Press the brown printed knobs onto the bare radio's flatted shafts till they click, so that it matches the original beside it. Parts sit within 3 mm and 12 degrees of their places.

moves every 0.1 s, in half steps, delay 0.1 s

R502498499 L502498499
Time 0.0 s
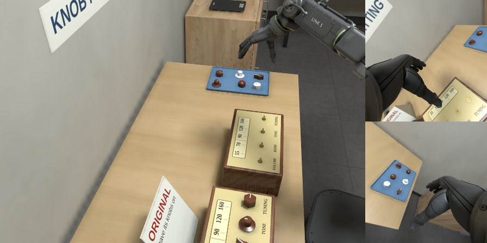C539 R616654597500600500410500544081t513490603i518589604m503590605r489590602l476588586e711600597 L553634490500600500590500456081t513510603i518411604m503410605r489410602l476412586e604598410

B503502505
B510508519
B519517537
B526525553
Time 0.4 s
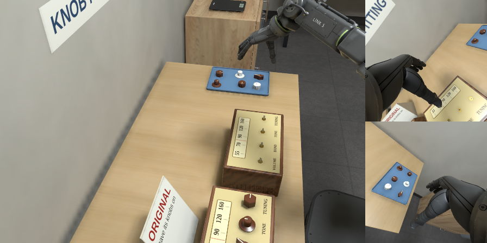C539 R606654592500600499408500540081t513490603i518589604m503590605r489590602l476588586e700600596 L550633482499600499592500460081t513510603i518411604m503410605r489410602l476412586e603598404

L489506489 B531529562
B533531566
B532529562
B527524553
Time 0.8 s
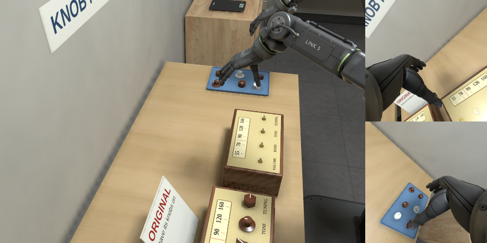C539 R567654566501600500402501522081t513490603i518589604m503590605r489590602l476588586e661600589 L532634448500600500598500478081t513510603i518411604m503410605r489410602l476412586e601598382

B519517538
B509509520
hold
hold
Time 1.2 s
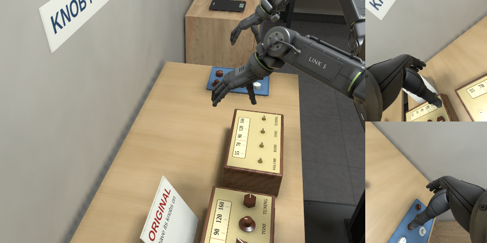C539 R555654554501600500401500515081t513490603i518589604m503590605r489590602l476588586e647600585 L529634433500600500599500485081t513510603i518411604m503410605r489410602l476412586e602598373

hold
R498502499
hold
hold
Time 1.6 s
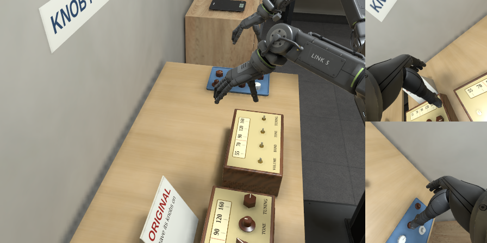C539 R556654555500600500401500515081t513490603i518589604m503590605r489590602l476588586e647600585 L529634435500600500599500485081t513510603i518411604m503410605r489410602l476412586e602598374

hold
hold
L504498501
hold
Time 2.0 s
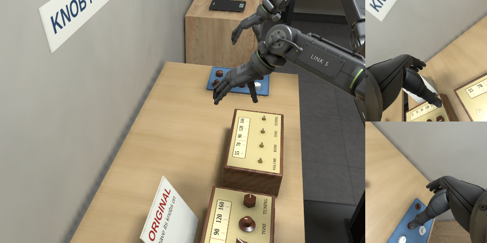C539 R556654555500600500401500515081t513490603i518589604m503590605r489590602l476588586e647600585 L529634435500600500599500485081t513510603i518411604m503410605r489410602l476412586e602598374

hold
hold
Rr500497501
Ri501500500m501500500r500480500l501490505
Ri502500500r501451484l504464503
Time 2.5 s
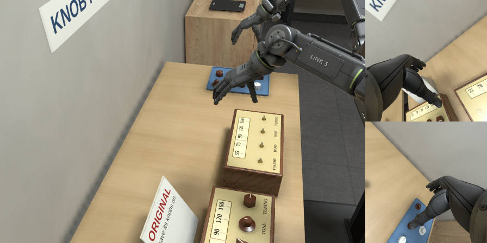C539 R556654555500600500401500515081t513490603i518589604m503590605r489588603l476588586e647600585 L529634435500600500599500485081t513510603i518411604m503410605r489410602l476412586e602598374

Rm502500500r502449462l506447484
Rr502466457l505457462
Rr501490469l502480462
hold
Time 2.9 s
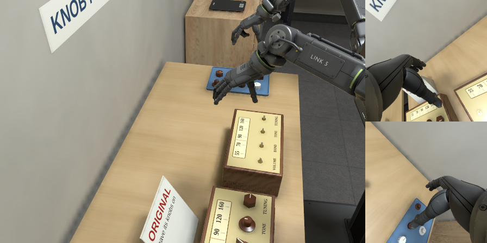C539 R556654555500600500401500515081t513490603i520589604m505590605r491533564l482532564e647600585 L529634435500600500599500485081t513510603i518411604m503410605r489410602l476412586e602598374

hold
R505506509t500503501i500493501m500496500r500500498l500501497 L500504485500502500500
R506516523t500509501i500488501m500491500 L496508468500506500500
R508530545t500511501i500486501m500488500 L490518439500510500500
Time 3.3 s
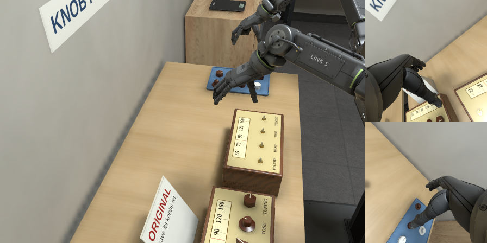C539 R556655556500600500401500515081t513491604i520585605m505588605r491533556l482533551e647600585 L529634434500600500599500485081t513510603i518411604m503410605r489410602l476412586e602599372

R511544563t500512500i500488500m500488500 L485526413500516500500
R511556582t500511500i500490500m500488500 L481534391500524500500
R513568596t500511500i500496500m500489500 L479538375500530500500
R516574606t500507500i500496500m500495500 L477540367500536500500
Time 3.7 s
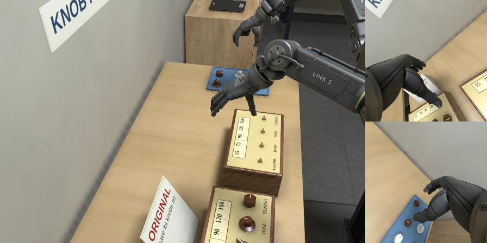C539 R557662566500600500401500515053t513505604i520570606m505572605r491533556l482533550e651609591 L526638421500600500597500475081t513510603i518411604m503410605r489410602l476412586e605607363

R517576609t500502500i500499500m500499500 L477540366501538502500
R517578611t500510499i500493499m500496499r500500498l501500499 L477542366501540502500
R517578611t500501500i500499500m500498500r500500499l501500500 L477542367499542502500
R517578611t500508499i500496499m500495499 L477542366498542501500
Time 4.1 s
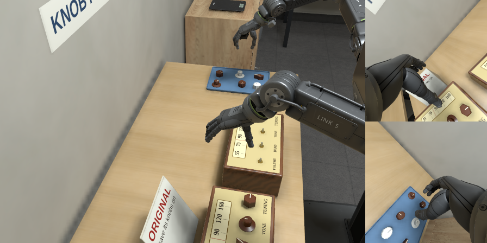C539 R560674583500600499401500515040t513514604i520565605m505567605r491533555l482533549e657622597 L522645400500600501590500456081t513510603i518411604m503410605r489410602l476412586e608618356

R517576609t500497500i500502500m500501500r500500501 L477542366498540501500
R515572604 L478540371498538501500
R515566593 L480538379499532502500
R513556581 L482532393499526502500e467502517
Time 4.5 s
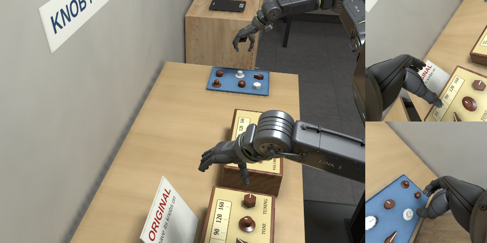C539 R562686600500600499401500515041t513513604i520566605m505567605r491533556l482533550e659632599 L518651379501600500578500437081t513510603i518411604m503410605r489410602l476412586e606623355

R512546569 L484528409499520502500e464498522
R510536553 L487520429498514501500
R508526539 L492514448498510501500
R506514523 L496508468
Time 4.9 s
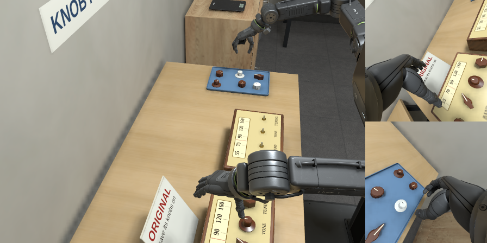C539 R563693611500600499401500515042t513512604i520567605m505567605r491533556l482533550e659635599 L515656365500600500571500429081t513510603i518411604m503410605r489410602l476412586e601623358

L500504484
hold
R502500501
hold
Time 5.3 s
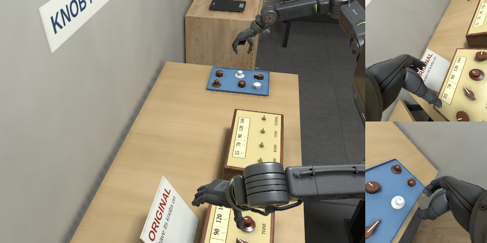C539 R564695613500600500401500515042t513512604i520567605m505567605r491533556l482533550e659635599 L514657362500600500569500428081t513510603i518411604m503410605r489410602l476412586e600623359

hold
hold
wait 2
R504498499 L504498499
R506496498
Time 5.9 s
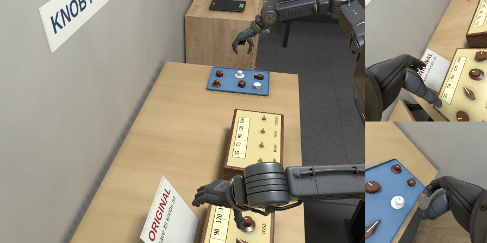C539 R564695613500600500401500515042t513512604i520567605m505567605r491533556l482533550e659635599 L514657362500600500569500428081t513510603i518411604m503410605r489410602l476412586e600623359

hold
hold
R504498499
hold
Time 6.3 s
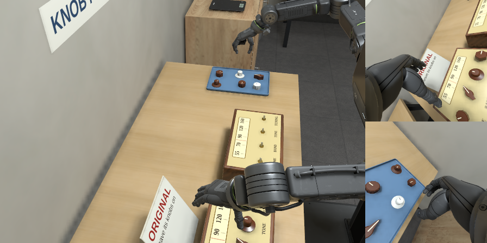C539 R564694613500600500401500515042t513512604i520567605m505567605r491533556l482533550e659636600 L514657362500600500569500428081t513510603i518411604m503410605r489410602l476412586e600623359

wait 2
R505500503
R511504510498504501500e506504500
R516510521498506501500e511510501
R522516529496508501500e513514501 L504498501
R526524535494510502500e516518500
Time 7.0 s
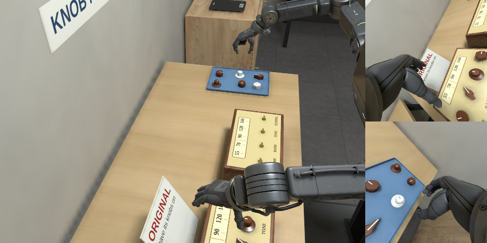C539 R565695615500600499401500517042t513512604i520567605m505567605r491533556l482533550e661638600 L514657362500600500569500428081t513510603i518411604m503410605r489410602l476412586e600623359

R528532536492512502500e517530502
R527540532490512503500e517536502 Le499496502
R523550525488512503500e511544501 Le499494502
R516560514486508502500e502552501
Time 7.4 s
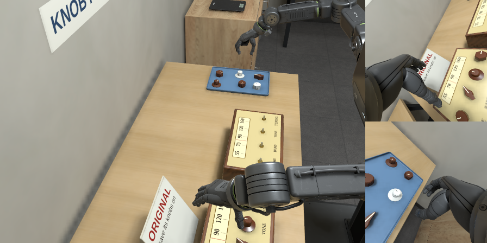C539 R569701620499600495403500523042t513512604i520567605m505567605r491533556l482533550e663643600 L515656362500600500569500428081t513510603i518411604m503410605r489410602l476412586e600623359

R502564501486504502500e492556500
R488566487486500502500e481564497
R470566473486496502500e466558497
R457560462488492501500e451556494
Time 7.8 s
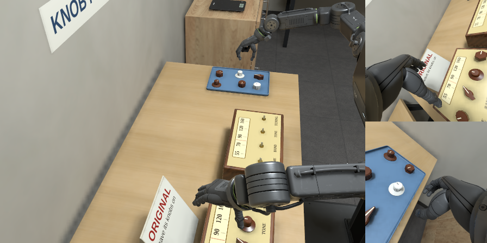C539 R569711620497599487403501525042t513512604i520567605m505567605r491533556l482533550e661651600 L515656362500600500569500428081t513510603i518411604m503410605r489410602l476412586e600622359

R442548453492488500500e438542494
R430534448498484499500e429532490
R423520446502480499500e423516490
R422508446506478500500e418506489
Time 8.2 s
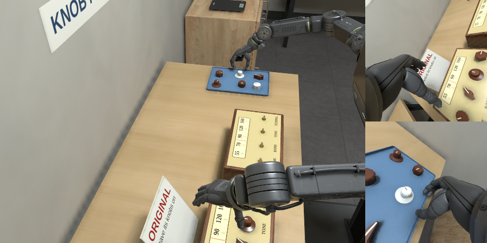C539 R560718614498598482402502519040t513512604i520567605m505563603r491533556l482533550e652657599 L515656362500600500569500428081t513510603i518411604m503410605r489410602l476412586e600622359

R422498455510478499500m501507504e420492488
R424486464515478500500m501510505e424482487
R431474475516480500500m501511505e432474487
R442466484516482500500m500511503e441468487
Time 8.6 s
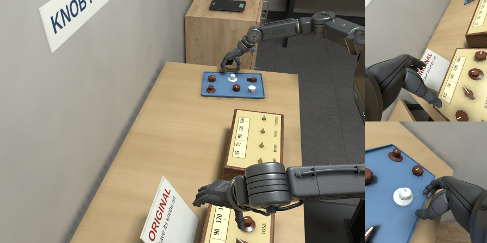C539 R547717607500599488400501507041t513512604i520567605m505565605r491533556l482533550e640655597 L515657362500600500569500428081t513510603i518411604m503410605r489410602l476412586e600623359

R452460492517486502500m500502500e449466489
R464458497515490502500m500497499e458466490
R473464501513492503500e467472492 L504498499
R482474503511496501500m500497499
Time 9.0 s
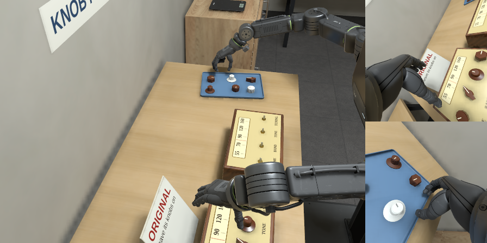C539 R540712605500600496400500500044t513512604i520567605m506569606r491533556l482533550e633650595 L515656362500600500569500428081t513510603i518411604m503410605r489410602l476412586e600622359

R490486503
hold
R500496500
hold
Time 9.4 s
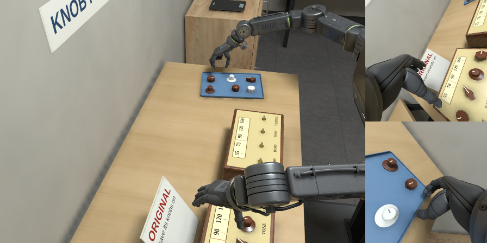C539 R538709606500600500400500498043t513512604i520567605m506567605r491533556l482533550e632648595 L514657362500600500569500428081t513510603i518411604m503410605r489410602l476412586e600622359

hold
hold
R494500491500498500500
R485498481500494500500
R472498466500488500500
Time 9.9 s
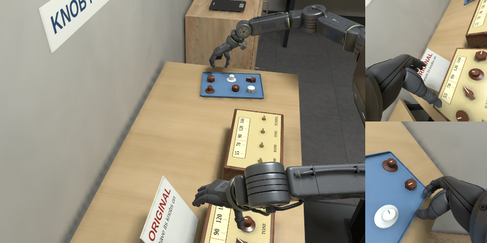C539 R537709605500600500400500497043t513512604i520567605m506567605r491533556l482533550e631649595 L515656362500600500569500428081t513510603i518411604m503410605r489410602l476412586e600622359

R461498456500484500500
R458498451500484500500
R459498453500484500500
R467498461
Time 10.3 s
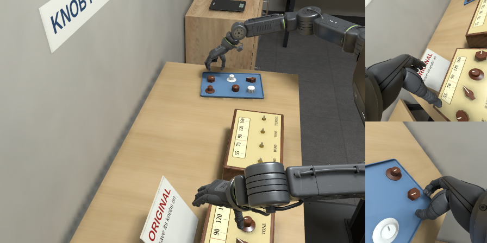C539 R530709598501600500401501489043t513512604i520567605m506567605r491533556l482533550e625650592 L514657362500600500569500428081t513510603i518411604m503410605r489410602l476412586e600622359

R475498469
R485498481
hold
hold
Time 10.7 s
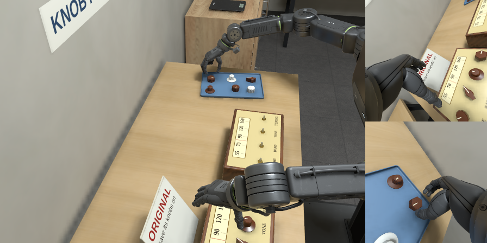C539 R527709595500600500401500486043t513512604i520567605m506567605r491533556l482533550e622650590 L514657362500600500569500428081t513510603i518411604m503410605r489410602l476412586e600622359

hold
hold
R502510499
R501520498500498500500
R501536498
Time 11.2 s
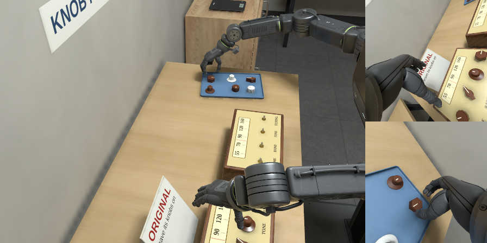C539 R526710594500600500401500486043t513512604i520567605m506567605r491533556l482533550e621651590 L515657362500600500569500428081t513510603i518411604m503410605r489410602l476412586e600622359

R501544498t500503500i500498500m500497500 L502498501
R502542499t500505500i500495500m500495500
R502534499
R502520499t500504500i500496500m500495500
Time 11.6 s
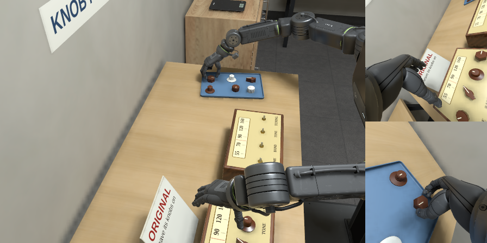C539 R526717594500600500401500486035t513515604i520563605m506563605r491533556l482533550e620654589 L514656362500600500569500428081t513510603i518411604m503410605r489410602l476412586e600622359

Rt500504500i500496500m500495500
Ri500496500m500495500
Rt500499500i500496500m499500500
Rt500501500i500501500m500499500
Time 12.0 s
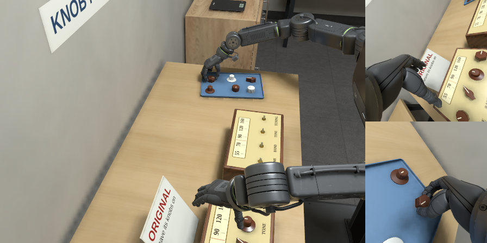C539 R526718594500600500401500486030t513516604i520559605m505560606r491533556l482533550e620654588 L514656362500600500569500428081t513510603i518411604m503410605r489410602l476412586e600622359

R502498499t500505499i500499500m500498499r500501498l500500499
R502490499r500500498l500500498
R502480499m500497499r500500497
R502466501l500500498
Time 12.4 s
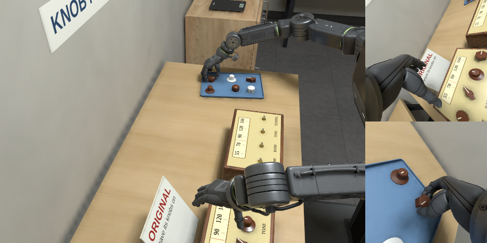C539 R526717594500600500401500486030t513517604i520559605m505560605r492534554l482533548e620654589 L514657362500600500569500428081t513510603i518411604m503410605r489410602l476412586e600622359

R502458499r500500498e503476503
R502458499r500501498
R502464499
R502476499
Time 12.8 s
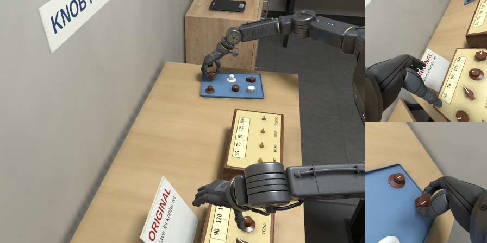C539 R526711594500600500401500486030t513517604i520559605m505560605r492534551l482533547e621651589 L514656362500600500569500428081t513510603i518411604m503410605r489410602l476412586e600623359

hold
R502494501
hold
hold
hold
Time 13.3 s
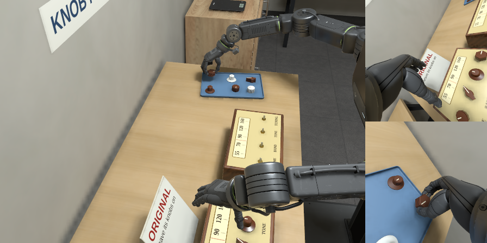C539 R526710594500600500401500486030t513517604i520559605m505560605r492534551l482533547e621650590 L514656362500600500569500428081t513510603i518411604m503410605r489410602l476412586e600623359

R509494487500498500500
R515488471500494500500
R523480448500488500500
R530472428500478500500
R538466409500470500500
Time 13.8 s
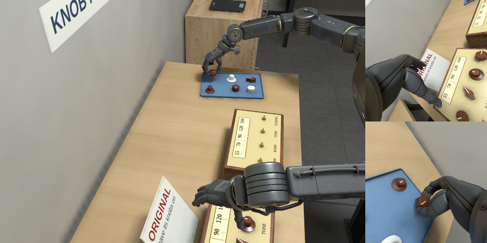C539 R528708589500600500402501482030t513517604i520559605m505560605r492534551l482533547e624648591 L514656362500600500569500428081t513510603i518411604m503410605r489410602l476412586e600623359

R542462400500462500500
R545462397498456501500
R543462397498452501500
R542462402498452501500e507488504
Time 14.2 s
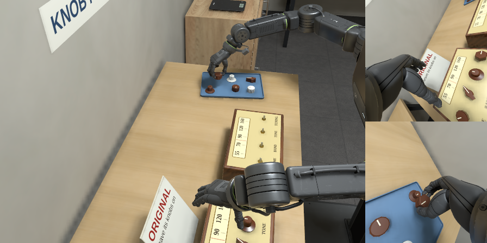C539 R534703574500600501407500463030t513517604i520559605m505560605r492534551l482533547e628647594 L514656362500600500569500428081t513510603i518411604m503410605r489410602l476412586e600623359

R539464405500450500500e498484501
R540466409499450498500
R538468411499450498500
R537468414499450498500
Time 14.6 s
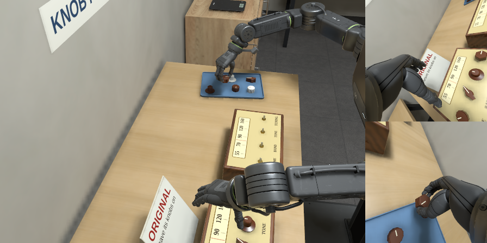C539 R540697559500600501420500440030t513517604i520559605m505560605r492534551l482533547e628645594 L514657362500600500569500428081t513510603i518411604m503410605r489410602l476412586e600623359

R536468416498450499500
R536468416498450499500t501504500i500498500l500501499
R536468418498450501500
R536470418500450500500
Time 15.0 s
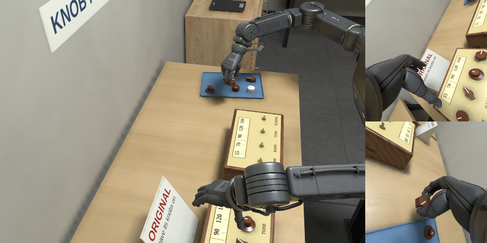C539 R545692546500600500439500421030t513517604i520559606m505560605r492534551l482534546e626644592 L514656362500600500569500428081t513510603i518411604m503410605r489410602l476412586e600623359

R534470418500450500500
R534470418500450500500
R536468416500450500500e461488477 Le499500502
R537470415500450500500e455488473
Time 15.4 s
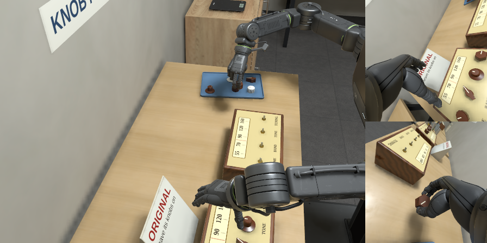C539 R550688533500600501463501407030t513517605i520559606m505560605r492534551l482534546e621643590 L514657362500600500569500428081t513510603i518411604m503410605r489410602l476412586e600623359

R539472413499452498500e455486471
R540476409499452498500
R541480404500452500500
R542486400498452501500
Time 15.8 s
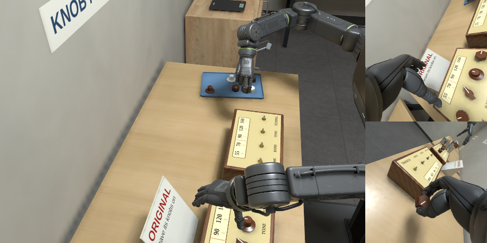C539 R556684519500600501488501401030t513517605i520559606m505560605r492534551l482534546e614641585 L514657362500600500569500428081t513510603i518411604m503410605r489410602l476412586e600623359

R545492397498454501500
R545498397498458499500
R544500399499462498500e444500447
R540508409500470500500e451498449 Le496504501
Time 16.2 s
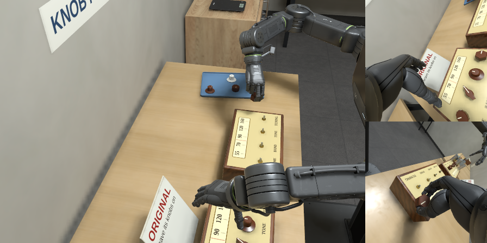C539 R562683502500600501513501401030t513517605i520559606m505560605r492534551l482534546e605642578 L514657362500600500569500428081t513510603i518411604m503410605r489410602l476412586e600622359

R534514425500476500500e459502455
R524522450e473510470
R515526471e485514483
Re494512493
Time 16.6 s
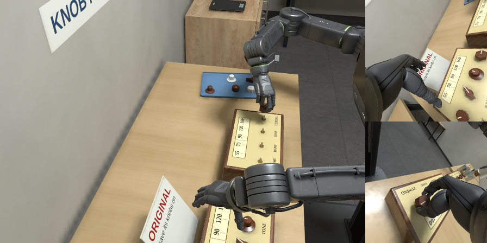C539 R566685490500600501526501403030t513517605i520559606m505560605r492534551l482534546e600642572 L514657362500600500569500428081t513510603i518411604m503410605r489410602l476412586e600623359

R505512497
hold
hold
hold
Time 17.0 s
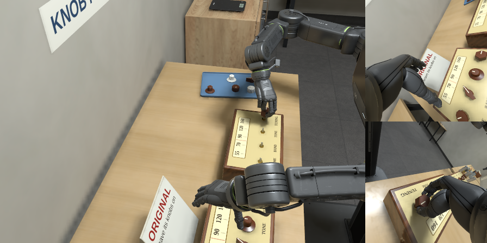C539 R567687489500600501526501403030t513517605i520559606m505560605r492534551l482534546e600643572 L514657362500600500569500428081t513510603i518411604m503410605r489410602l476412586e600623359

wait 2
R501498504
R502498506
hold
R501500504
hold
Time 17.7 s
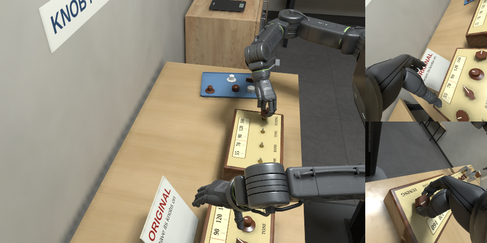C539 R567687490500600501526501403030t513517605i520559606m505560605r492534551l482534546e600643572 L514657362500600500569500428081t513510603i518411604m503410605r489410602l476412586e600623359

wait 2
R502500501
R502502499500498500500
R500506500
R500506500
R500508500500498500500
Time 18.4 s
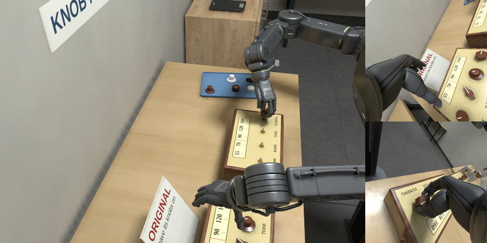C539 R566688490500600501527501404030t513517605i520559606m505560605r492534551l482534546e600644572 L514657362500600500569500428081t513510603i518411604m503410605r489410602l476412586e600623359

R500508500
R502510501
R502512501
R502512501
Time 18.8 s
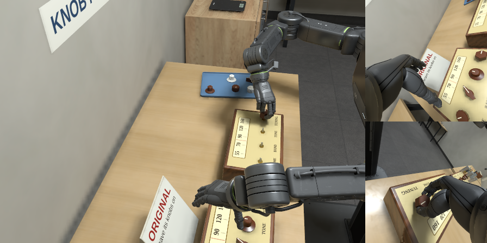C539 R566690489500600501527501404030t514517605i520559606m505559605r492534551l482534546e599645572 L514657362500600500569500428081t513510603i518411604m503410605r489410602l476412586e600623359

R502512501
R502508501
hold
hold
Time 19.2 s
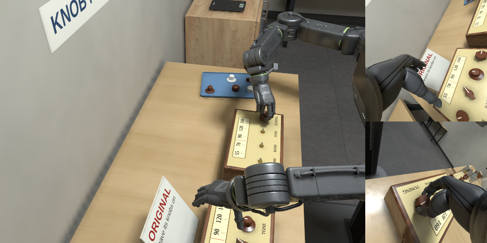C539 R566691489500600501527501404030t514517605i520559606m505559605r492534551l482534546e599645572 L514657362500600500569500428081t513510603i518411604m503410605r489410602l476412586e600623359

hold
R502502501t499505499i500498499m500498500
R502504501t499504499i500499499
Rt500501500i500499500m500499500
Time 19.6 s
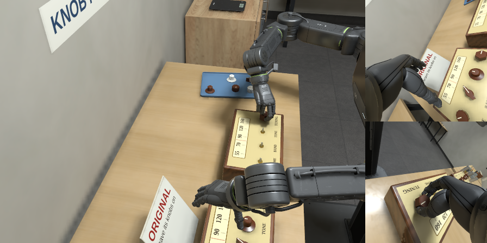C539 R566692489500600501527501404029t513517604i520559605m506560606r492534551l482534546e599646572 L514657362500600500569500428081t513510603i518411604m503410605r489410602l476412586e600623359

Rt501499500i500501500m500500499
Rt501498500i500502500m500501499
Rt500498500i500503500m500502500
Rt500497500i500503500m500503500
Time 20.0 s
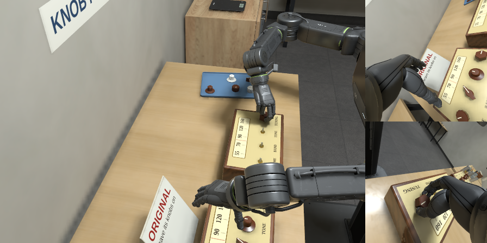C539 R566692489500600501527501404033t513515605i520561605m506561605r492534551l482534546e599646572 L514657362500600500569500428081t513510603i518411604m503410605r489410602l476412586e600623359

Ri500505500m500504500r500500501l500500501
Rt500499500i500503500m500503500r500500502l500499502
Rr500499503l501499502
R502498501t499501500l501499502
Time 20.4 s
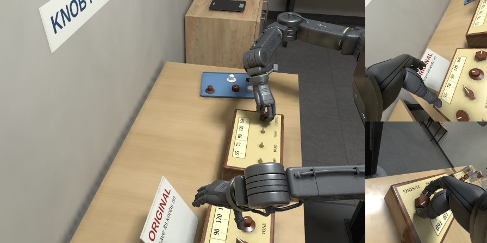C539 R566692489500600501527501404038t513513605i520565605m506564605r492534553l482533548e599646572 L514657362500600500569500428081t513510603i518411604m503410605r489410602l476412586e600623359

R502494501r500500502l501499502
R502486501
R502476501t500503500i500497500m500498500r500500501l500500501
R502472506i500499500m500499500e501484502
R499472511t500505500i500498500m500498500r500500499l500501499e502486501
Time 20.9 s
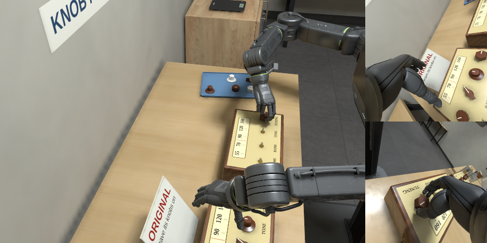C539 R566689490500600501527501404035t513516605i520563605m506563605r492534555l482533550e599645572 L514657362500600500569500428081t513510603i518411604m503410605r489410602l476412586e600623359

R497478519498500501500t500503500i500497500m500497500r500500501l500500501e506490507
R495488526t500504499m500498500r500500499l501500500e509494510
R495496528t500501500i500498500r500500501l500500501e509502512
R495504522t500503500m500499500e506506507
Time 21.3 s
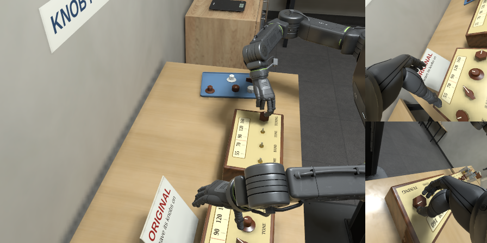C539 R565687492500600500527500404029t513520604i520560605m506561605r492534555l482533550e601643573 L514657362500600500569500428081t513510603i518411604m503410605r489410602l476412586e600623359

R498510515t500503500i500499500m500498500r500500499l500500498e503506503
R500516506t500499500m500499500r500500501l501500500
R501518504
R502518501r500500501l500500501
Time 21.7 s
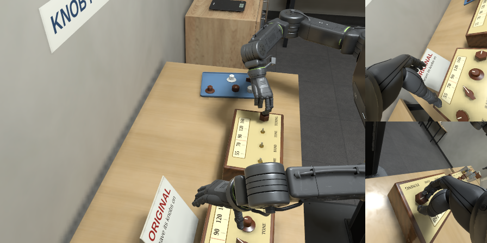C539 R565688494500600500528500404026t513521604i520559605m505559605r492534555l482533549e601644574 L514656362500600500569500428081t513510603i518411604m503410605r489410602l476412586e600623359

R501522504
R501526504i500502501m500501501
hold
Rm500503502
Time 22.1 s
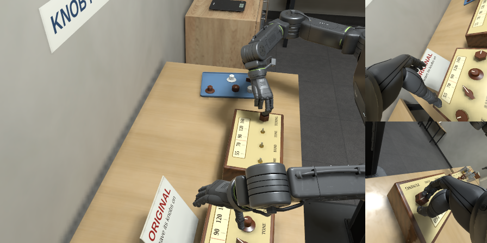C539 R565689494500600499527499404026t513519604i520557604m505558604r492534556l482533550e601645574 L515656362500600500569500428081t513510603i518411604m503410605r489410602l476412586e600623359

hold
hold
R500508506i500504502m500504503
R500490508t500498500i500508502m500507503
R503474526504502501500i500509502m500508502
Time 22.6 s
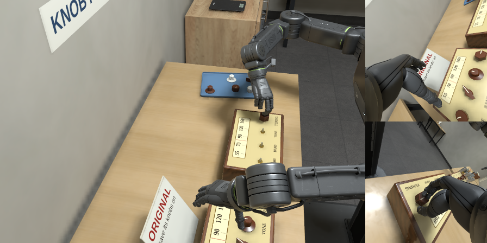C539 R565688494500600499527498404027t513519604i520558605m505558605r492534556l482533550e602645574 L515657362500600500569500428081t513510603i518411604m503410605r489410602l476412586e600623359

R509462547502504501500t500498500m500507501
R518464582502508501500i500501500m500503500
R526478613500512500500i500497499m500498499e576492569
R528498635500518500500m500497499e592498575
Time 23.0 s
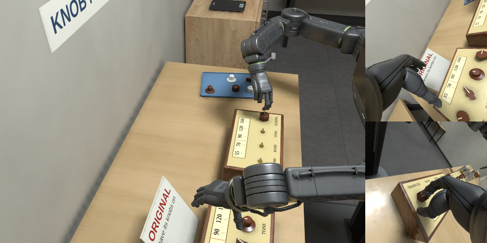C539 R566684502500600500525500403036t513517604i520565606m505566606r492534556l482533550e608643581 L514657362500600500569500428081t513510603i518411604m503410605r489410602l476412586e600623359

R528514644500520500500m500497499e605504575
R527528646500522500500e607510567
R528536644502524499500
R528542644502526499500
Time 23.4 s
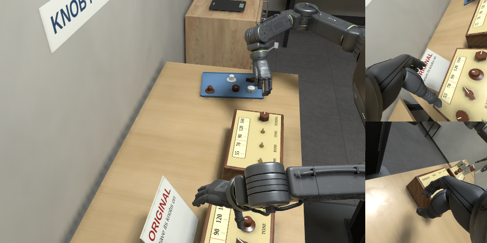C539 R570686524500600499514499401033t513517604i520563605m505562605r492534556l482533550e626644592 L514656362500600500569500428081t513510603i518411604m503410605r489410602l476412586e600623359

R528544644502526499500
R528546644500528500500
R528546644500528500500
R527546642502528499500
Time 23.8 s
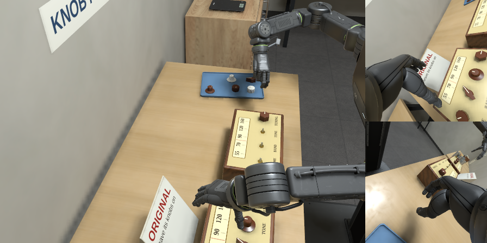C539 R574693547500600499500499400033t513517604i520563605m505562605r492534556l482533550e642646598 L515656362500600500569500428081t513510603i518411604m503410605r489410602l476412586e600623359

R526544642502526499500
R526544642502524499500
R527544642502524499500
R526544636502522499500
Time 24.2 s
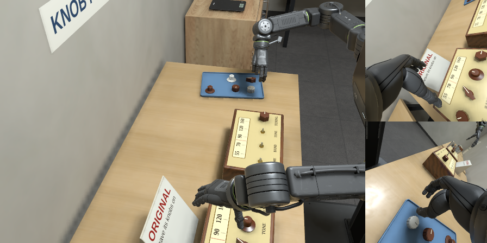C539 R578700569500600499485499401033t513517604i520563605m505562605r492534556l482533550e653647600 L515656362500600500569500428081t513510603i518411604m503410605r489410602l476412586e600623359

R525540626502518499500
R521536610502514499500
R519530594502510499500
R513522573502508499500
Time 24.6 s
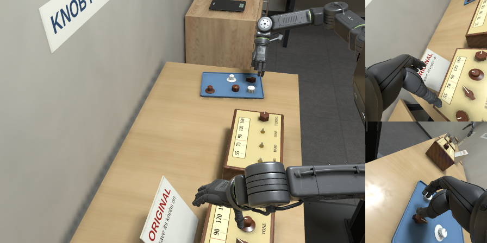C539 R582707588500600499475499403033t513517604i520563605m505562605r492534556l482533550e656648600 L515656362500600500569500428081t513510603i518411604m503410605r489410602l476412586e600623359

R510516553
R506508531
hold
hold
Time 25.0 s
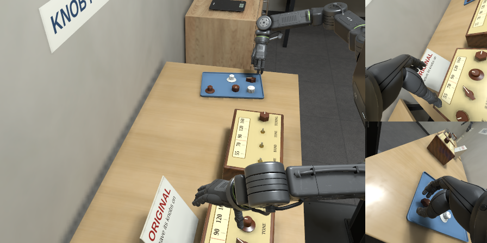C539 R583709597500600500473500404033t513517604i520563605m505562605r492534556l482533550e655648600 L514656362500600500569500428081t513510603i518411604m503410605r489410602l476412586e600623359

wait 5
R501500498
hold
hold
hold
R490500492
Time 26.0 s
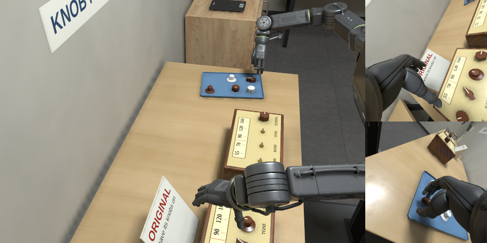C539 R583710597500600500473500404033t513517604i520563605m505562605r492534556l482533550e655648600 L514656362500600500569500428081t513510603i518411604m503410605r489410602l476412586e600623359

R477500483500502500500
R457504470500504500500e464500497
R445510463500506500500
R452526467501506502500
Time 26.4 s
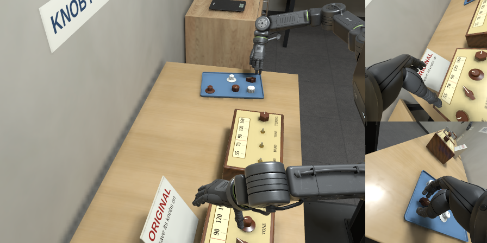C539 R579710594501600500472500404033t513517604i520563605m505562605r492534556l482533550e651649599 L515656362500600500569500428081t513510603i518411604m503410605r489410602l476412586e600623359

R469544477501506502500t500502500i500497500m500497500
R486548487t500504500i500495500m500495500
R497542495t500504500i500495500m500495500
R499526498t500504500i500495500m500495500
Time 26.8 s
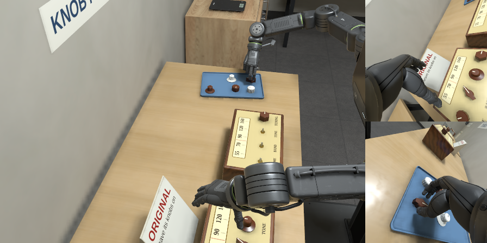C539 R574716591500600500469500405028t513519604i520559605m505559605r492534556l482533550e647651599 L514656362500600500569500428081t513510603i518411604m503410605r489410602l476412586e600623359

Rt500504500i500495500m500495500
Rt500504500i500495500m500495500
Rt500504500i500495500m500495500
Rt500502500i500495500m500495500
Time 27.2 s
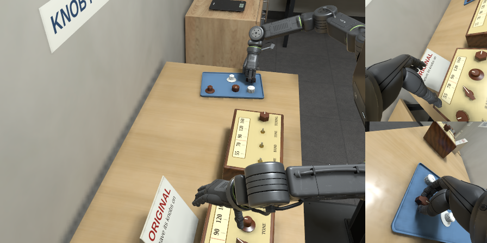C539 R574719591500600500469500405018t513523605i520553605m505554605r492534556l482533550e646651599 L514656362500600500569500428081t513510603i518411604m503410605r489410602l476412586e600623359

Rt500499500i500494500m500500499
R502490499t500505499i500498499m500498499r500500499
R502480499t500507498r500500498l500500498
R502468499t501509498m500497499r500500497
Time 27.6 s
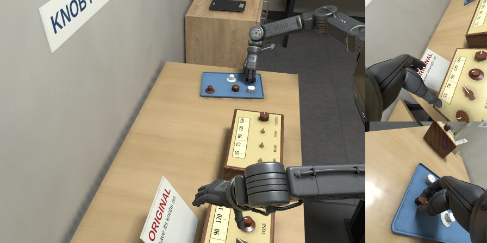C539 R574718591500600500469500405017t512522605i520551606m505552605r492534555l482533550e647651599 L514656362500600500569500428081t513510603i518411604m503410605r489410602l476412586e600623359

R502458501i499498499
R502458501t501506499m500496499r500500498l501501498
R502464499i499497499r500501498
R502476499
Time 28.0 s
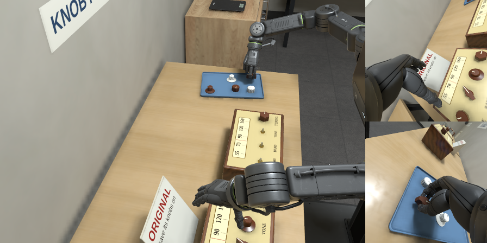C539 R574712591500600500469500405016t513524604i520552605m505552605r492534552l482533547e648649599 L515656362500600500569500428081t513510603i518411604m503410605r489410602l476412586e600623359

hold
hold
hold
hold
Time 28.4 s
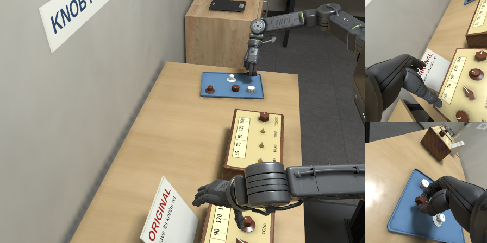C539 R574710591500600500469500405016t513523605i520552605m505552606r492535551l483534547e648649599 L514656362500600500569500428081t513510603i518411604m503410605r489410602l476412586e600623359

R500494485
R498488469500502500500
R495478441500504500500
R493470419500508500500
R491462395498512501500
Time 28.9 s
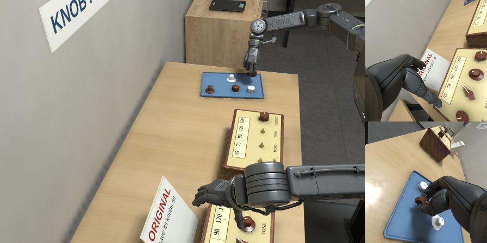C539 R573708585500600501468501405016t513523605i520552605m505552606r492535551l483534547e649648599 L514656362500600500569500428081t513510603i518411604m503410605r489410602l476412586e600623359

R488456379498514501500
R488452371498518501500
R489450366498520501500e485488500
R489450364498522501500e477486498
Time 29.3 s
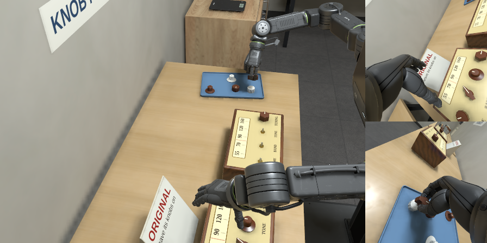C539 R571702567500600501460501408016t513523605i520552605m505552606r492535551l483534547e650647599 L514656362500600500569500428081t513510603i518411604m503410605r489410602l476412586e600623359

R489448364498522501500e466484497
R489450364498524501500
R489450364498526501500
R489450364498526501500
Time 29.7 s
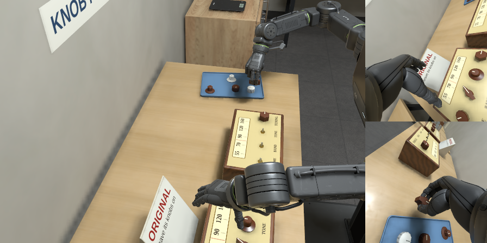C539 R568694546500600501449501414016t513523605i520552605m505552606r492535551l483534547e643645598 L514657362500600500569500428081t513510603i518411604m503410605r489410602l476412586e600623359

R489450364498526501500
R489452364498528501500
R489456364498528501500e400476458
R488466362498528501500e393472450
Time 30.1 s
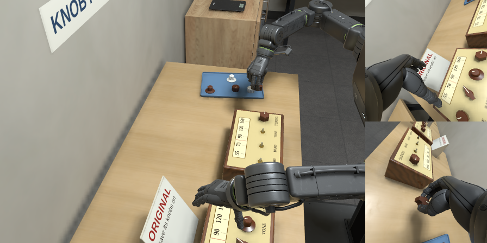C539 R566687524501600501437501422016t513523605i520552605m505552606r492535551l483534547e630642594 L514656362500600500569500428081t513510603i518411604m503410605r489410602l476412586e600623359

R488476360499528502500e385472435
R487486359499526502500e382474422
R489494358499526502500
R487496357498526501500
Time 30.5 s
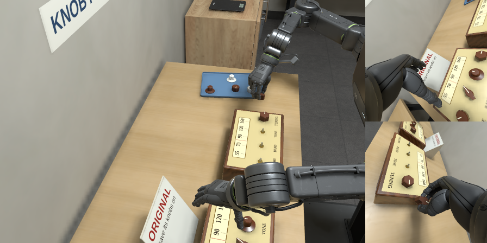C539 R563683502500600501427501432016t513523605i520552605m505552606r492535551l483534547e612638583 L514657362500600500569500428081t513510603i518411604m503410605r489410602l476412586e600623359

R487498359498524501500
R487498359498522501500
R490500360498520501500
R489500366498518501500e425490365
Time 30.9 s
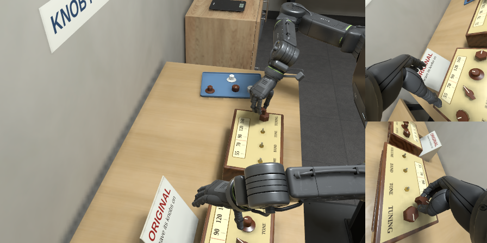C539 R560683477501600501418501443016t513523605i520552605m505552606r492535551l483534547e595636565 L514657362500600500569500428081t513510603i518411604m503410605r489410602l476412586e600623359

R490502376498516501500e440492375
R492506392498514501500e456484390
R493512413e470480402
R497520441501506502500e481484430
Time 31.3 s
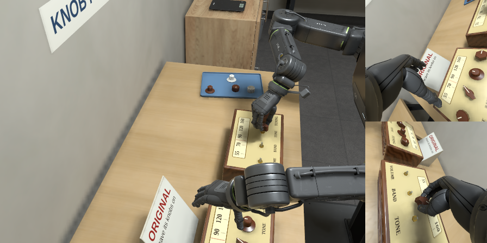C539 R558684459501600500414501450016t513523605i520552605m505552606r492535551l483534547e586634546 L514657362500600500569500428081t513510603i518411604m503410605r489410602l476412586e600623359

R498526469
R501520487
hold
R502504499498500501500
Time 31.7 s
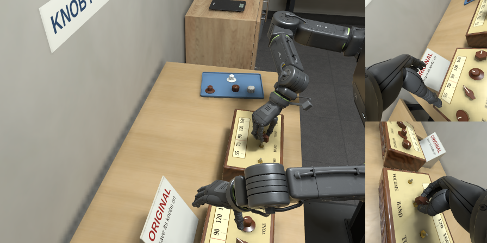C539 R558687454500600501413501451016t513523605i520552605m505552606r492535551l483534547e585633541 L514657362500600500569500428081t513510603i518411604m503410605r489410602l476412586e600623359

hold
R502500501
hold
hold
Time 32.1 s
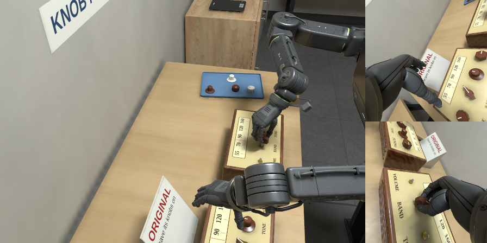C539 R558687454500600500413500451016t513523605i520552605m505552606r492535551l483534547e585634541 L514657362500600500569500428081t513510603i518411604m503410605r489410602l476412586e600623359

hold
R503498503t499505499i500498500m500496498l500500499
R503498505
hold
hold
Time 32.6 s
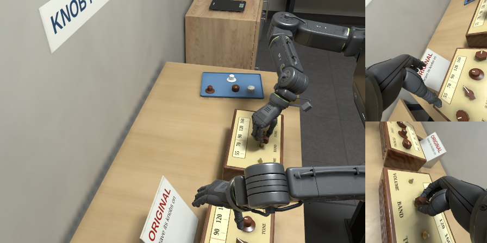C539 R558687455500600500413500451016t512523605i520551606m505552605r492535551l482534546e585634542 L514657362500600500569500428081t513510603i518411604m503410605r489410602l476412586e600623359

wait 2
R501500502500502500500
R500502500500506500500t501506499
R500506500500508500500
R500506500500508500500
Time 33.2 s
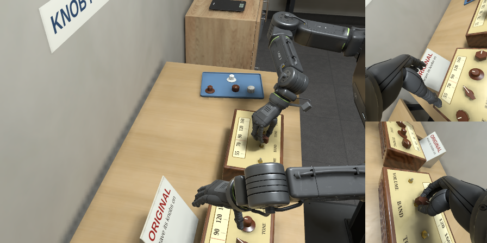C539 R558688455500600501412501452016t512523605i520551606m505552605r492535551l482534546e585634541 L514657362500600500569500428081t513510603i518411604m503410605r489410602l476412586e600623359

R502508499
R502508501
R502510501
R502512501
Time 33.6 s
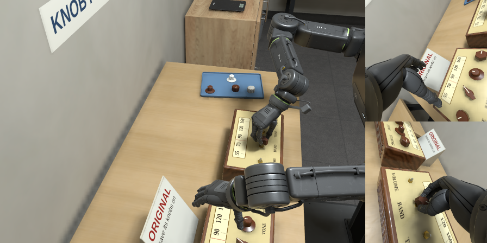C539 R557689454500600501411501455016t513523605i520551606m505552605r492535551l482534546e585635541 L514657362500600500569500428081t513510603i518411604m503410605r489410602l476412586e600623359

R502512501
R502512501
hold
hold
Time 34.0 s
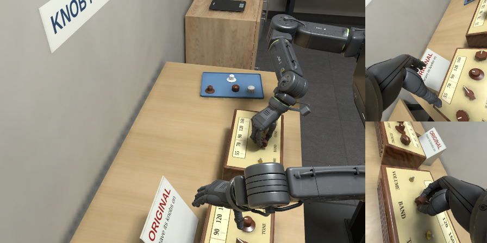C539 R557691454500600501411501455016t513523605i520552606m505552605r492535551l482534546e584636540 L514657362500600500569500428081t513510603i518411604m503410605r489410602l476412586e600623359

hold
hold
R502502501
R502504501t501504499m500497499
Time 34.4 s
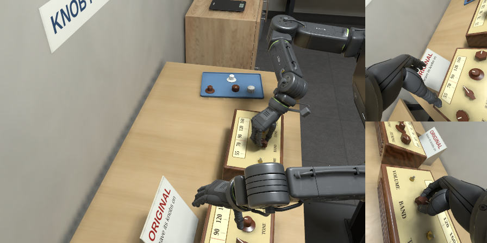C539 R557691454500600501411501455016t513523605i520552606m505552605r492535551l482534546e584636540 L514657362500600500569500428081t513510603i518411604m503410605r489410602l476412586e600623359

Rt500501500i500499500m500499500
R502502501t500499500i500501500m500501500
Rt500499500i500502500m500501500
Rt500498500i500502500m500502500
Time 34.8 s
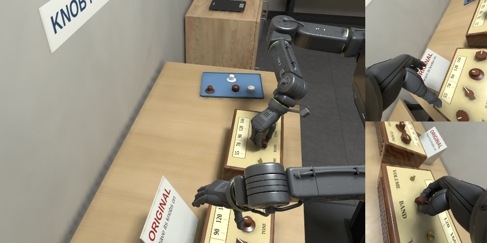C539 R557692454500600501411501455018t513522605i520552606m505553605r492535551l482534546e584637540 L514657362500600500569500428081t513510603i518411604m503410605r489410602l476412586e600623359

Rt500498500i500503500m500503500
Rt500495500i500507500m500506500r500500501l500500501
Rt500498500r500500502
Rr500499502
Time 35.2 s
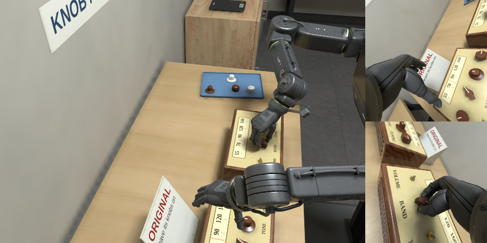C539 R557692454500600501411501455026t513519605i520557606m505557605r492535552l482534546e584637540 L514657362500600500569500428081t513510603i518411604m503410605r489410602l476412586e600623359

Rr500499502l500500501
Rr500500502l500500501
Rr500500502l500500501
Rl500500501
Rl500500501
R503494503l500500501
R503486503l500499502
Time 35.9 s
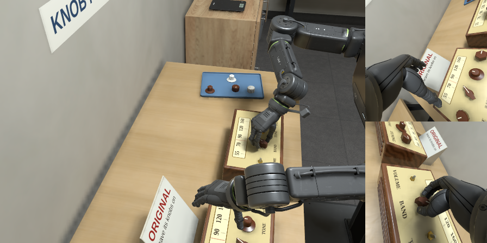C539 R557692454500600501411501455029t513519605i520560606m505559605r492534555l482534548e584637540 L514657362500600500569500428081t513510603i518411604m503410605r489410602l476412586e600623359

R503476503
R505472503
R510472506
R520480511
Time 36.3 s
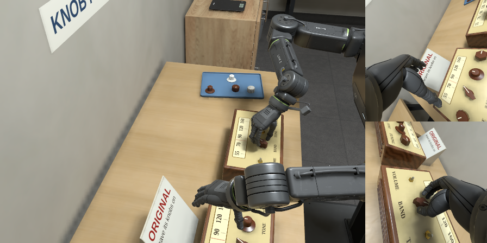C539 R558689455500600501411501455029t513519605i520560606m505559605r492534555l482533550e585635541 L514657362500600500569500428081t513510603i518411604m503410605r489410602l476412586e600623359

R527486516498500501500
R527496516
R522502513
R515510508
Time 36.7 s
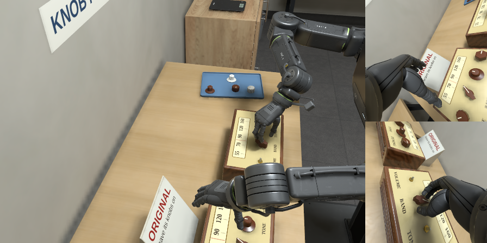C539 R561687456500600500411500454029t513519605i520560606m505559605r492534555l482533550e585634543 L514657362500600500569500428081t513510603i518411604m503410605r489410602l476412586e600623359

R509514504e499502498
R504518501
R504520501
R504524501m500501500
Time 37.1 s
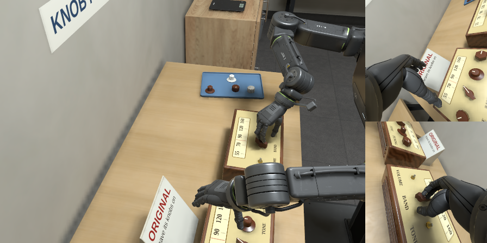C539 R562688457499600499411499455028t513519605i520560605m505559605r492534555l482533550e586634544 L515656362500600500569500428081t513510603i518411604m503410605r489410602l476412586e600623359

R504526501i500499500
R503526503
R503526503
Ri500500501
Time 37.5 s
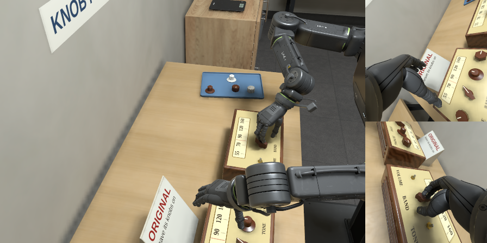C539 R562689457498600499411498455028t513519605i520559605m505558604r492534555l482533550e585635544 L515656362500600500569500428081t513510603i518411604m503410605r489410602l476412586e600623359

Rm500502502
Rm500503502
hold
Ri501500501
Rm501504502
R505528503
R505532503m501504503
Rm500505503
Ri500501502
hold
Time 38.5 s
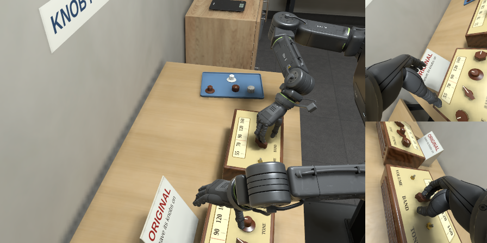C539 R562689457497600498411496455028t513519605i520559605m505558605r492534555l482533550e585635544 L515656362500600500569500428081t513510603i518411604m503410605r489410602l476412586e600623359

Rm500506503
hold
Rm501506503
R505530503i501501501m501507503
R505512503
R503492505t500499500i501503501m501509503e501484498
R501476520505502495500t500493500i501509501m501516502e510454506
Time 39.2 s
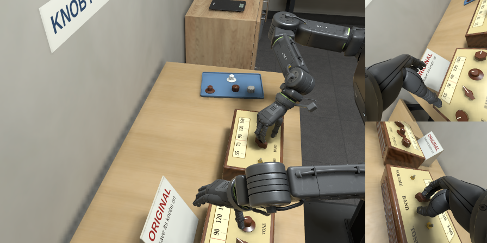C539 R562689457498600499411498455029t513519605i520560606m506559606r492534555l482533550e586635544 L515657362500600500569500428081t513510603i518411604m503410605r489410602l476412586e600623359

R499462542503504497500i501511500m500517501e520440528
R498462577501510498500i500506499m500510499
R496472609499514498500i499501499m499498498
R493486630499520498500i499498499m499493498
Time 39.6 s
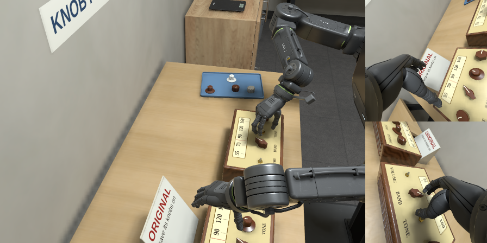C539 R561684466500600500409500458047t513512605i520569606m506574606r492534555l482533550e590627552 L514656361500600500569500428081t513510603i518411604m503410605r489410602l476412586e600623359

R490494639500522500500e557498607
R488498642502526499500
R489500644502528499500
R491500643502530499500
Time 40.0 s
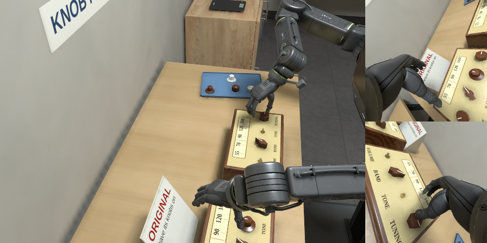C539 R559683488500600499404500471043t513512605i520567605m505568605r492534555l482533550e600628569 L514656362500600500569500428081t513510603i518411604m503410605r489410602l476412586e600623359

R491502643502532499500
R491506643500534500500e581512580
R490512641500534500500
R490522639500534500500
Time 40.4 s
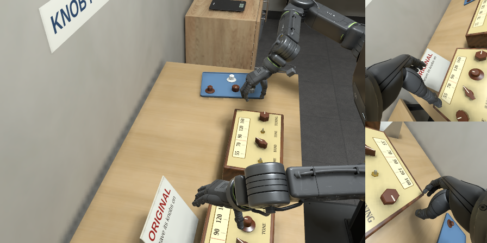C539 R558684511500600499401500488043t513512605i520567605m505568605r492534555l482533550e613630583 L514656362500600500569500428081t513510603i518411604m503410605r489410602l476412586e600623359

R491534635502534499500
R490546633502534499500
R489552631502534499500
R491556631502532499500
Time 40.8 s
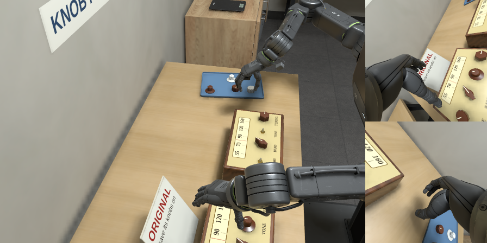C539 R556690531500600499400500506043t513512605i520567605m505568605r492534555l482533550e624636591 L514656362500600500569500428081t513510603i518411604m503410605r489410602l476412586e600623359

R491558631500532500500
R491558631500530500500
R491558631501528502500
R494554624502524501500
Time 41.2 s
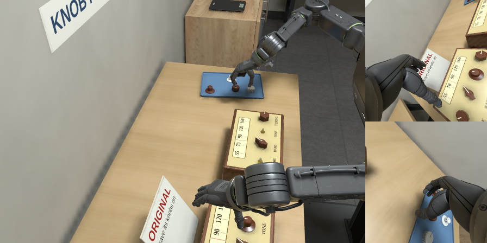C539 R554700554500600499403500524043t513512605i520567605m505568605r492534555l482533550e634641596 L514656362500600500569500428081t513510603i518411604m503410605r489410602l476412586e600623359

R493552614502520501500
R493544599502516499500
R496538584500512500500
R497528567500510500500
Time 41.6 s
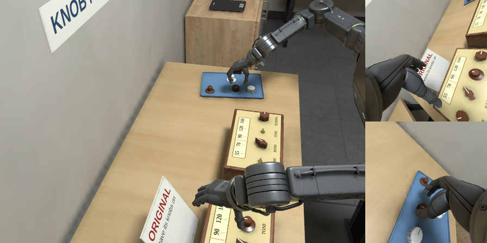C539 R553707569500600500405500532043t513512605i520567605m505568605r492534555l482533550e640644598 L514656362500600500569500428081t513510603i518411604m503410605r489410602l476412586e600623359

R498520548
R499512529e501498502
hold
hold
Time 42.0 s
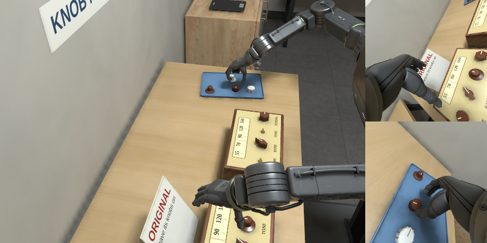C539 R552709575500600500406500535043t513512605i520567605m505568605r492534555l482533550e641644598 L514656362500600500569500428081t513510603i518411604m503410605r489410602l476412586e600623359

hold
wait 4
R501498498
hold
hold
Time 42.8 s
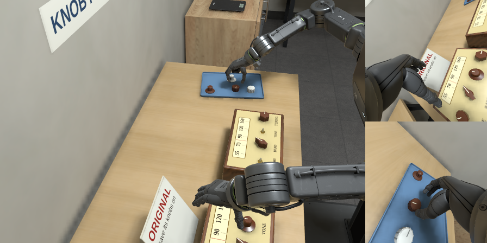C539 R552709574500600500406500535043t513512605i520567605m505568605r492534555l482533550e641644598 L514656362500600500569500428081t513510603i518411604m503410605r489410602l476412586e600623359

R502500499
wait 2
R502500501500494500500
R502498501500488500500
R502498501500480500500
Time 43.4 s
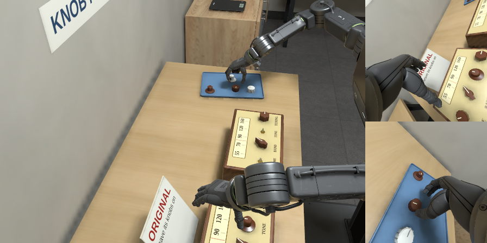C539 R552710575500600500405500532043t513512605i520567605m505568605r492534555l482533550e641644598 L514656362500600500569500428081t513510603i518411604m503410605r489410602l476412586e600623359

R502498499501470502500
R502500499500462500500
R502500499500456500500
R502500499500452500500
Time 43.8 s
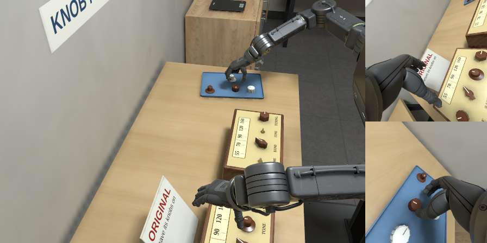C539 R552710574501600500401501515043t513512605i520567605m505568605r492534555l482533550e643644598 L514656362500600500569500428081t513510603i518411604m503410605r489410602l476412586e600623359

R502498501500450500500
R502498499501450502500
R502498501501450502500
R502498499501450502500
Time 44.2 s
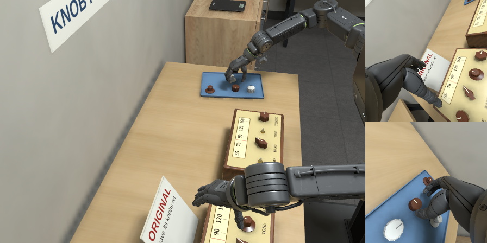C539 R553710574500600500401500488043t513512605i520567605m505568605r492534555l482533550e644644599 L514656362500600500569500428081t513510603i518411604m503410605r489410602l476412586e600623359

R502498501500450500500
R500498500500450500500
R500498500500450500500
R502500499500450500500e479500497
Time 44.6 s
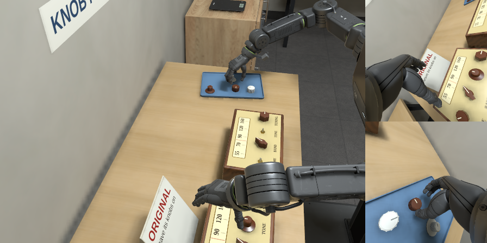C539 R552710574501600500408501461043t513512605i520567605m505568605r492534555l482533550e643645598 L514656362500600500569500428081t513510603i518411604m503410605r489410602l476412586e600623359

R502498499498448501500
R502498499499448502500
R502498499499448502500
R502498499501450502500
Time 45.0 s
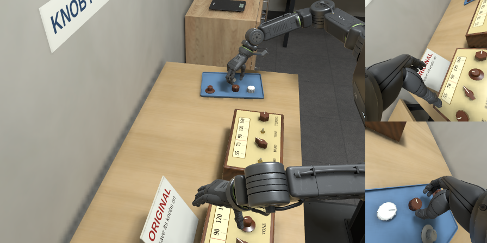C539 R552709574500600500422500438043t513512605i520567605m505568605r492534555l482533550e640645598 L514656362500600500569500428081t513510603i518411604m503410605r489410602l476412586e600623359

R502498499500450500500
R501498498500450500500
R503498497500450500500
R501498498500452500500
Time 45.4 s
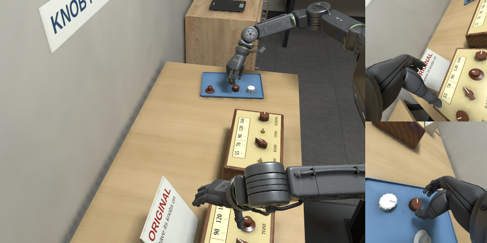C539 R552709574500600500442500419043t513512605i520567605m505568605r492534555l482533550e636647596 L514656362500600500569500428081t513510603i518411604m503410605r489410602l476412586e600623359

R504500499500456500500
R502500499500462500500e463500487
R502500499500468500500
R502498499500476500500
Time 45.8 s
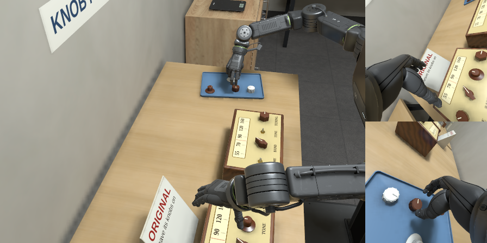C539 R553710574500600500461500408043t513512605i520567605m505568605r492534555l482533550e631647595 L514657362500600500569500428081t513510603i518411604m503410605r489410602l476412586e600623359

R504498499500482500500
hold
hold
hold
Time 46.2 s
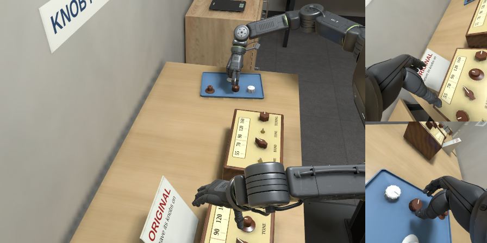C539 R553709574500600500468500405043t513512605i520567605m505568605r492534555l482533550e629647594 L514656362500600500569500428081t513510603i518411604m503410605r489410602l476412586e600623359

hold
R502510499
R502520499
R502534499
R502542499t500502499i500497500m500498500
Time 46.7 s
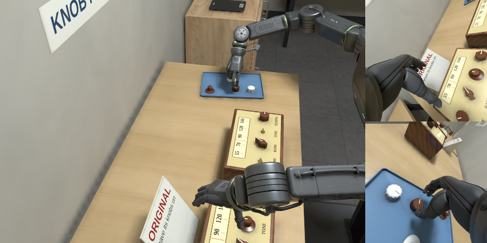C539 R553712574500600500468500405043t513512605i520567605m505568605r492534555l482533550e628648594 L514656362500600500569500428081t513510603i518411604m503410605r489410602l476412586e600623359

R502542499t500504499i500495500m500496500
R502534499t500504499m500496500
R502522501t500504500i500495500m500496500
Rt500503500i500495500m500496500
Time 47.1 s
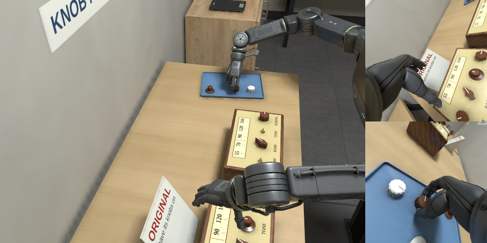C539 R553718574500600500468500405035t513516604i520562605m505564605r492534555l482533550e627651593 L514656362500600500569500428081t513510603i518411604m503410605r489410602l476412586e600623359

Rt500503500m500496500
R502500499t500503500i500496500m500496500
Rt500503500i500496500m500496500
R502498499t500499500i500495500m500496500
R502490499t499500500i500499500m501500500
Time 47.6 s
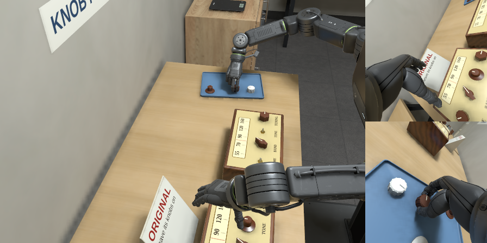C539 R553719574500600500468500405028t513518604i520557605m505559605r492534555l482533550e627651593 L514656362500600500569500428081t513510603i518411604m503410605r489410602l476412586e600623359

R502480499t500505500i500499500m501500500r500500499l501500499
R502468499r500500498l501500498
R502458501t501506499m500498499
R502458501t501506499i499497499m499496499r500500498l500500498
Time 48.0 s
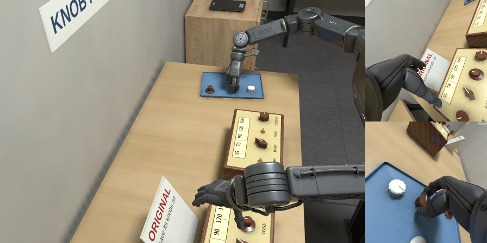C539 R553716574500600500468500405027t513518605i520557606m506559605r492534554l482533549e628650593 L514656362500600500569500428081t513510603i518411604m503410605r489410602l476412586e600623359

R502464499t501505499i499496499r500500498l500500498
R502476499
hold
hold
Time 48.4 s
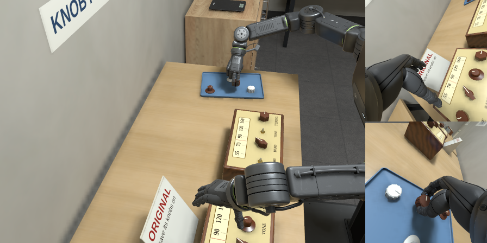C539 R553710574500600500468500405026t513518604i520557605m505558605r492534552l482533547e629648594 L514656362500600500569500428081t513510603i518411604m503410605r489410602l476412586e600623359

Rr499501499l500501499
hold
hold
R503492487
R502484470500502500500e498486501
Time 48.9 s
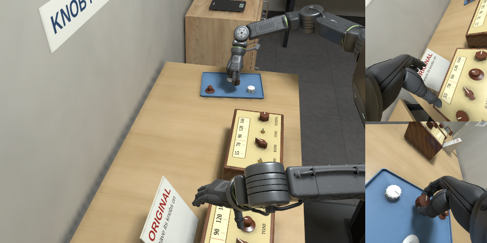C539 R553710574500600500468500405026t513518604i520557605m505558605r491534551l482534546e629648594 L514656362500600500569500428081t513510603i518411604m503410605r489410602l476412586e600623359

R503470443500506500500
R504460420500510500500
R504450398500514500500
R504442383500516500500
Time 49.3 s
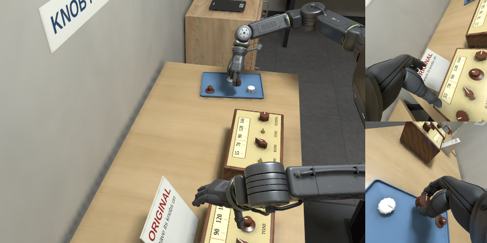C539 R553705563501600501464501407026t513518604i520557605m505558605r491534551l482534546e630645594 L514656362500600500569500428081t513510603i518411604m503410605r489410602l476412586e600623359

R504436375498520501500
R505434370498522501500t499506499e483466492
R507434370498526501500e476462488
R507434370498526501500e468452482
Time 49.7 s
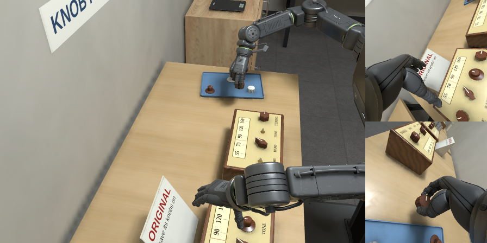C539 R553695543500600501454501411026t512518604i520557605m505558605r491534551l482534546e629640594 L514656362500600500569500428081t513510603i518411604m503410605r489410602l476412586e600623359

R506438368498528501500e460452475
R504440368498530501500
R505450364498530501500
R505462362498530501500
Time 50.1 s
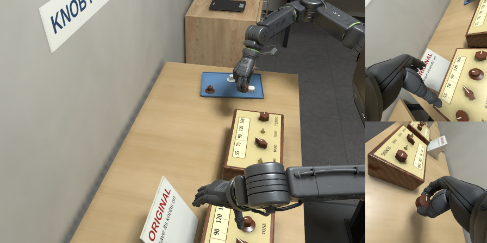C539 R553686522500600501440501420026t512518604i520557605m505558605r491534551l482534546e622632589 L514657362500600500569500428081t513510603i518411604m503410605r489410602l476412586e600623359

R506476360498532501500
R505488358498532501500e417450423
R505494358498532501500e414454409
R505498358498532501500e415458400
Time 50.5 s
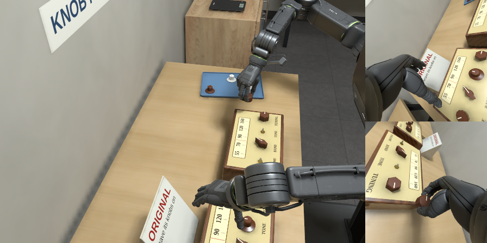C539 R553683497501600501426501432026t512518604i520557605m505558605r491534551l482534546e609624578 L514657362500600500569500428081t513510603i518411604m503410605r489410602l476412586e600623359

R507498355498530501500
R507498355498530501500
R505498356496528501500
R505498356497528503500e434488362
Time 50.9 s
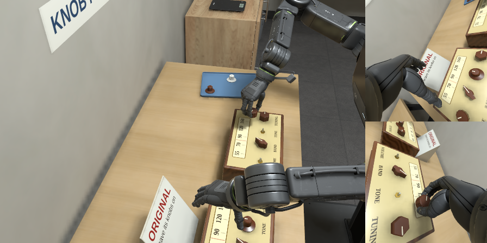C539 R553683474501600501417501445026t512518604i520557605m505558605r491534551l482534546e596620560 L514657362500600500569500428081t513510603i518411604m503410605r489410602l476412586e600623359

R505500356499526502500e445490355
R505498358499524502500e456492350
R507498364498522501500
R506500374498518501500t501506499
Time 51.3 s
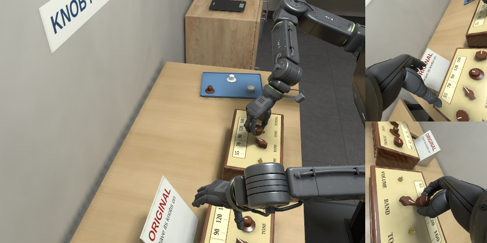C539 R553683454500600501411501455026t512518604i520557605m505558605r491534551l482534546e588618537 L514657362500600500569500428081t513510603i518411604m503410605r489410602l476412586e600623359

R506506391498514501500e481526389
R503514412498510501500e483544411
R503522441e485552442
R502526468e487548468
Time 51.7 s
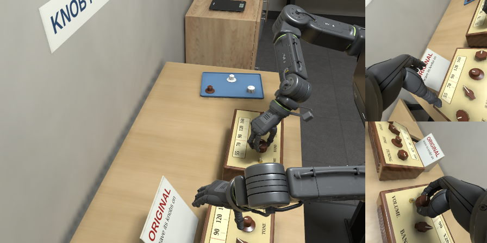C539 R554685438501600500408501461026t512518604i520557605m505558605r491534551l482534546e585623522 L514657362500600500569500428081t513510603i518411604m503410605r489410602l476412586e600623359

R503520487e492534486
hold
Rm501498500
hold
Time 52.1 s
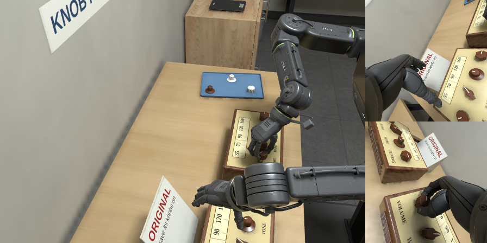C539 R554687437501600500408500461026t512518604i520557605m505558605r491534551l482534546e584627520 L514657362500600500569500428081t513510603i518411604m503410605r489410602l476412586e600623359

hold
hold
hold
R503500505
hold
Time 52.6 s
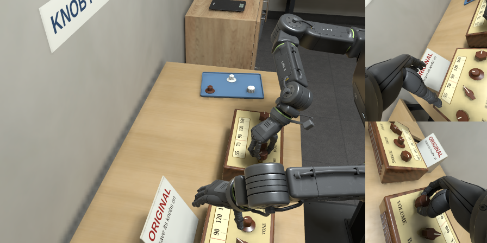C539 R554687437500600500408500461027t512518604i520557605m506559606r491534551l482534546e584627521 L514657362500600500569500428081t513510603i518411604m503410605r489410602l476412586e600623359

hold
R501498504
hold
hold
R502498501
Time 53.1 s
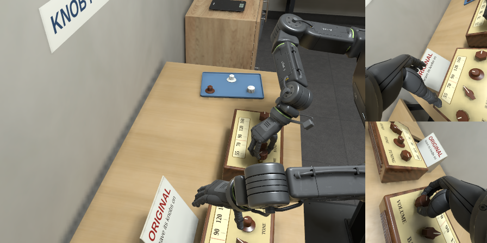C539 R554687437500600500408500461027t512518604i520557605m506559606r491534551l482534546e584627521 L514657362500600500569500428081t513510603i518411604m503410605r489410602l476412586e600623359

R502498501500502500500
R501502502500504500500
R500506500500508500500t502506499e496520493
R500510500e495528495
R500510500e494534500
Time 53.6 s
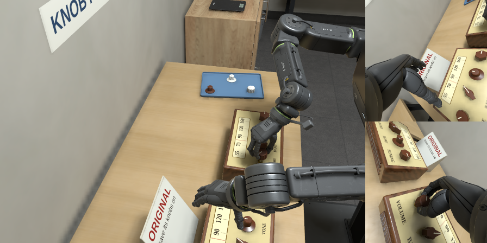C539 R553688437501600500407500463027t513518604i520557605m506558606r491534551l482534546e583629520 L514657362500600500569500428081t513510603i518411604m503410605r489410602l476412586e600623359

R501512502e495530497
R502512501e496530499
R503512503e496532499
R502510501e496532501
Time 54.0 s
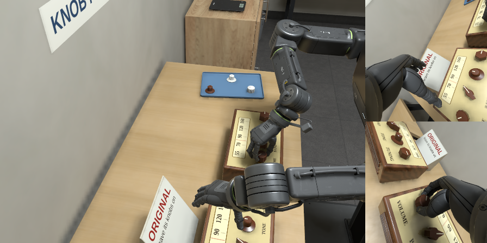C539 R553690437501600500407501464027t514518604i520557605m506558606r491534551l482534546e583634521 L514657362500600500569500428081t513510603i518411604m503410605r489410602l476412586e600623359

R502508501
hold
Rt499505499
hold
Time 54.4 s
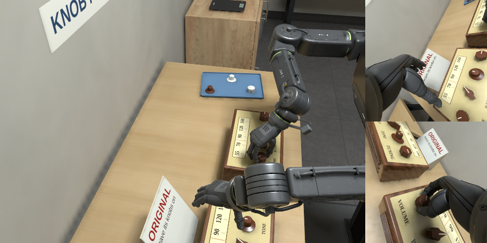C539 R553691437501600500407501464027t514518604i520557606m506558606r491534551l482534546e582637521 L514657362500600500569500428081t513510603i518411604m503410605r489410602l476412586e600623359

hold
R503502503
R503504503t501504499i500498499
Rt500501500i500499500m500499500
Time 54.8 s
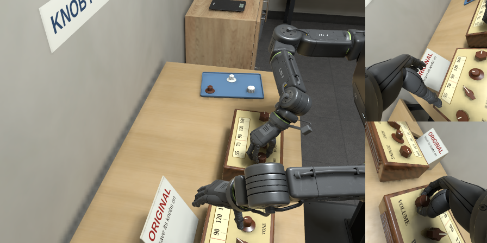C539 R553692437501600500407500464027t513518604i520557605m506558606r491534551l482534546e582637521 L514657362500600500569500428081t513510603i518411604m503410605r489410602l476412586e600623359

R502500501t500499500i500501500m500501500
Rt500499500i500501500m500502500
Rt500498500i500502500m500502500
Rt500497500i500503500m500503500
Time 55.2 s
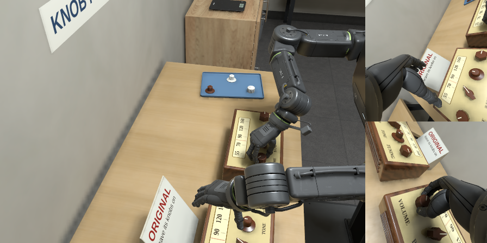C539 R553692437501600500407500464029t513517604i520558605m506560606r491534551l482534546e582637521 L514657362500600500569500428081t513510603i518411604m503410605r489410602l476412586e600623359

Rt500495500i500506500m500505500r500500501l500500501
Rt500498500i500506500r500500502l500499502
hold
Rr500500502l501499502
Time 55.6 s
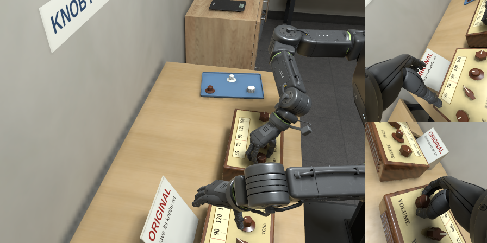C539 R553692437501600500407500464038t513513604i520564606m506565606r491534552l482533547e582637521 L514657362500600500569500428081t513510603i518411604m503410605r489410602l476412586e600623359

Rr500500502
Rl500500501
R502494501r500500502l500500501
R502486501l500500501
R503474503t500503500i500497500m500496500
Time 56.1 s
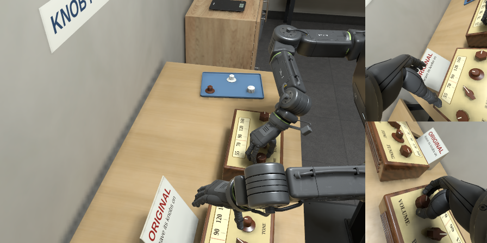C539 R553691437501600500407500464039t513514604i520565606m506565606r491534555l482533549e582637521 L514657362500600500569500428081t513510603i518411604m503410605r489410602l476412586e600623359

R507470504t500502500i500498500m500498499
R512470507t500505500i500497500m500497499r500500498l500500499
R521476509i500496500m500497500r500499500l501500500
R528486513i500497500m500497500
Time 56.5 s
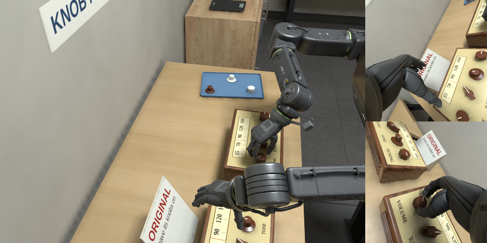C539 R554687437500600500407500464031t513518604i520562606m506562605r491534554l482533549e583634522 L514657362500600500569500428081t513510603i518411604m503410605r489410602l476412586e600623359

R528496513t500501500m500499500r500500501
R523504510t500503500i500498500m500499500
R514510507t499500500i500499500
R507514504
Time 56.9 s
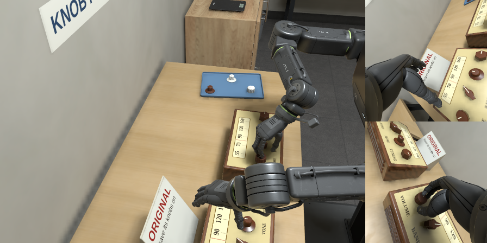C539 R558688439500600500407500464027t513520604i520559606m506560605r492534555l482533550e583634524 L514657362500600500569500428081t513510603i518411604m503410605r489410602l476412586e600623359

R505516503t500499500i500501500
R505518503
R505524503
R503526503502500499500
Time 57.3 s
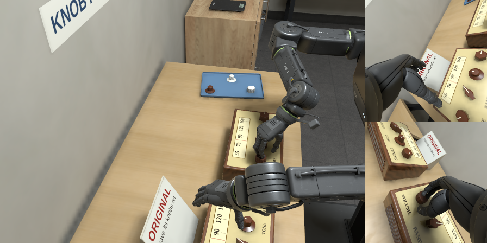C539 R558688439499600499407499464028t513519604i520559605m506560604r492534555l482533550e583635524 L515656362500600500569500428081t513510603i518411604m503410605r489410602l476412586e600623359

R502526501
Rm499500501
R503524503
Ri500502501
Rm500501502
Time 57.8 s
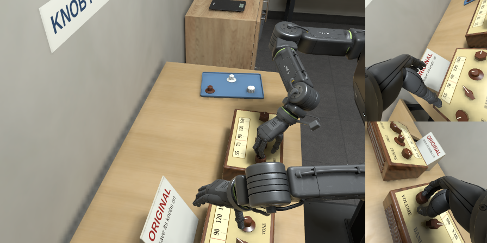C539 R558688439498600499407497464027t513519604i520558604m505559604r492534555l482533550e582635524 L515656362500600500569500428081t513510603i518411604m503410605r489410602l476412586e600623359

Rm500502502
R503520505
R503506505
R502490508t500497500i500506502m500505503
R498476525503502495500i500506502m500505502e504472515
R491464550501506498500i500506501m500505502e510444537
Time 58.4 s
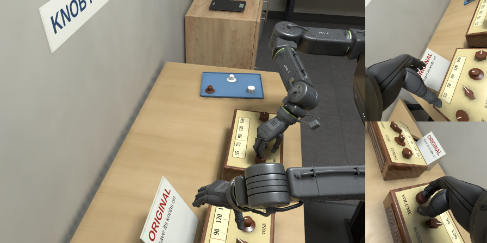C539 R558688440499600500406499465033t513517604i520563606m505562606r492534555l482533550e583634524 L514657362500600500569500428081t513510603i518411604m503410605r489410602l476412586e600623359

R483464583499510498500i500501500m500502500e518422561
R475474614500514500500i500498499m500499499e523434587
R468486635500518500500e526460605
R464494644500520500500e529480610
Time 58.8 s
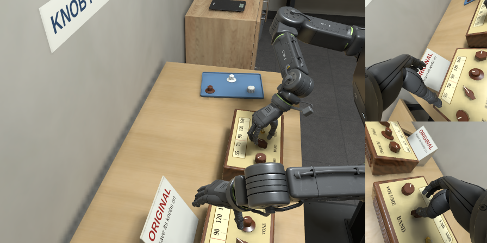C539 R554683455499600500404499471034t513516604i520563606m505563606r492534555l482533550e586624537 L515656362500600500569500428081t513510603i518411604m503410605r489410602l476412586e600623359

R463498647499524498500
R464500646501526498500
R465500648502528499500
R465500648502528499500
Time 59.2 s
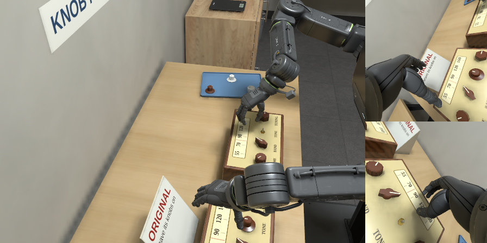C539 R547683480500600500401500486034t513516604i520562605m505563606r492534555l482533550e592624554 L514657362500600500569500428081t513510603i518411604m503410605r489410602l476412586e600623359

R465498648500530500500e548506588
R464500646500532500500e551504582
R464500646502532499500e551506573
R464504646502532499500e549512568
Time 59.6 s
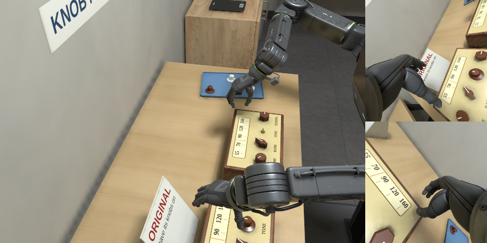C539 R542683501500600499400500500034t513516604i520562605m505563606r491534555l482533550e600625568 L514656362500600500569500428081t513510603i518411604m503410605r489410602l476412586e600623359

R464512646502532499500e548518562
R466522644501532502500e544522555
R467536641501532502500e540530549
R468548637500530500500e534532541
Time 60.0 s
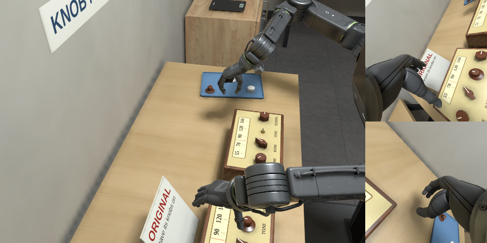C539 R537686523500600499402500517034t513516604i520562605m505563606r491534555l482533550e608628578 L514656362500600500569500428081t513510603i518411604m503410605r489410602l476412586e600623359

R468558635500530500500e528540534
R468562635502530499500e522544527
R468562635502528501500
R467562633502526501500
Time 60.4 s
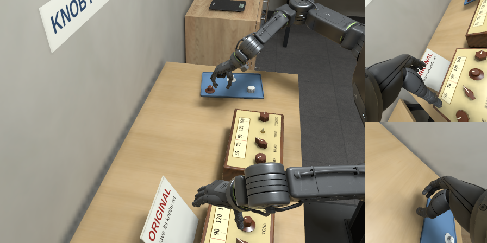C539 R531695544501600500406501533034t513516604i520562605m505563606r491534555l482533550e612634583 L514657362500600500569500428081t513510603i518411604m503410605r489410602l476412586e600623359

R470560628501522502500
R472556619501520502500
R475550606501516502500
R479542591500512500500e496522499
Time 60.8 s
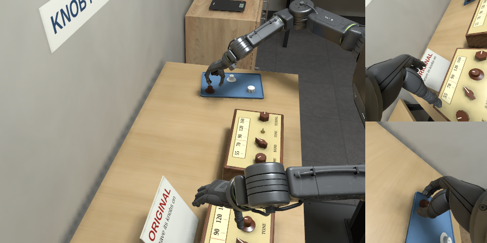C539 R526705565500600500410500544034t513516604i520562605m505563606r491534555l482533550e614640585 L514656362500600500569500428081t513510603i518411604m503410605r489410602l476412586e600623359

R484532571500508500500e493512496
R489522551
R494514531
R498506515
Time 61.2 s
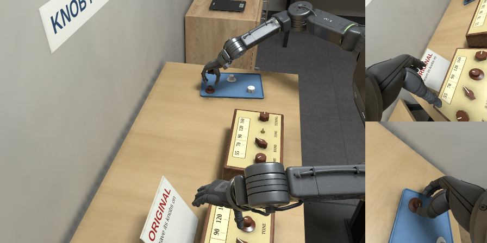C539 R524709573501600499412501547034t513516604i520562605m505563606r491534555l482533550e614642585 L514657362500600500569500428081t513510603i518411604m503410605r489410602l476412586e600623358

hold
hold
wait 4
R503498497
hold
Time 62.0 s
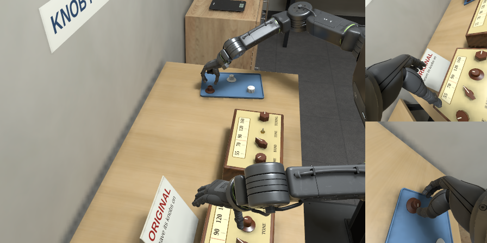C539 R524709574500600500412500547034t513516604i520562605m505563606r491534555l482533550e614642585 L514657362500600500569500428081t513510603i518411604m503410605r489410602l476412586e600623359

hold
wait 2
R501508502
R501520502
R502532499
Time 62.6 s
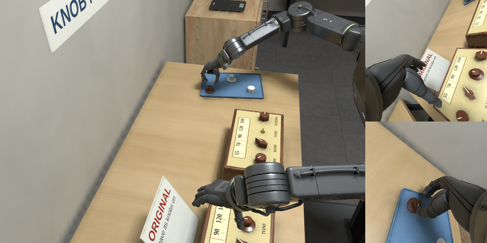C539 R524710573500600500412500547034t513516604i520562605m505563606r491534555l482533550e614642585 L514656362500600500569500428081t513510603i518411604m503410605r489410602l476412586e600623359

R502538499t500503500i500497500m500496500
R502536499t500505500i500495500m500494500
R502530501i500495500m500494500
Rt500504500i500495500m500494500
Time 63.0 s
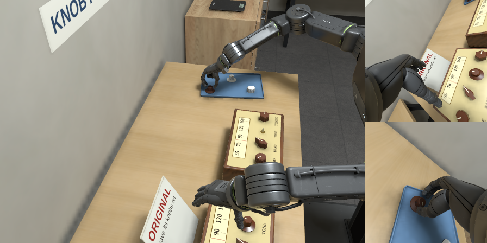C539 R524716573500600500412501547027t513519604i520559605m505558606r491534555l482533550e613645584 L514657362500600500569500428081t513510603i518411604m503410605r489410602l476412586e600623359

Rt500504500i500495500m500494500
Rt500504500i500495500m500494500
R502500499t500504500i500495500m500494499
Rt500501500i500498500m500498499
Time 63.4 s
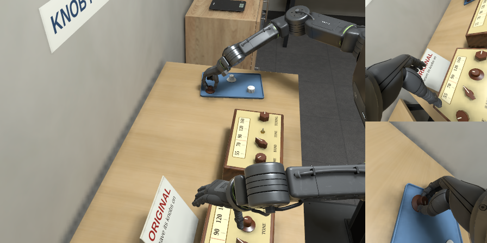C539 R524717573500600500412500547018t513522605i520553606m505552606r491534555l482533550e613646584 L514656362500600500569500428081t513510603i518411604m503410605r489410602l476412586e600623359

Rt500506498i500498499m500497498r500500499
R502492501r500500498l500500498
R502482501t500508498i500497499m500496499
R502466501t500506499r500500497l500500498
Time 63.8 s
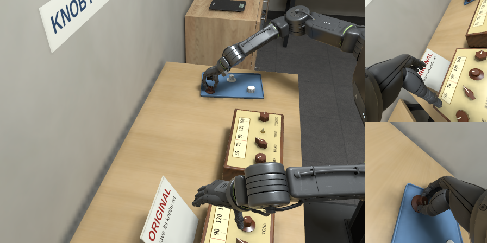C539 R524717573500600500412501547018t513522604i520553605m505552605r492534554l482533549e613645584 L514657362500600500569500428081t513510603i518411604m503410605r489410602l476412586e600623359

R502456501
R502458501
R502464499t501507499r500501499l500501499
R502476499
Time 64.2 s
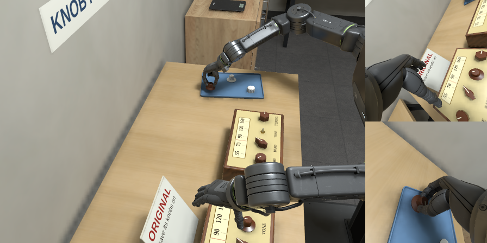C539 R524711573500600500412500547017t512522605i521552605m505552606r492534552l482533547e614643585 L514656362500600500569500428081t513510603i518411604m503410605r489410602l476412586e600623359

hold
hold
hold
hold
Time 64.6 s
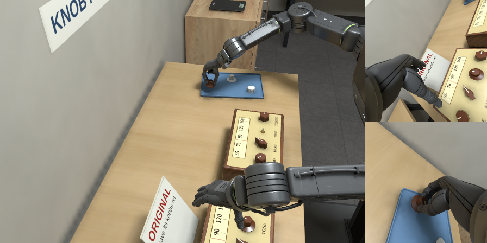C539 R524709573500600500412500547017t513522605i521552605m505552606r492535551l482534547e614643586 L514657362500600500569500428081t513510603i518411604m503410605r489410602l476412586e600623359

R507492488500496500500
R512486474500492500500e500490500
R519476456501482502500e507482504
R526468441500470500500
R529464432500460500500
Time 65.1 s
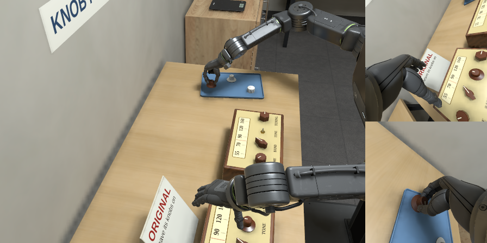C539 R526706568500600500408500540017t513522605i521552605m505552606r492535551l482534547e615640586 L514657362500600500569500428081t513510603i518411604m503410605r489410602l476412586e600623359

R530460428500454500500
R530462428500450500500
R529464432500448500500
R528464435500446500500
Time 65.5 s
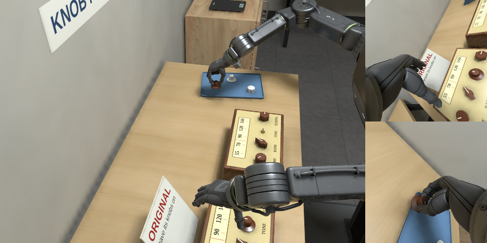C539 R530701558500600500402500518017t513522605i521552605m505552606r492535551l482534547e618638588 L514656362500600500569500428081t513510603i518411604m503410605r489410602l476412586e600623359

R527466437498446501500
R526468441498446499500
R524470444498448499500e502484499
R524470444500448500500
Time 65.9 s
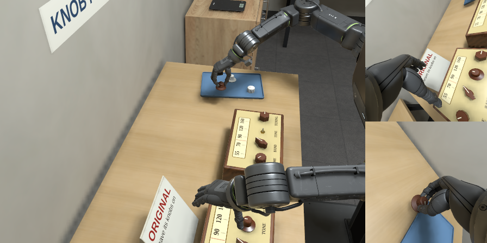C539 R533696548500600500401500489017t513522605i521552605m505552606r492535551l482534547e620636589 L514657362500600500569500428081t513510603i518411604m503410605r489410602l476412586e600623359

R522470444500448500500
R523470446500446500500
R523470448500446500500
R523472448498446501500
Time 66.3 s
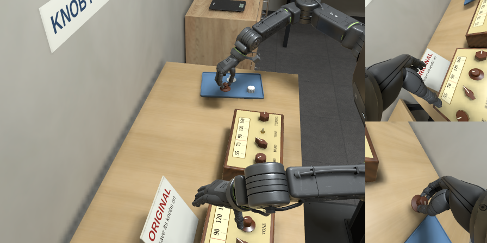C539 R537691539500600501408500461017t513522605i521552605m505552606r492535551l482534547e620635589 L514657362500600500569500428081t513510603i518411604m503410605r489410602l476412586e600623359

R522474451498448501500t502507498i499497499
R522474451498448501500
R522474451500448500500
R522476451500446500500
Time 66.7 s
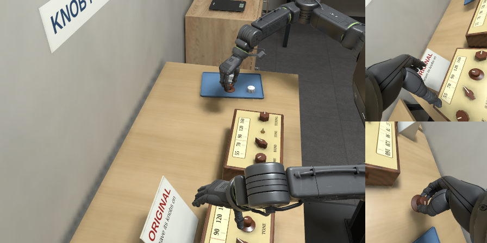C539 R540687531500600500423500437017t514523605i520553605m505552606r492535551l482534547e618635588 L514657362500600500569500428081t513510603i518411604m503410605r489410602l476412586e600623359

R521476449499446498500
R521478449499446498500e472500481
R521480449500448500500e469500477
R523484448500448500500e469504477
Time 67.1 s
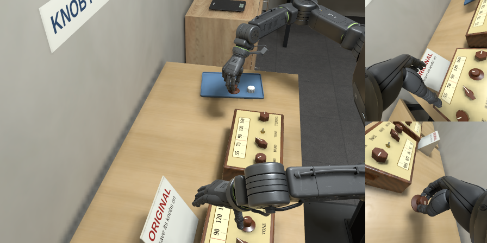C539 R543684523500600501444501417017t514523604i520553605m505552606r492535551l482534547e614635585 L514656362500600500569500428081t513510603i518411604m503410605r489410602l476412586e600623359

R523488448500448500500e466506474
R525490446500446500500t499506499e463508471
R524494444498446501500e460510467
R524496444498446501500e462508467
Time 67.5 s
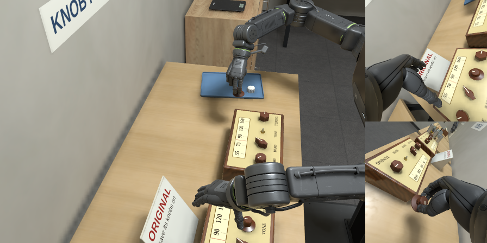C539 R546682514500600501470501405017t514522605i520553605m505552606r492535551l482534547e609636581 L514657362500600500569500428081t513510603i518411604m503410605r489410602l476412586e600623359

R524498444498448499500
R526498441500448500500
R526500441500448500500
R527498439500448500500
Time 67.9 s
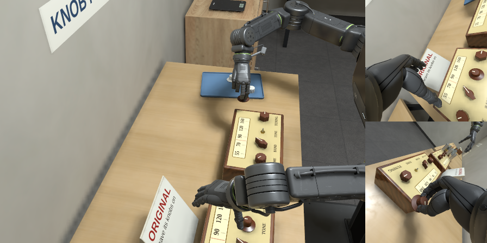C539 R549682505500600500499500400017t513522605i520553605m505552606r492535551l482534547e603637575 L514657362500600500569500428081t513510603i518411604m503410605r489410602l476412586e600623359

R527498437500448500500
R528498435500448500500
R529500432500448500500e456494437
R531500430500446500500e457484431
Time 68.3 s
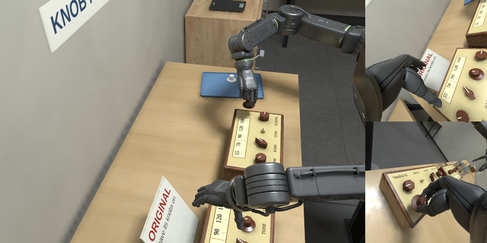C539 R553682494500600501527501404017t513522605i520553605m505552606r492535551l482534547e596638567 L514657362500600500569500428081t513510603i518411604m503410605r489410602l476412586e600623359

R532498425500448500500e460472426
R533500423500450500500e463470423
R533500423500454500500e464480421
R532506427500460500500e470490427
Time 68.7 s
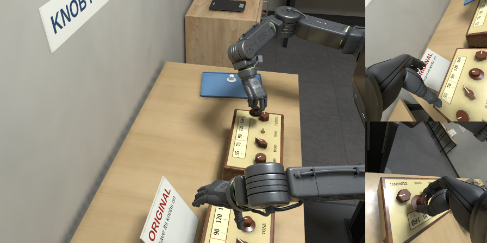C539 R558682482500600501553501415017t513522605i520553605m505552606r492535551l482534547e590634555 L514657362500600500569500428081t513510603i518411604m503410605r489410602l476412586e600623359

R528512435498468501500e474496433
R523522455498478501500e483496453
R516526473e490498470
R510520489
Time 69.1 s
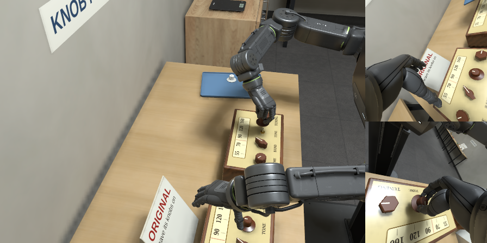C539 R561684472500600500567500426017t513522605i520553605m505552606r492535551l482534547e587633547 L514657362500600500569500428081t513510603i518411604m503410605r489410602l476412586e600623359

R505512497
R502504499500500500500
hold
R502500501
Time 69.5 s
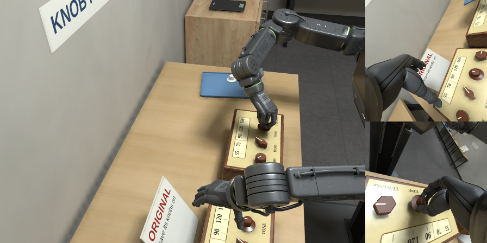C539 R562686471500600500568500426017t513522605i520553605m505552606r492535551l482534547e586633546 L514657362500600500569500428081t513510603i518411604m503410605r489410602l476412586e600623359

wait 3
R503498503
hold
hold
R501502504500494500500
R501506504500488500500
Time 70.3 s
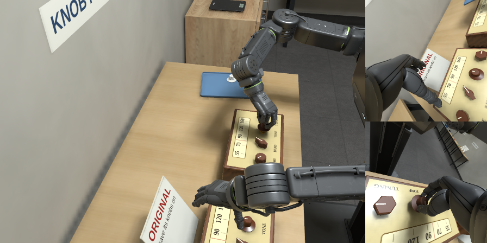C539 R562686472500600500568500426017t513522605i520553605m505552606r492535551l482534547e587633547 L514657362500600500569500428081t513510603i518411604m503410605r489410602l476412586e600623359

R501510502
R501510502
R502512501
R503512503
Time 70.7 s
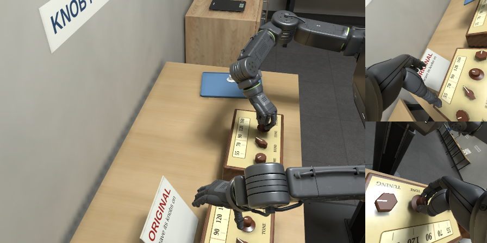C539 R562688472500600500571500430017t513522605i520553605m505552606r492535551l482534547e586635545 L514657362500600500569500428081t513510603i518411604m503410605r489410602l476412586e600623359

R502512501
R502512501
R502508501
hold
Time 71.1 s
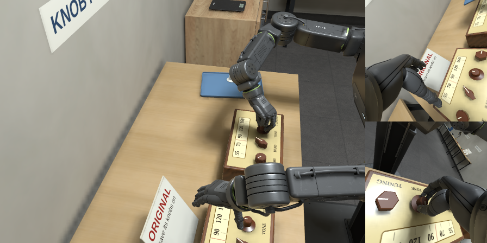C539 R562690472500600500571500430017t513522605i520553605m505552606r492535551l482534547e586636545 L514657362500600500569500428081t513510603i518411604m503410605r489410602l476412586e600623359

hold
hold
R502502501
R502504501t501505499i499498500m500497499
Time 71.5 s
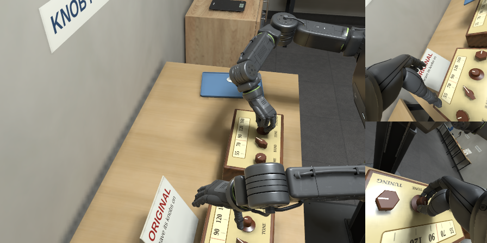C539 R562690472500600500571500430017t513522605i520553605m505552606r492535551l482534547e586636545 L514657362500600500569500428081t513510603i518411604m503410605r489410602l476412586e600623359

Rt500502500i500499500m500499500
Rt500499500i500501500m500501500
Rt500499500i500501500m500502500
Rt500498500i500502500m500502500
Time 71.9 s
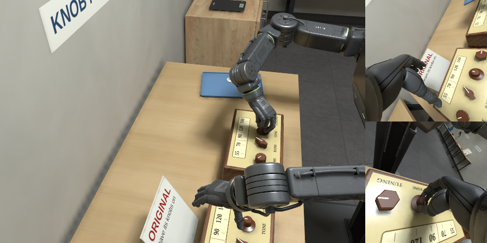C539 R562691472500600500571500430020t513521605i520554606m505553606r492535551l482534547e586636545 L514657362500600500569500428081t513510603i518411604m503410605r489410602l476412586e600623359

Rt500498500i500503500m500503500
Rt500496500i500505500m500506500r500500501l500500501
Rt500498500i500505500m500506500r500500502
Rt500500499
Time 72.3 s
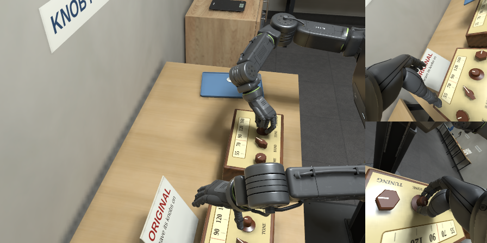C539 R562691472500600500571500430028t513518605i520558606m506558606r492534552l482534547e586637545 L514657362500600500569500428081t513510603i518411604m503410605r489410602l476412586e600623359

Rt500501500m500502500r500500502l500500501
Rm500500499l500500501
R503496503r500500502l500500501
R503494503l500500501
R502486501
R502478501r500499501
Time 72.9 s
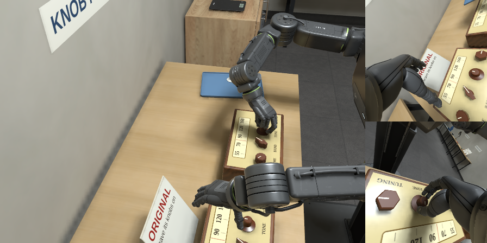C539 R562690472500600500571500430028t513519605i520560606m506559605r492534555l481534549e586636546 L514657362500600500569500428081t513510603i518411604m503410605r489410602l476412586e600623359

R499472504
R496472509l501499501
R490478517e502486501
R485488523
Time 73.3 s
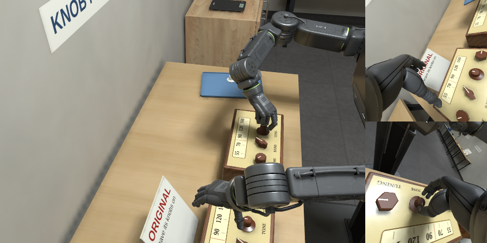C539 R561687472500600500571500430028t513519605i520560606m506559605r492533556l482533550e586634546 L514657362500600500569500428081t513510603i518411604m503410605r489410602l476412586e600623359

R485496523
R488504518
R494510510
R500514506
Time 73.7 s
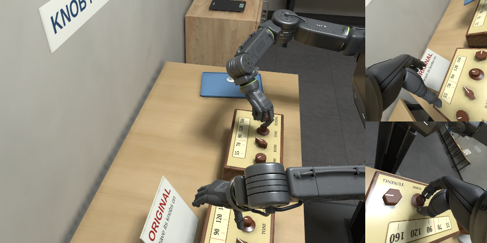C539 R559686475500600500571500430028t513519605i520560606m506559605r492533556l482533550e586634547 L514657362500600500569500428081t513510603i518411604m503410605r489410602l476412586e600623359

R501516504
R502518501
R501524502
R501526502
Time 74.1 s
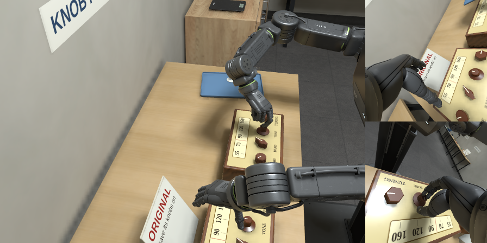C539 R559687475500600500571500430027t513519605i520559605m505558605r492533556l482533550e586635547 L515656362500600500569500428081t513510603i518411604m503410605r489410602l476412586e600623359

R499526504m500502501
hold
Rm500503502
Ri500503502m500504502
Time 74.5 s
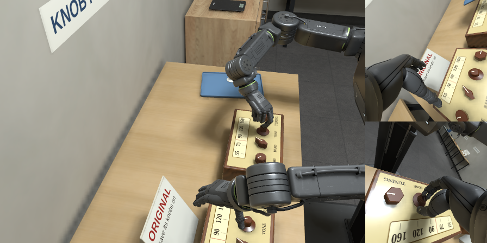C539 R559688475501600499571499430027t513519605i520558604m505558604r492533556l482533550e586636547 L515656362500600500569500428081t513510603i518411604m503410605r489410602l476412586e600623359

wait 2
R499508502i500503502m500505503
R499490502t500498499i500506501m500507502e501486498
R501468504t500492500i500513501m500514502e506462498
R507444504t500487500i500520499m500521500e508446498
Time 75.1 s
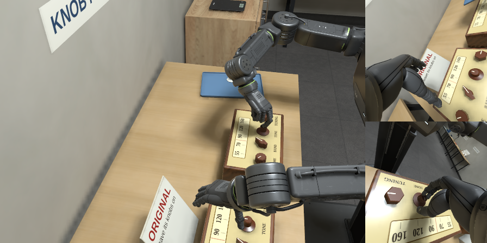C539 R558687476501600500571499430035t513517604i520564606m505564606r492533556l482533550e586635547 L514657362500600500569500428081t513510603i518411604m503410605r489410602l476412586e600623359

R520418513t500485500i500515499m500517499e516438512
R531406525i500507500m500507499e521442525
R538410533i500501500m500499499e526448536
R539420539i500498500e529450538
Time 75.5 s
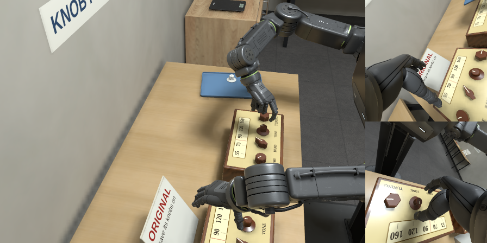C539 R562673478500600500571501430063t513502605i520578606m505579605r492533556l482533550e590625550 L515656362500600500569500428081t513510603i518411604m503410605r489410602l476412586e600623359

R538432535e530452533
R535444532e528456528
R529456523e524464519
R522468519e518472512
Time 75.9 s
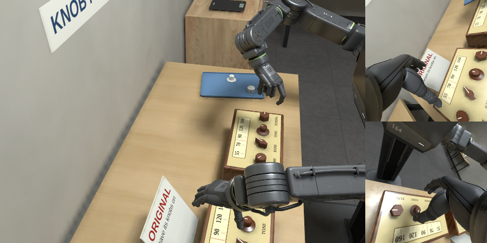C539 R567665483499600500571501430062t513502604i520576605m505577605r492533556l482533550e594617555 L514657362500600500569500428081t513510603i518411604m503410605r489410602l476412586e600623359

R514482513
hold
hold
hold
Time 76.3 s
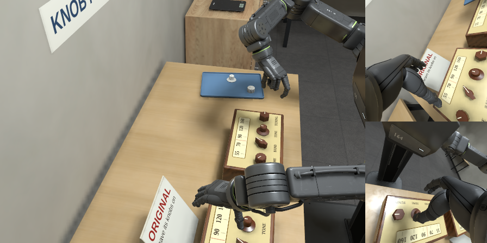C539 R568662485500600500571500430062t513502604i520576605m505577605r492533556l482533550e596615557 L514657362500600500569500428081t513510603i518411604m503410605r489410602l476412586e600623359

hold
R499504511500504500500
R494512522500510500500
R486522539500522500500
R479530551498532501500
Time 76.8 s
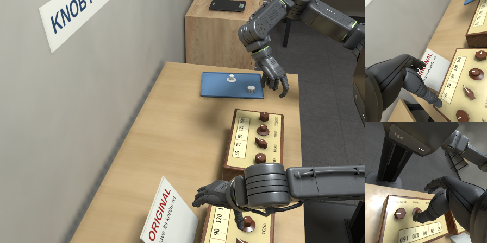C539 R567663487500600501568500427062t513502604i520576605m505577605r492533556l482533550e597616559 L514657362500600500569500428081t513510603i518411604m503410605r489410602l476412586e600623359

R474534559498540501500e526514549
R473536563500546500500
R475536561500550500500
R476534558500552500500
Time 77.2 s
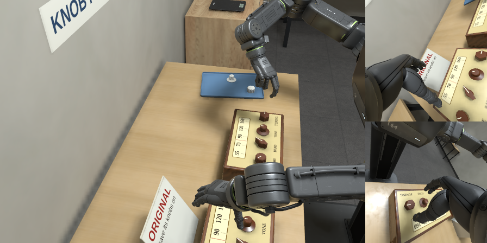C539 R563669496500600500549500413062t513502604i520576605m505577605r492533556l482533550e601618567 L514657362500600500569500428081t513510603i518411604m503410605r489410602l476412586e600623359

R476532556500552500500
R477530554500552500500e534506543
R479530553500552500500e533504539
R480528551501552502500e535502536
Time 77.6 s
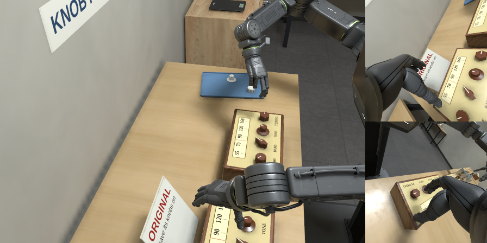C539 R559674505501600500522500403062t513502604i520576605m505577605r492533556l482533550e607620574 L514656362500600500569500428081t513510603i518411604m503410605r489410602l476412586e600623359

R480528549501552502500e534504534
R479528547501552502500e532512533
R481528546500552500500e529518532
R481526546500552500500
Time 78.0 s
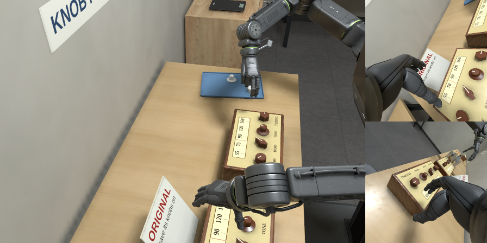C539 R556679512500600500494500400062t513502604i520576605m505577605r492533556l482533550e612621580 L514657362500600500569500428081t513510603i518411604m503410605r489410602l476412586e600623359

R481526544500552500500
R481526544501552502500
R482526542501552502500
R483526544501552502500
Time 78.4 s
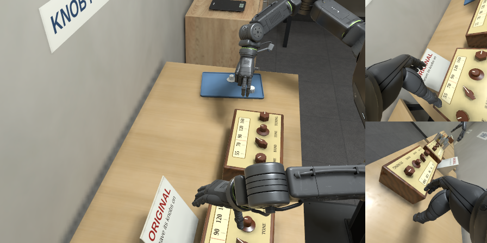C539 R552684520500600500463500407062t513502604i520576605m505577605r492533556l482533550e617622584 L514657362500600500569500428081t513510603i518411604m503410605r489410602l476412586e600623359

R482528542498552501500e519512518
R483528544498552501500e520520520
R483530544500552500500e516532521
R483530544501552502500e515524517
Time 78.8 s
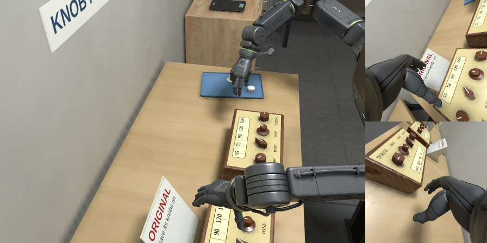C539 R549688526501600500441500419062t513502604i520576605m505577605r492533556l482533550e620625587 L514657362500600500569500428081t513510603i518411604m503410605r489410602l476412586e600623359

R483530544501552502500e512524513
R481528544501552502500e511518511
R481530544500552500500e507526511
R479530547500552500500e505526509
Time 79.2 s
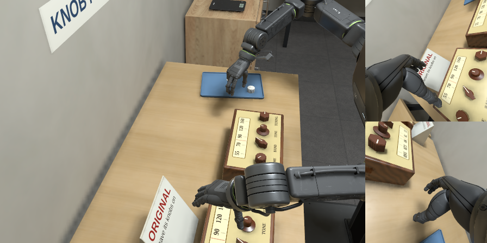C539 R546693533500600500421500439062t513502604i520576605m505577605r492533556l482533550e623628589 L514657362500600500569500428081t513510603i518411604m503410605r489410602l476412586e600623359

R479532547500552500500e502520506
R478534549501554502500e499514502
R477536552501554502500e493508498
R476538556501552502500
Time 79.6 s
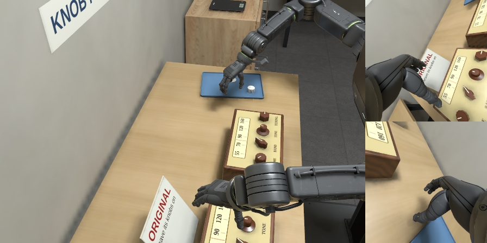C539 R542698540500600500407500464062t513502604i520576605m505577605r492533556l482533550e623631590 L514657362500600500569500428081t513510603i518411604m503410605r489410602l476412586e600623359

R476538556500550500500
R476538556500546500500
R477536554500540500500
R478534549501534502500
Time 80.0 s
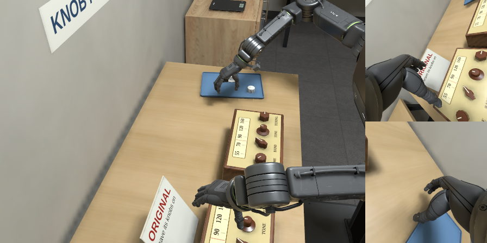C539 R538704549501600500401501489062t513502604i520576605m505577605r492533556l482533550e621633589 L514657362500600500569500428081t513510603i518411604m503410605r489410602l476412586e600623359

R484530541501526502500
R486522535
R494514522500508500500
R497506513500504500500
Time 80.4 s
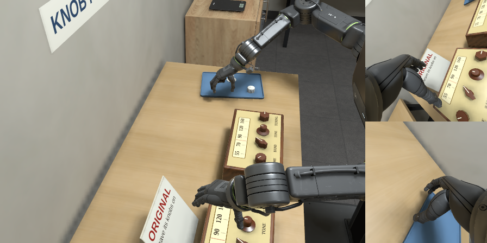C539 R536708555500600500400500501062t513502604i520576605m505577605r492533556l482533550e620636589 L514657362500600500569500428081t513510603i518411604m503410605r489410602l476412586e600623359

hold
hold
hold
R502512499
R502526499
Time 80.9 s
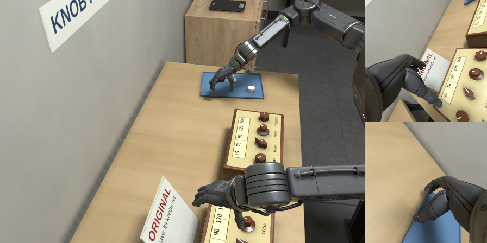C539 R535709555500600500400500501062t513502604i520576605m505577605r492533556l482533550e620636589 L514657362500600500569500428081t513510603i518411604m503410605r489410602l476412586e600623359

R501540502
R501544504e491534498
R503544503
R503538505
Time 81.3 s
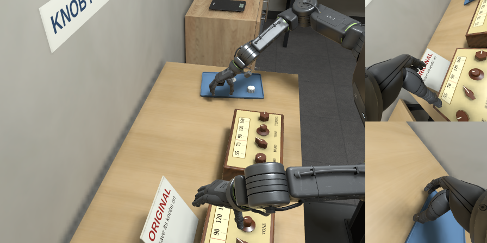C539 R535715555500600500400500501062t513502604i520576605m505577605r492533556l482533550e619640589 L514656362500600500569500428081t513510603i518411604m503410605r489410602l476412586e600623359

R505530509
R504520514
R504512515
R503504518
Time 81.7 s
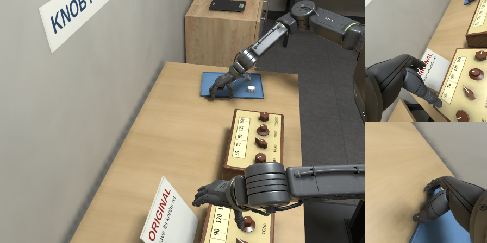C539 R536719557500600500400500501062t513502604i520576605m505577605r492533556l482533550e619643589 L514657362500600500569500428081t513510603i518411604m503410605r489410602l476412586e600622358

R505500519500502500500
R508500521500504500500
R508500523500506500500
R511500524501508502500
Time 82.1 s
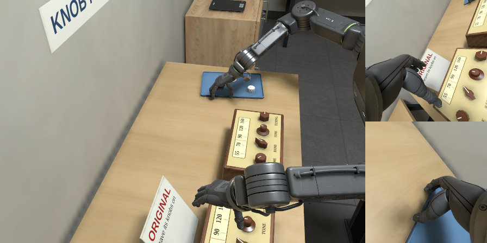C539 R536720560500600500400500503062t513502604i520576605m505577605r492533556l482533550e621643590 L514657362500600500569500428081t513510603i518411604m503410605r489410602l476412586e600622358

R511498526501508502500
R512498528500510500500
R512498528500508500500
R512498528500508500500
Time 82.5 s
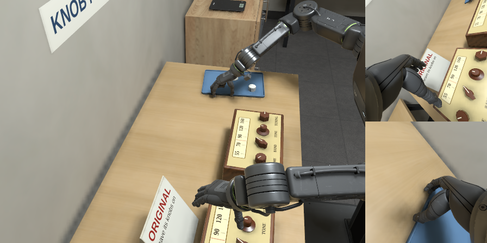C539 R537720563500600500400500507062t513502604i520576605m505577605r492533556l482533550e623643591 L514657362500600500569500428081t513510603i518411604m503410605r489410602l476412586e600622358

R511498526500508500500
R511500524500508500500m500499501
R510500520500508500500
R509500518
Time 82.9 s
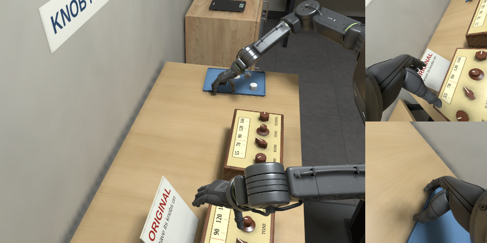C539 R539720567500600500401500511063t513502604i520576605m506577605r492533556l482533550e625643592 L514657362500600500569500428081t513510603i518411604m503410605r489410602l476412586e600622358

hold
Rm499499500
hold
Rm499499499
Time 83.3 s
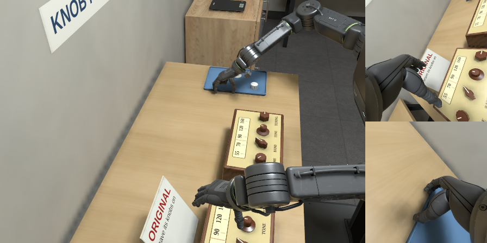C539 R540720569500600500401500513062t513502604i520576605m505577606r492533556l482533550e626644593 L514657362500600500569500428081t513510603i518411604m503410605r489410602l476412586e600622358

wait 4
R502498499m500501500
hold
hold
R501484496
R502468491
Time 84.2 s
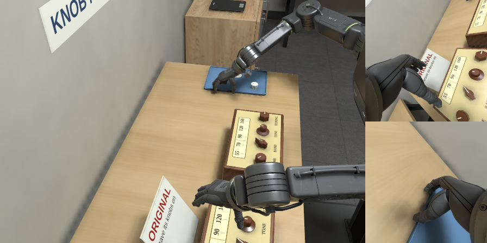C539 R540720569500600500401500513062t513502604i520576605m505577605r492533556l482533550e626643593 L514656362500600500569500428081t513510603i518411604m503410605r489410602l476412586e600622358

R509442487e511474503
R521422486
R545406492
R570398498
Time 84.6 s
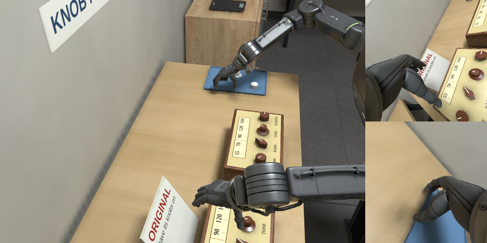C539 R541711567500600500401500513062t513502604i520576605m505577605r492533556l482533550e630639594 L514657362500600500569500428081t513510603i518411604m503410605r489410602l476412586e600624359

R590398503
R599400505
R599406505
R592414504
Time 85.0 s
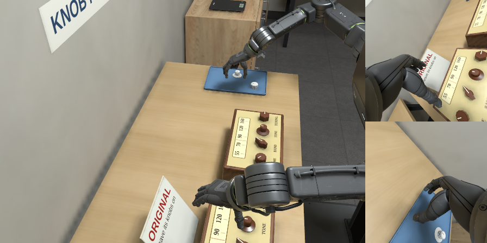C539 R554695567499600500401499513062t513502604i520576605m505577605r492533556l482533550e646639599 L515656362500600500569500428081t513510603i518411604m503410605r489410602l476412586e600624359

R580424504
R568436505
R552450503
R540464502
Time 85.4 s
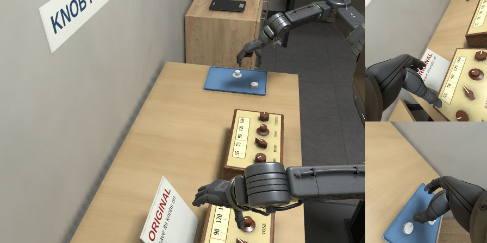C539 R566683568499600500401499513062t513502604i520576605m505577605r492533556l482533550e658641600 L515656362500600500569500428081t513510603i518411604m503410605r489410602l476412586e600624359

R525478502
hold
hold
hold
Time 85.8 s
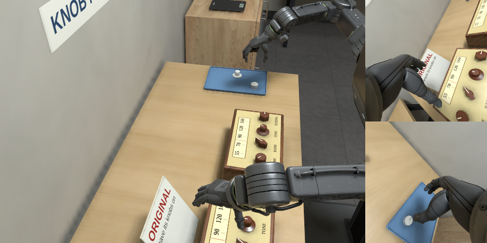C539 R570680568500600500401500513062t513502604i520576605m505577605r492533556l482533550e660642600 L514656362500600500569500428081t513510603i518411604m503410605r489410602l476412586e600624359

hold
hold
hold
hold
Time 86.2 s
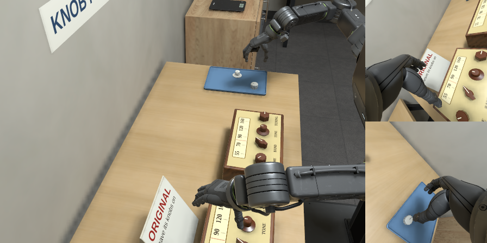C539 R570680568500600500401500513062t513502604i520576605m505577605r492533556l482533550e660642600 L514656362500600500569500428081t513510603i518411604m503410605r489410602l476412586e600624359

hold
hold
hold
hold
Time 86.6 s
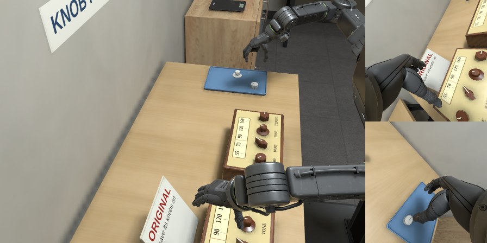C539 R570680568500600500401500513062t513502604i520576605m505577605r492533556l482533550e660642600 L514656362500600500569500428081t513510603i518411604m503410605r489410602l476412586e600624359

done
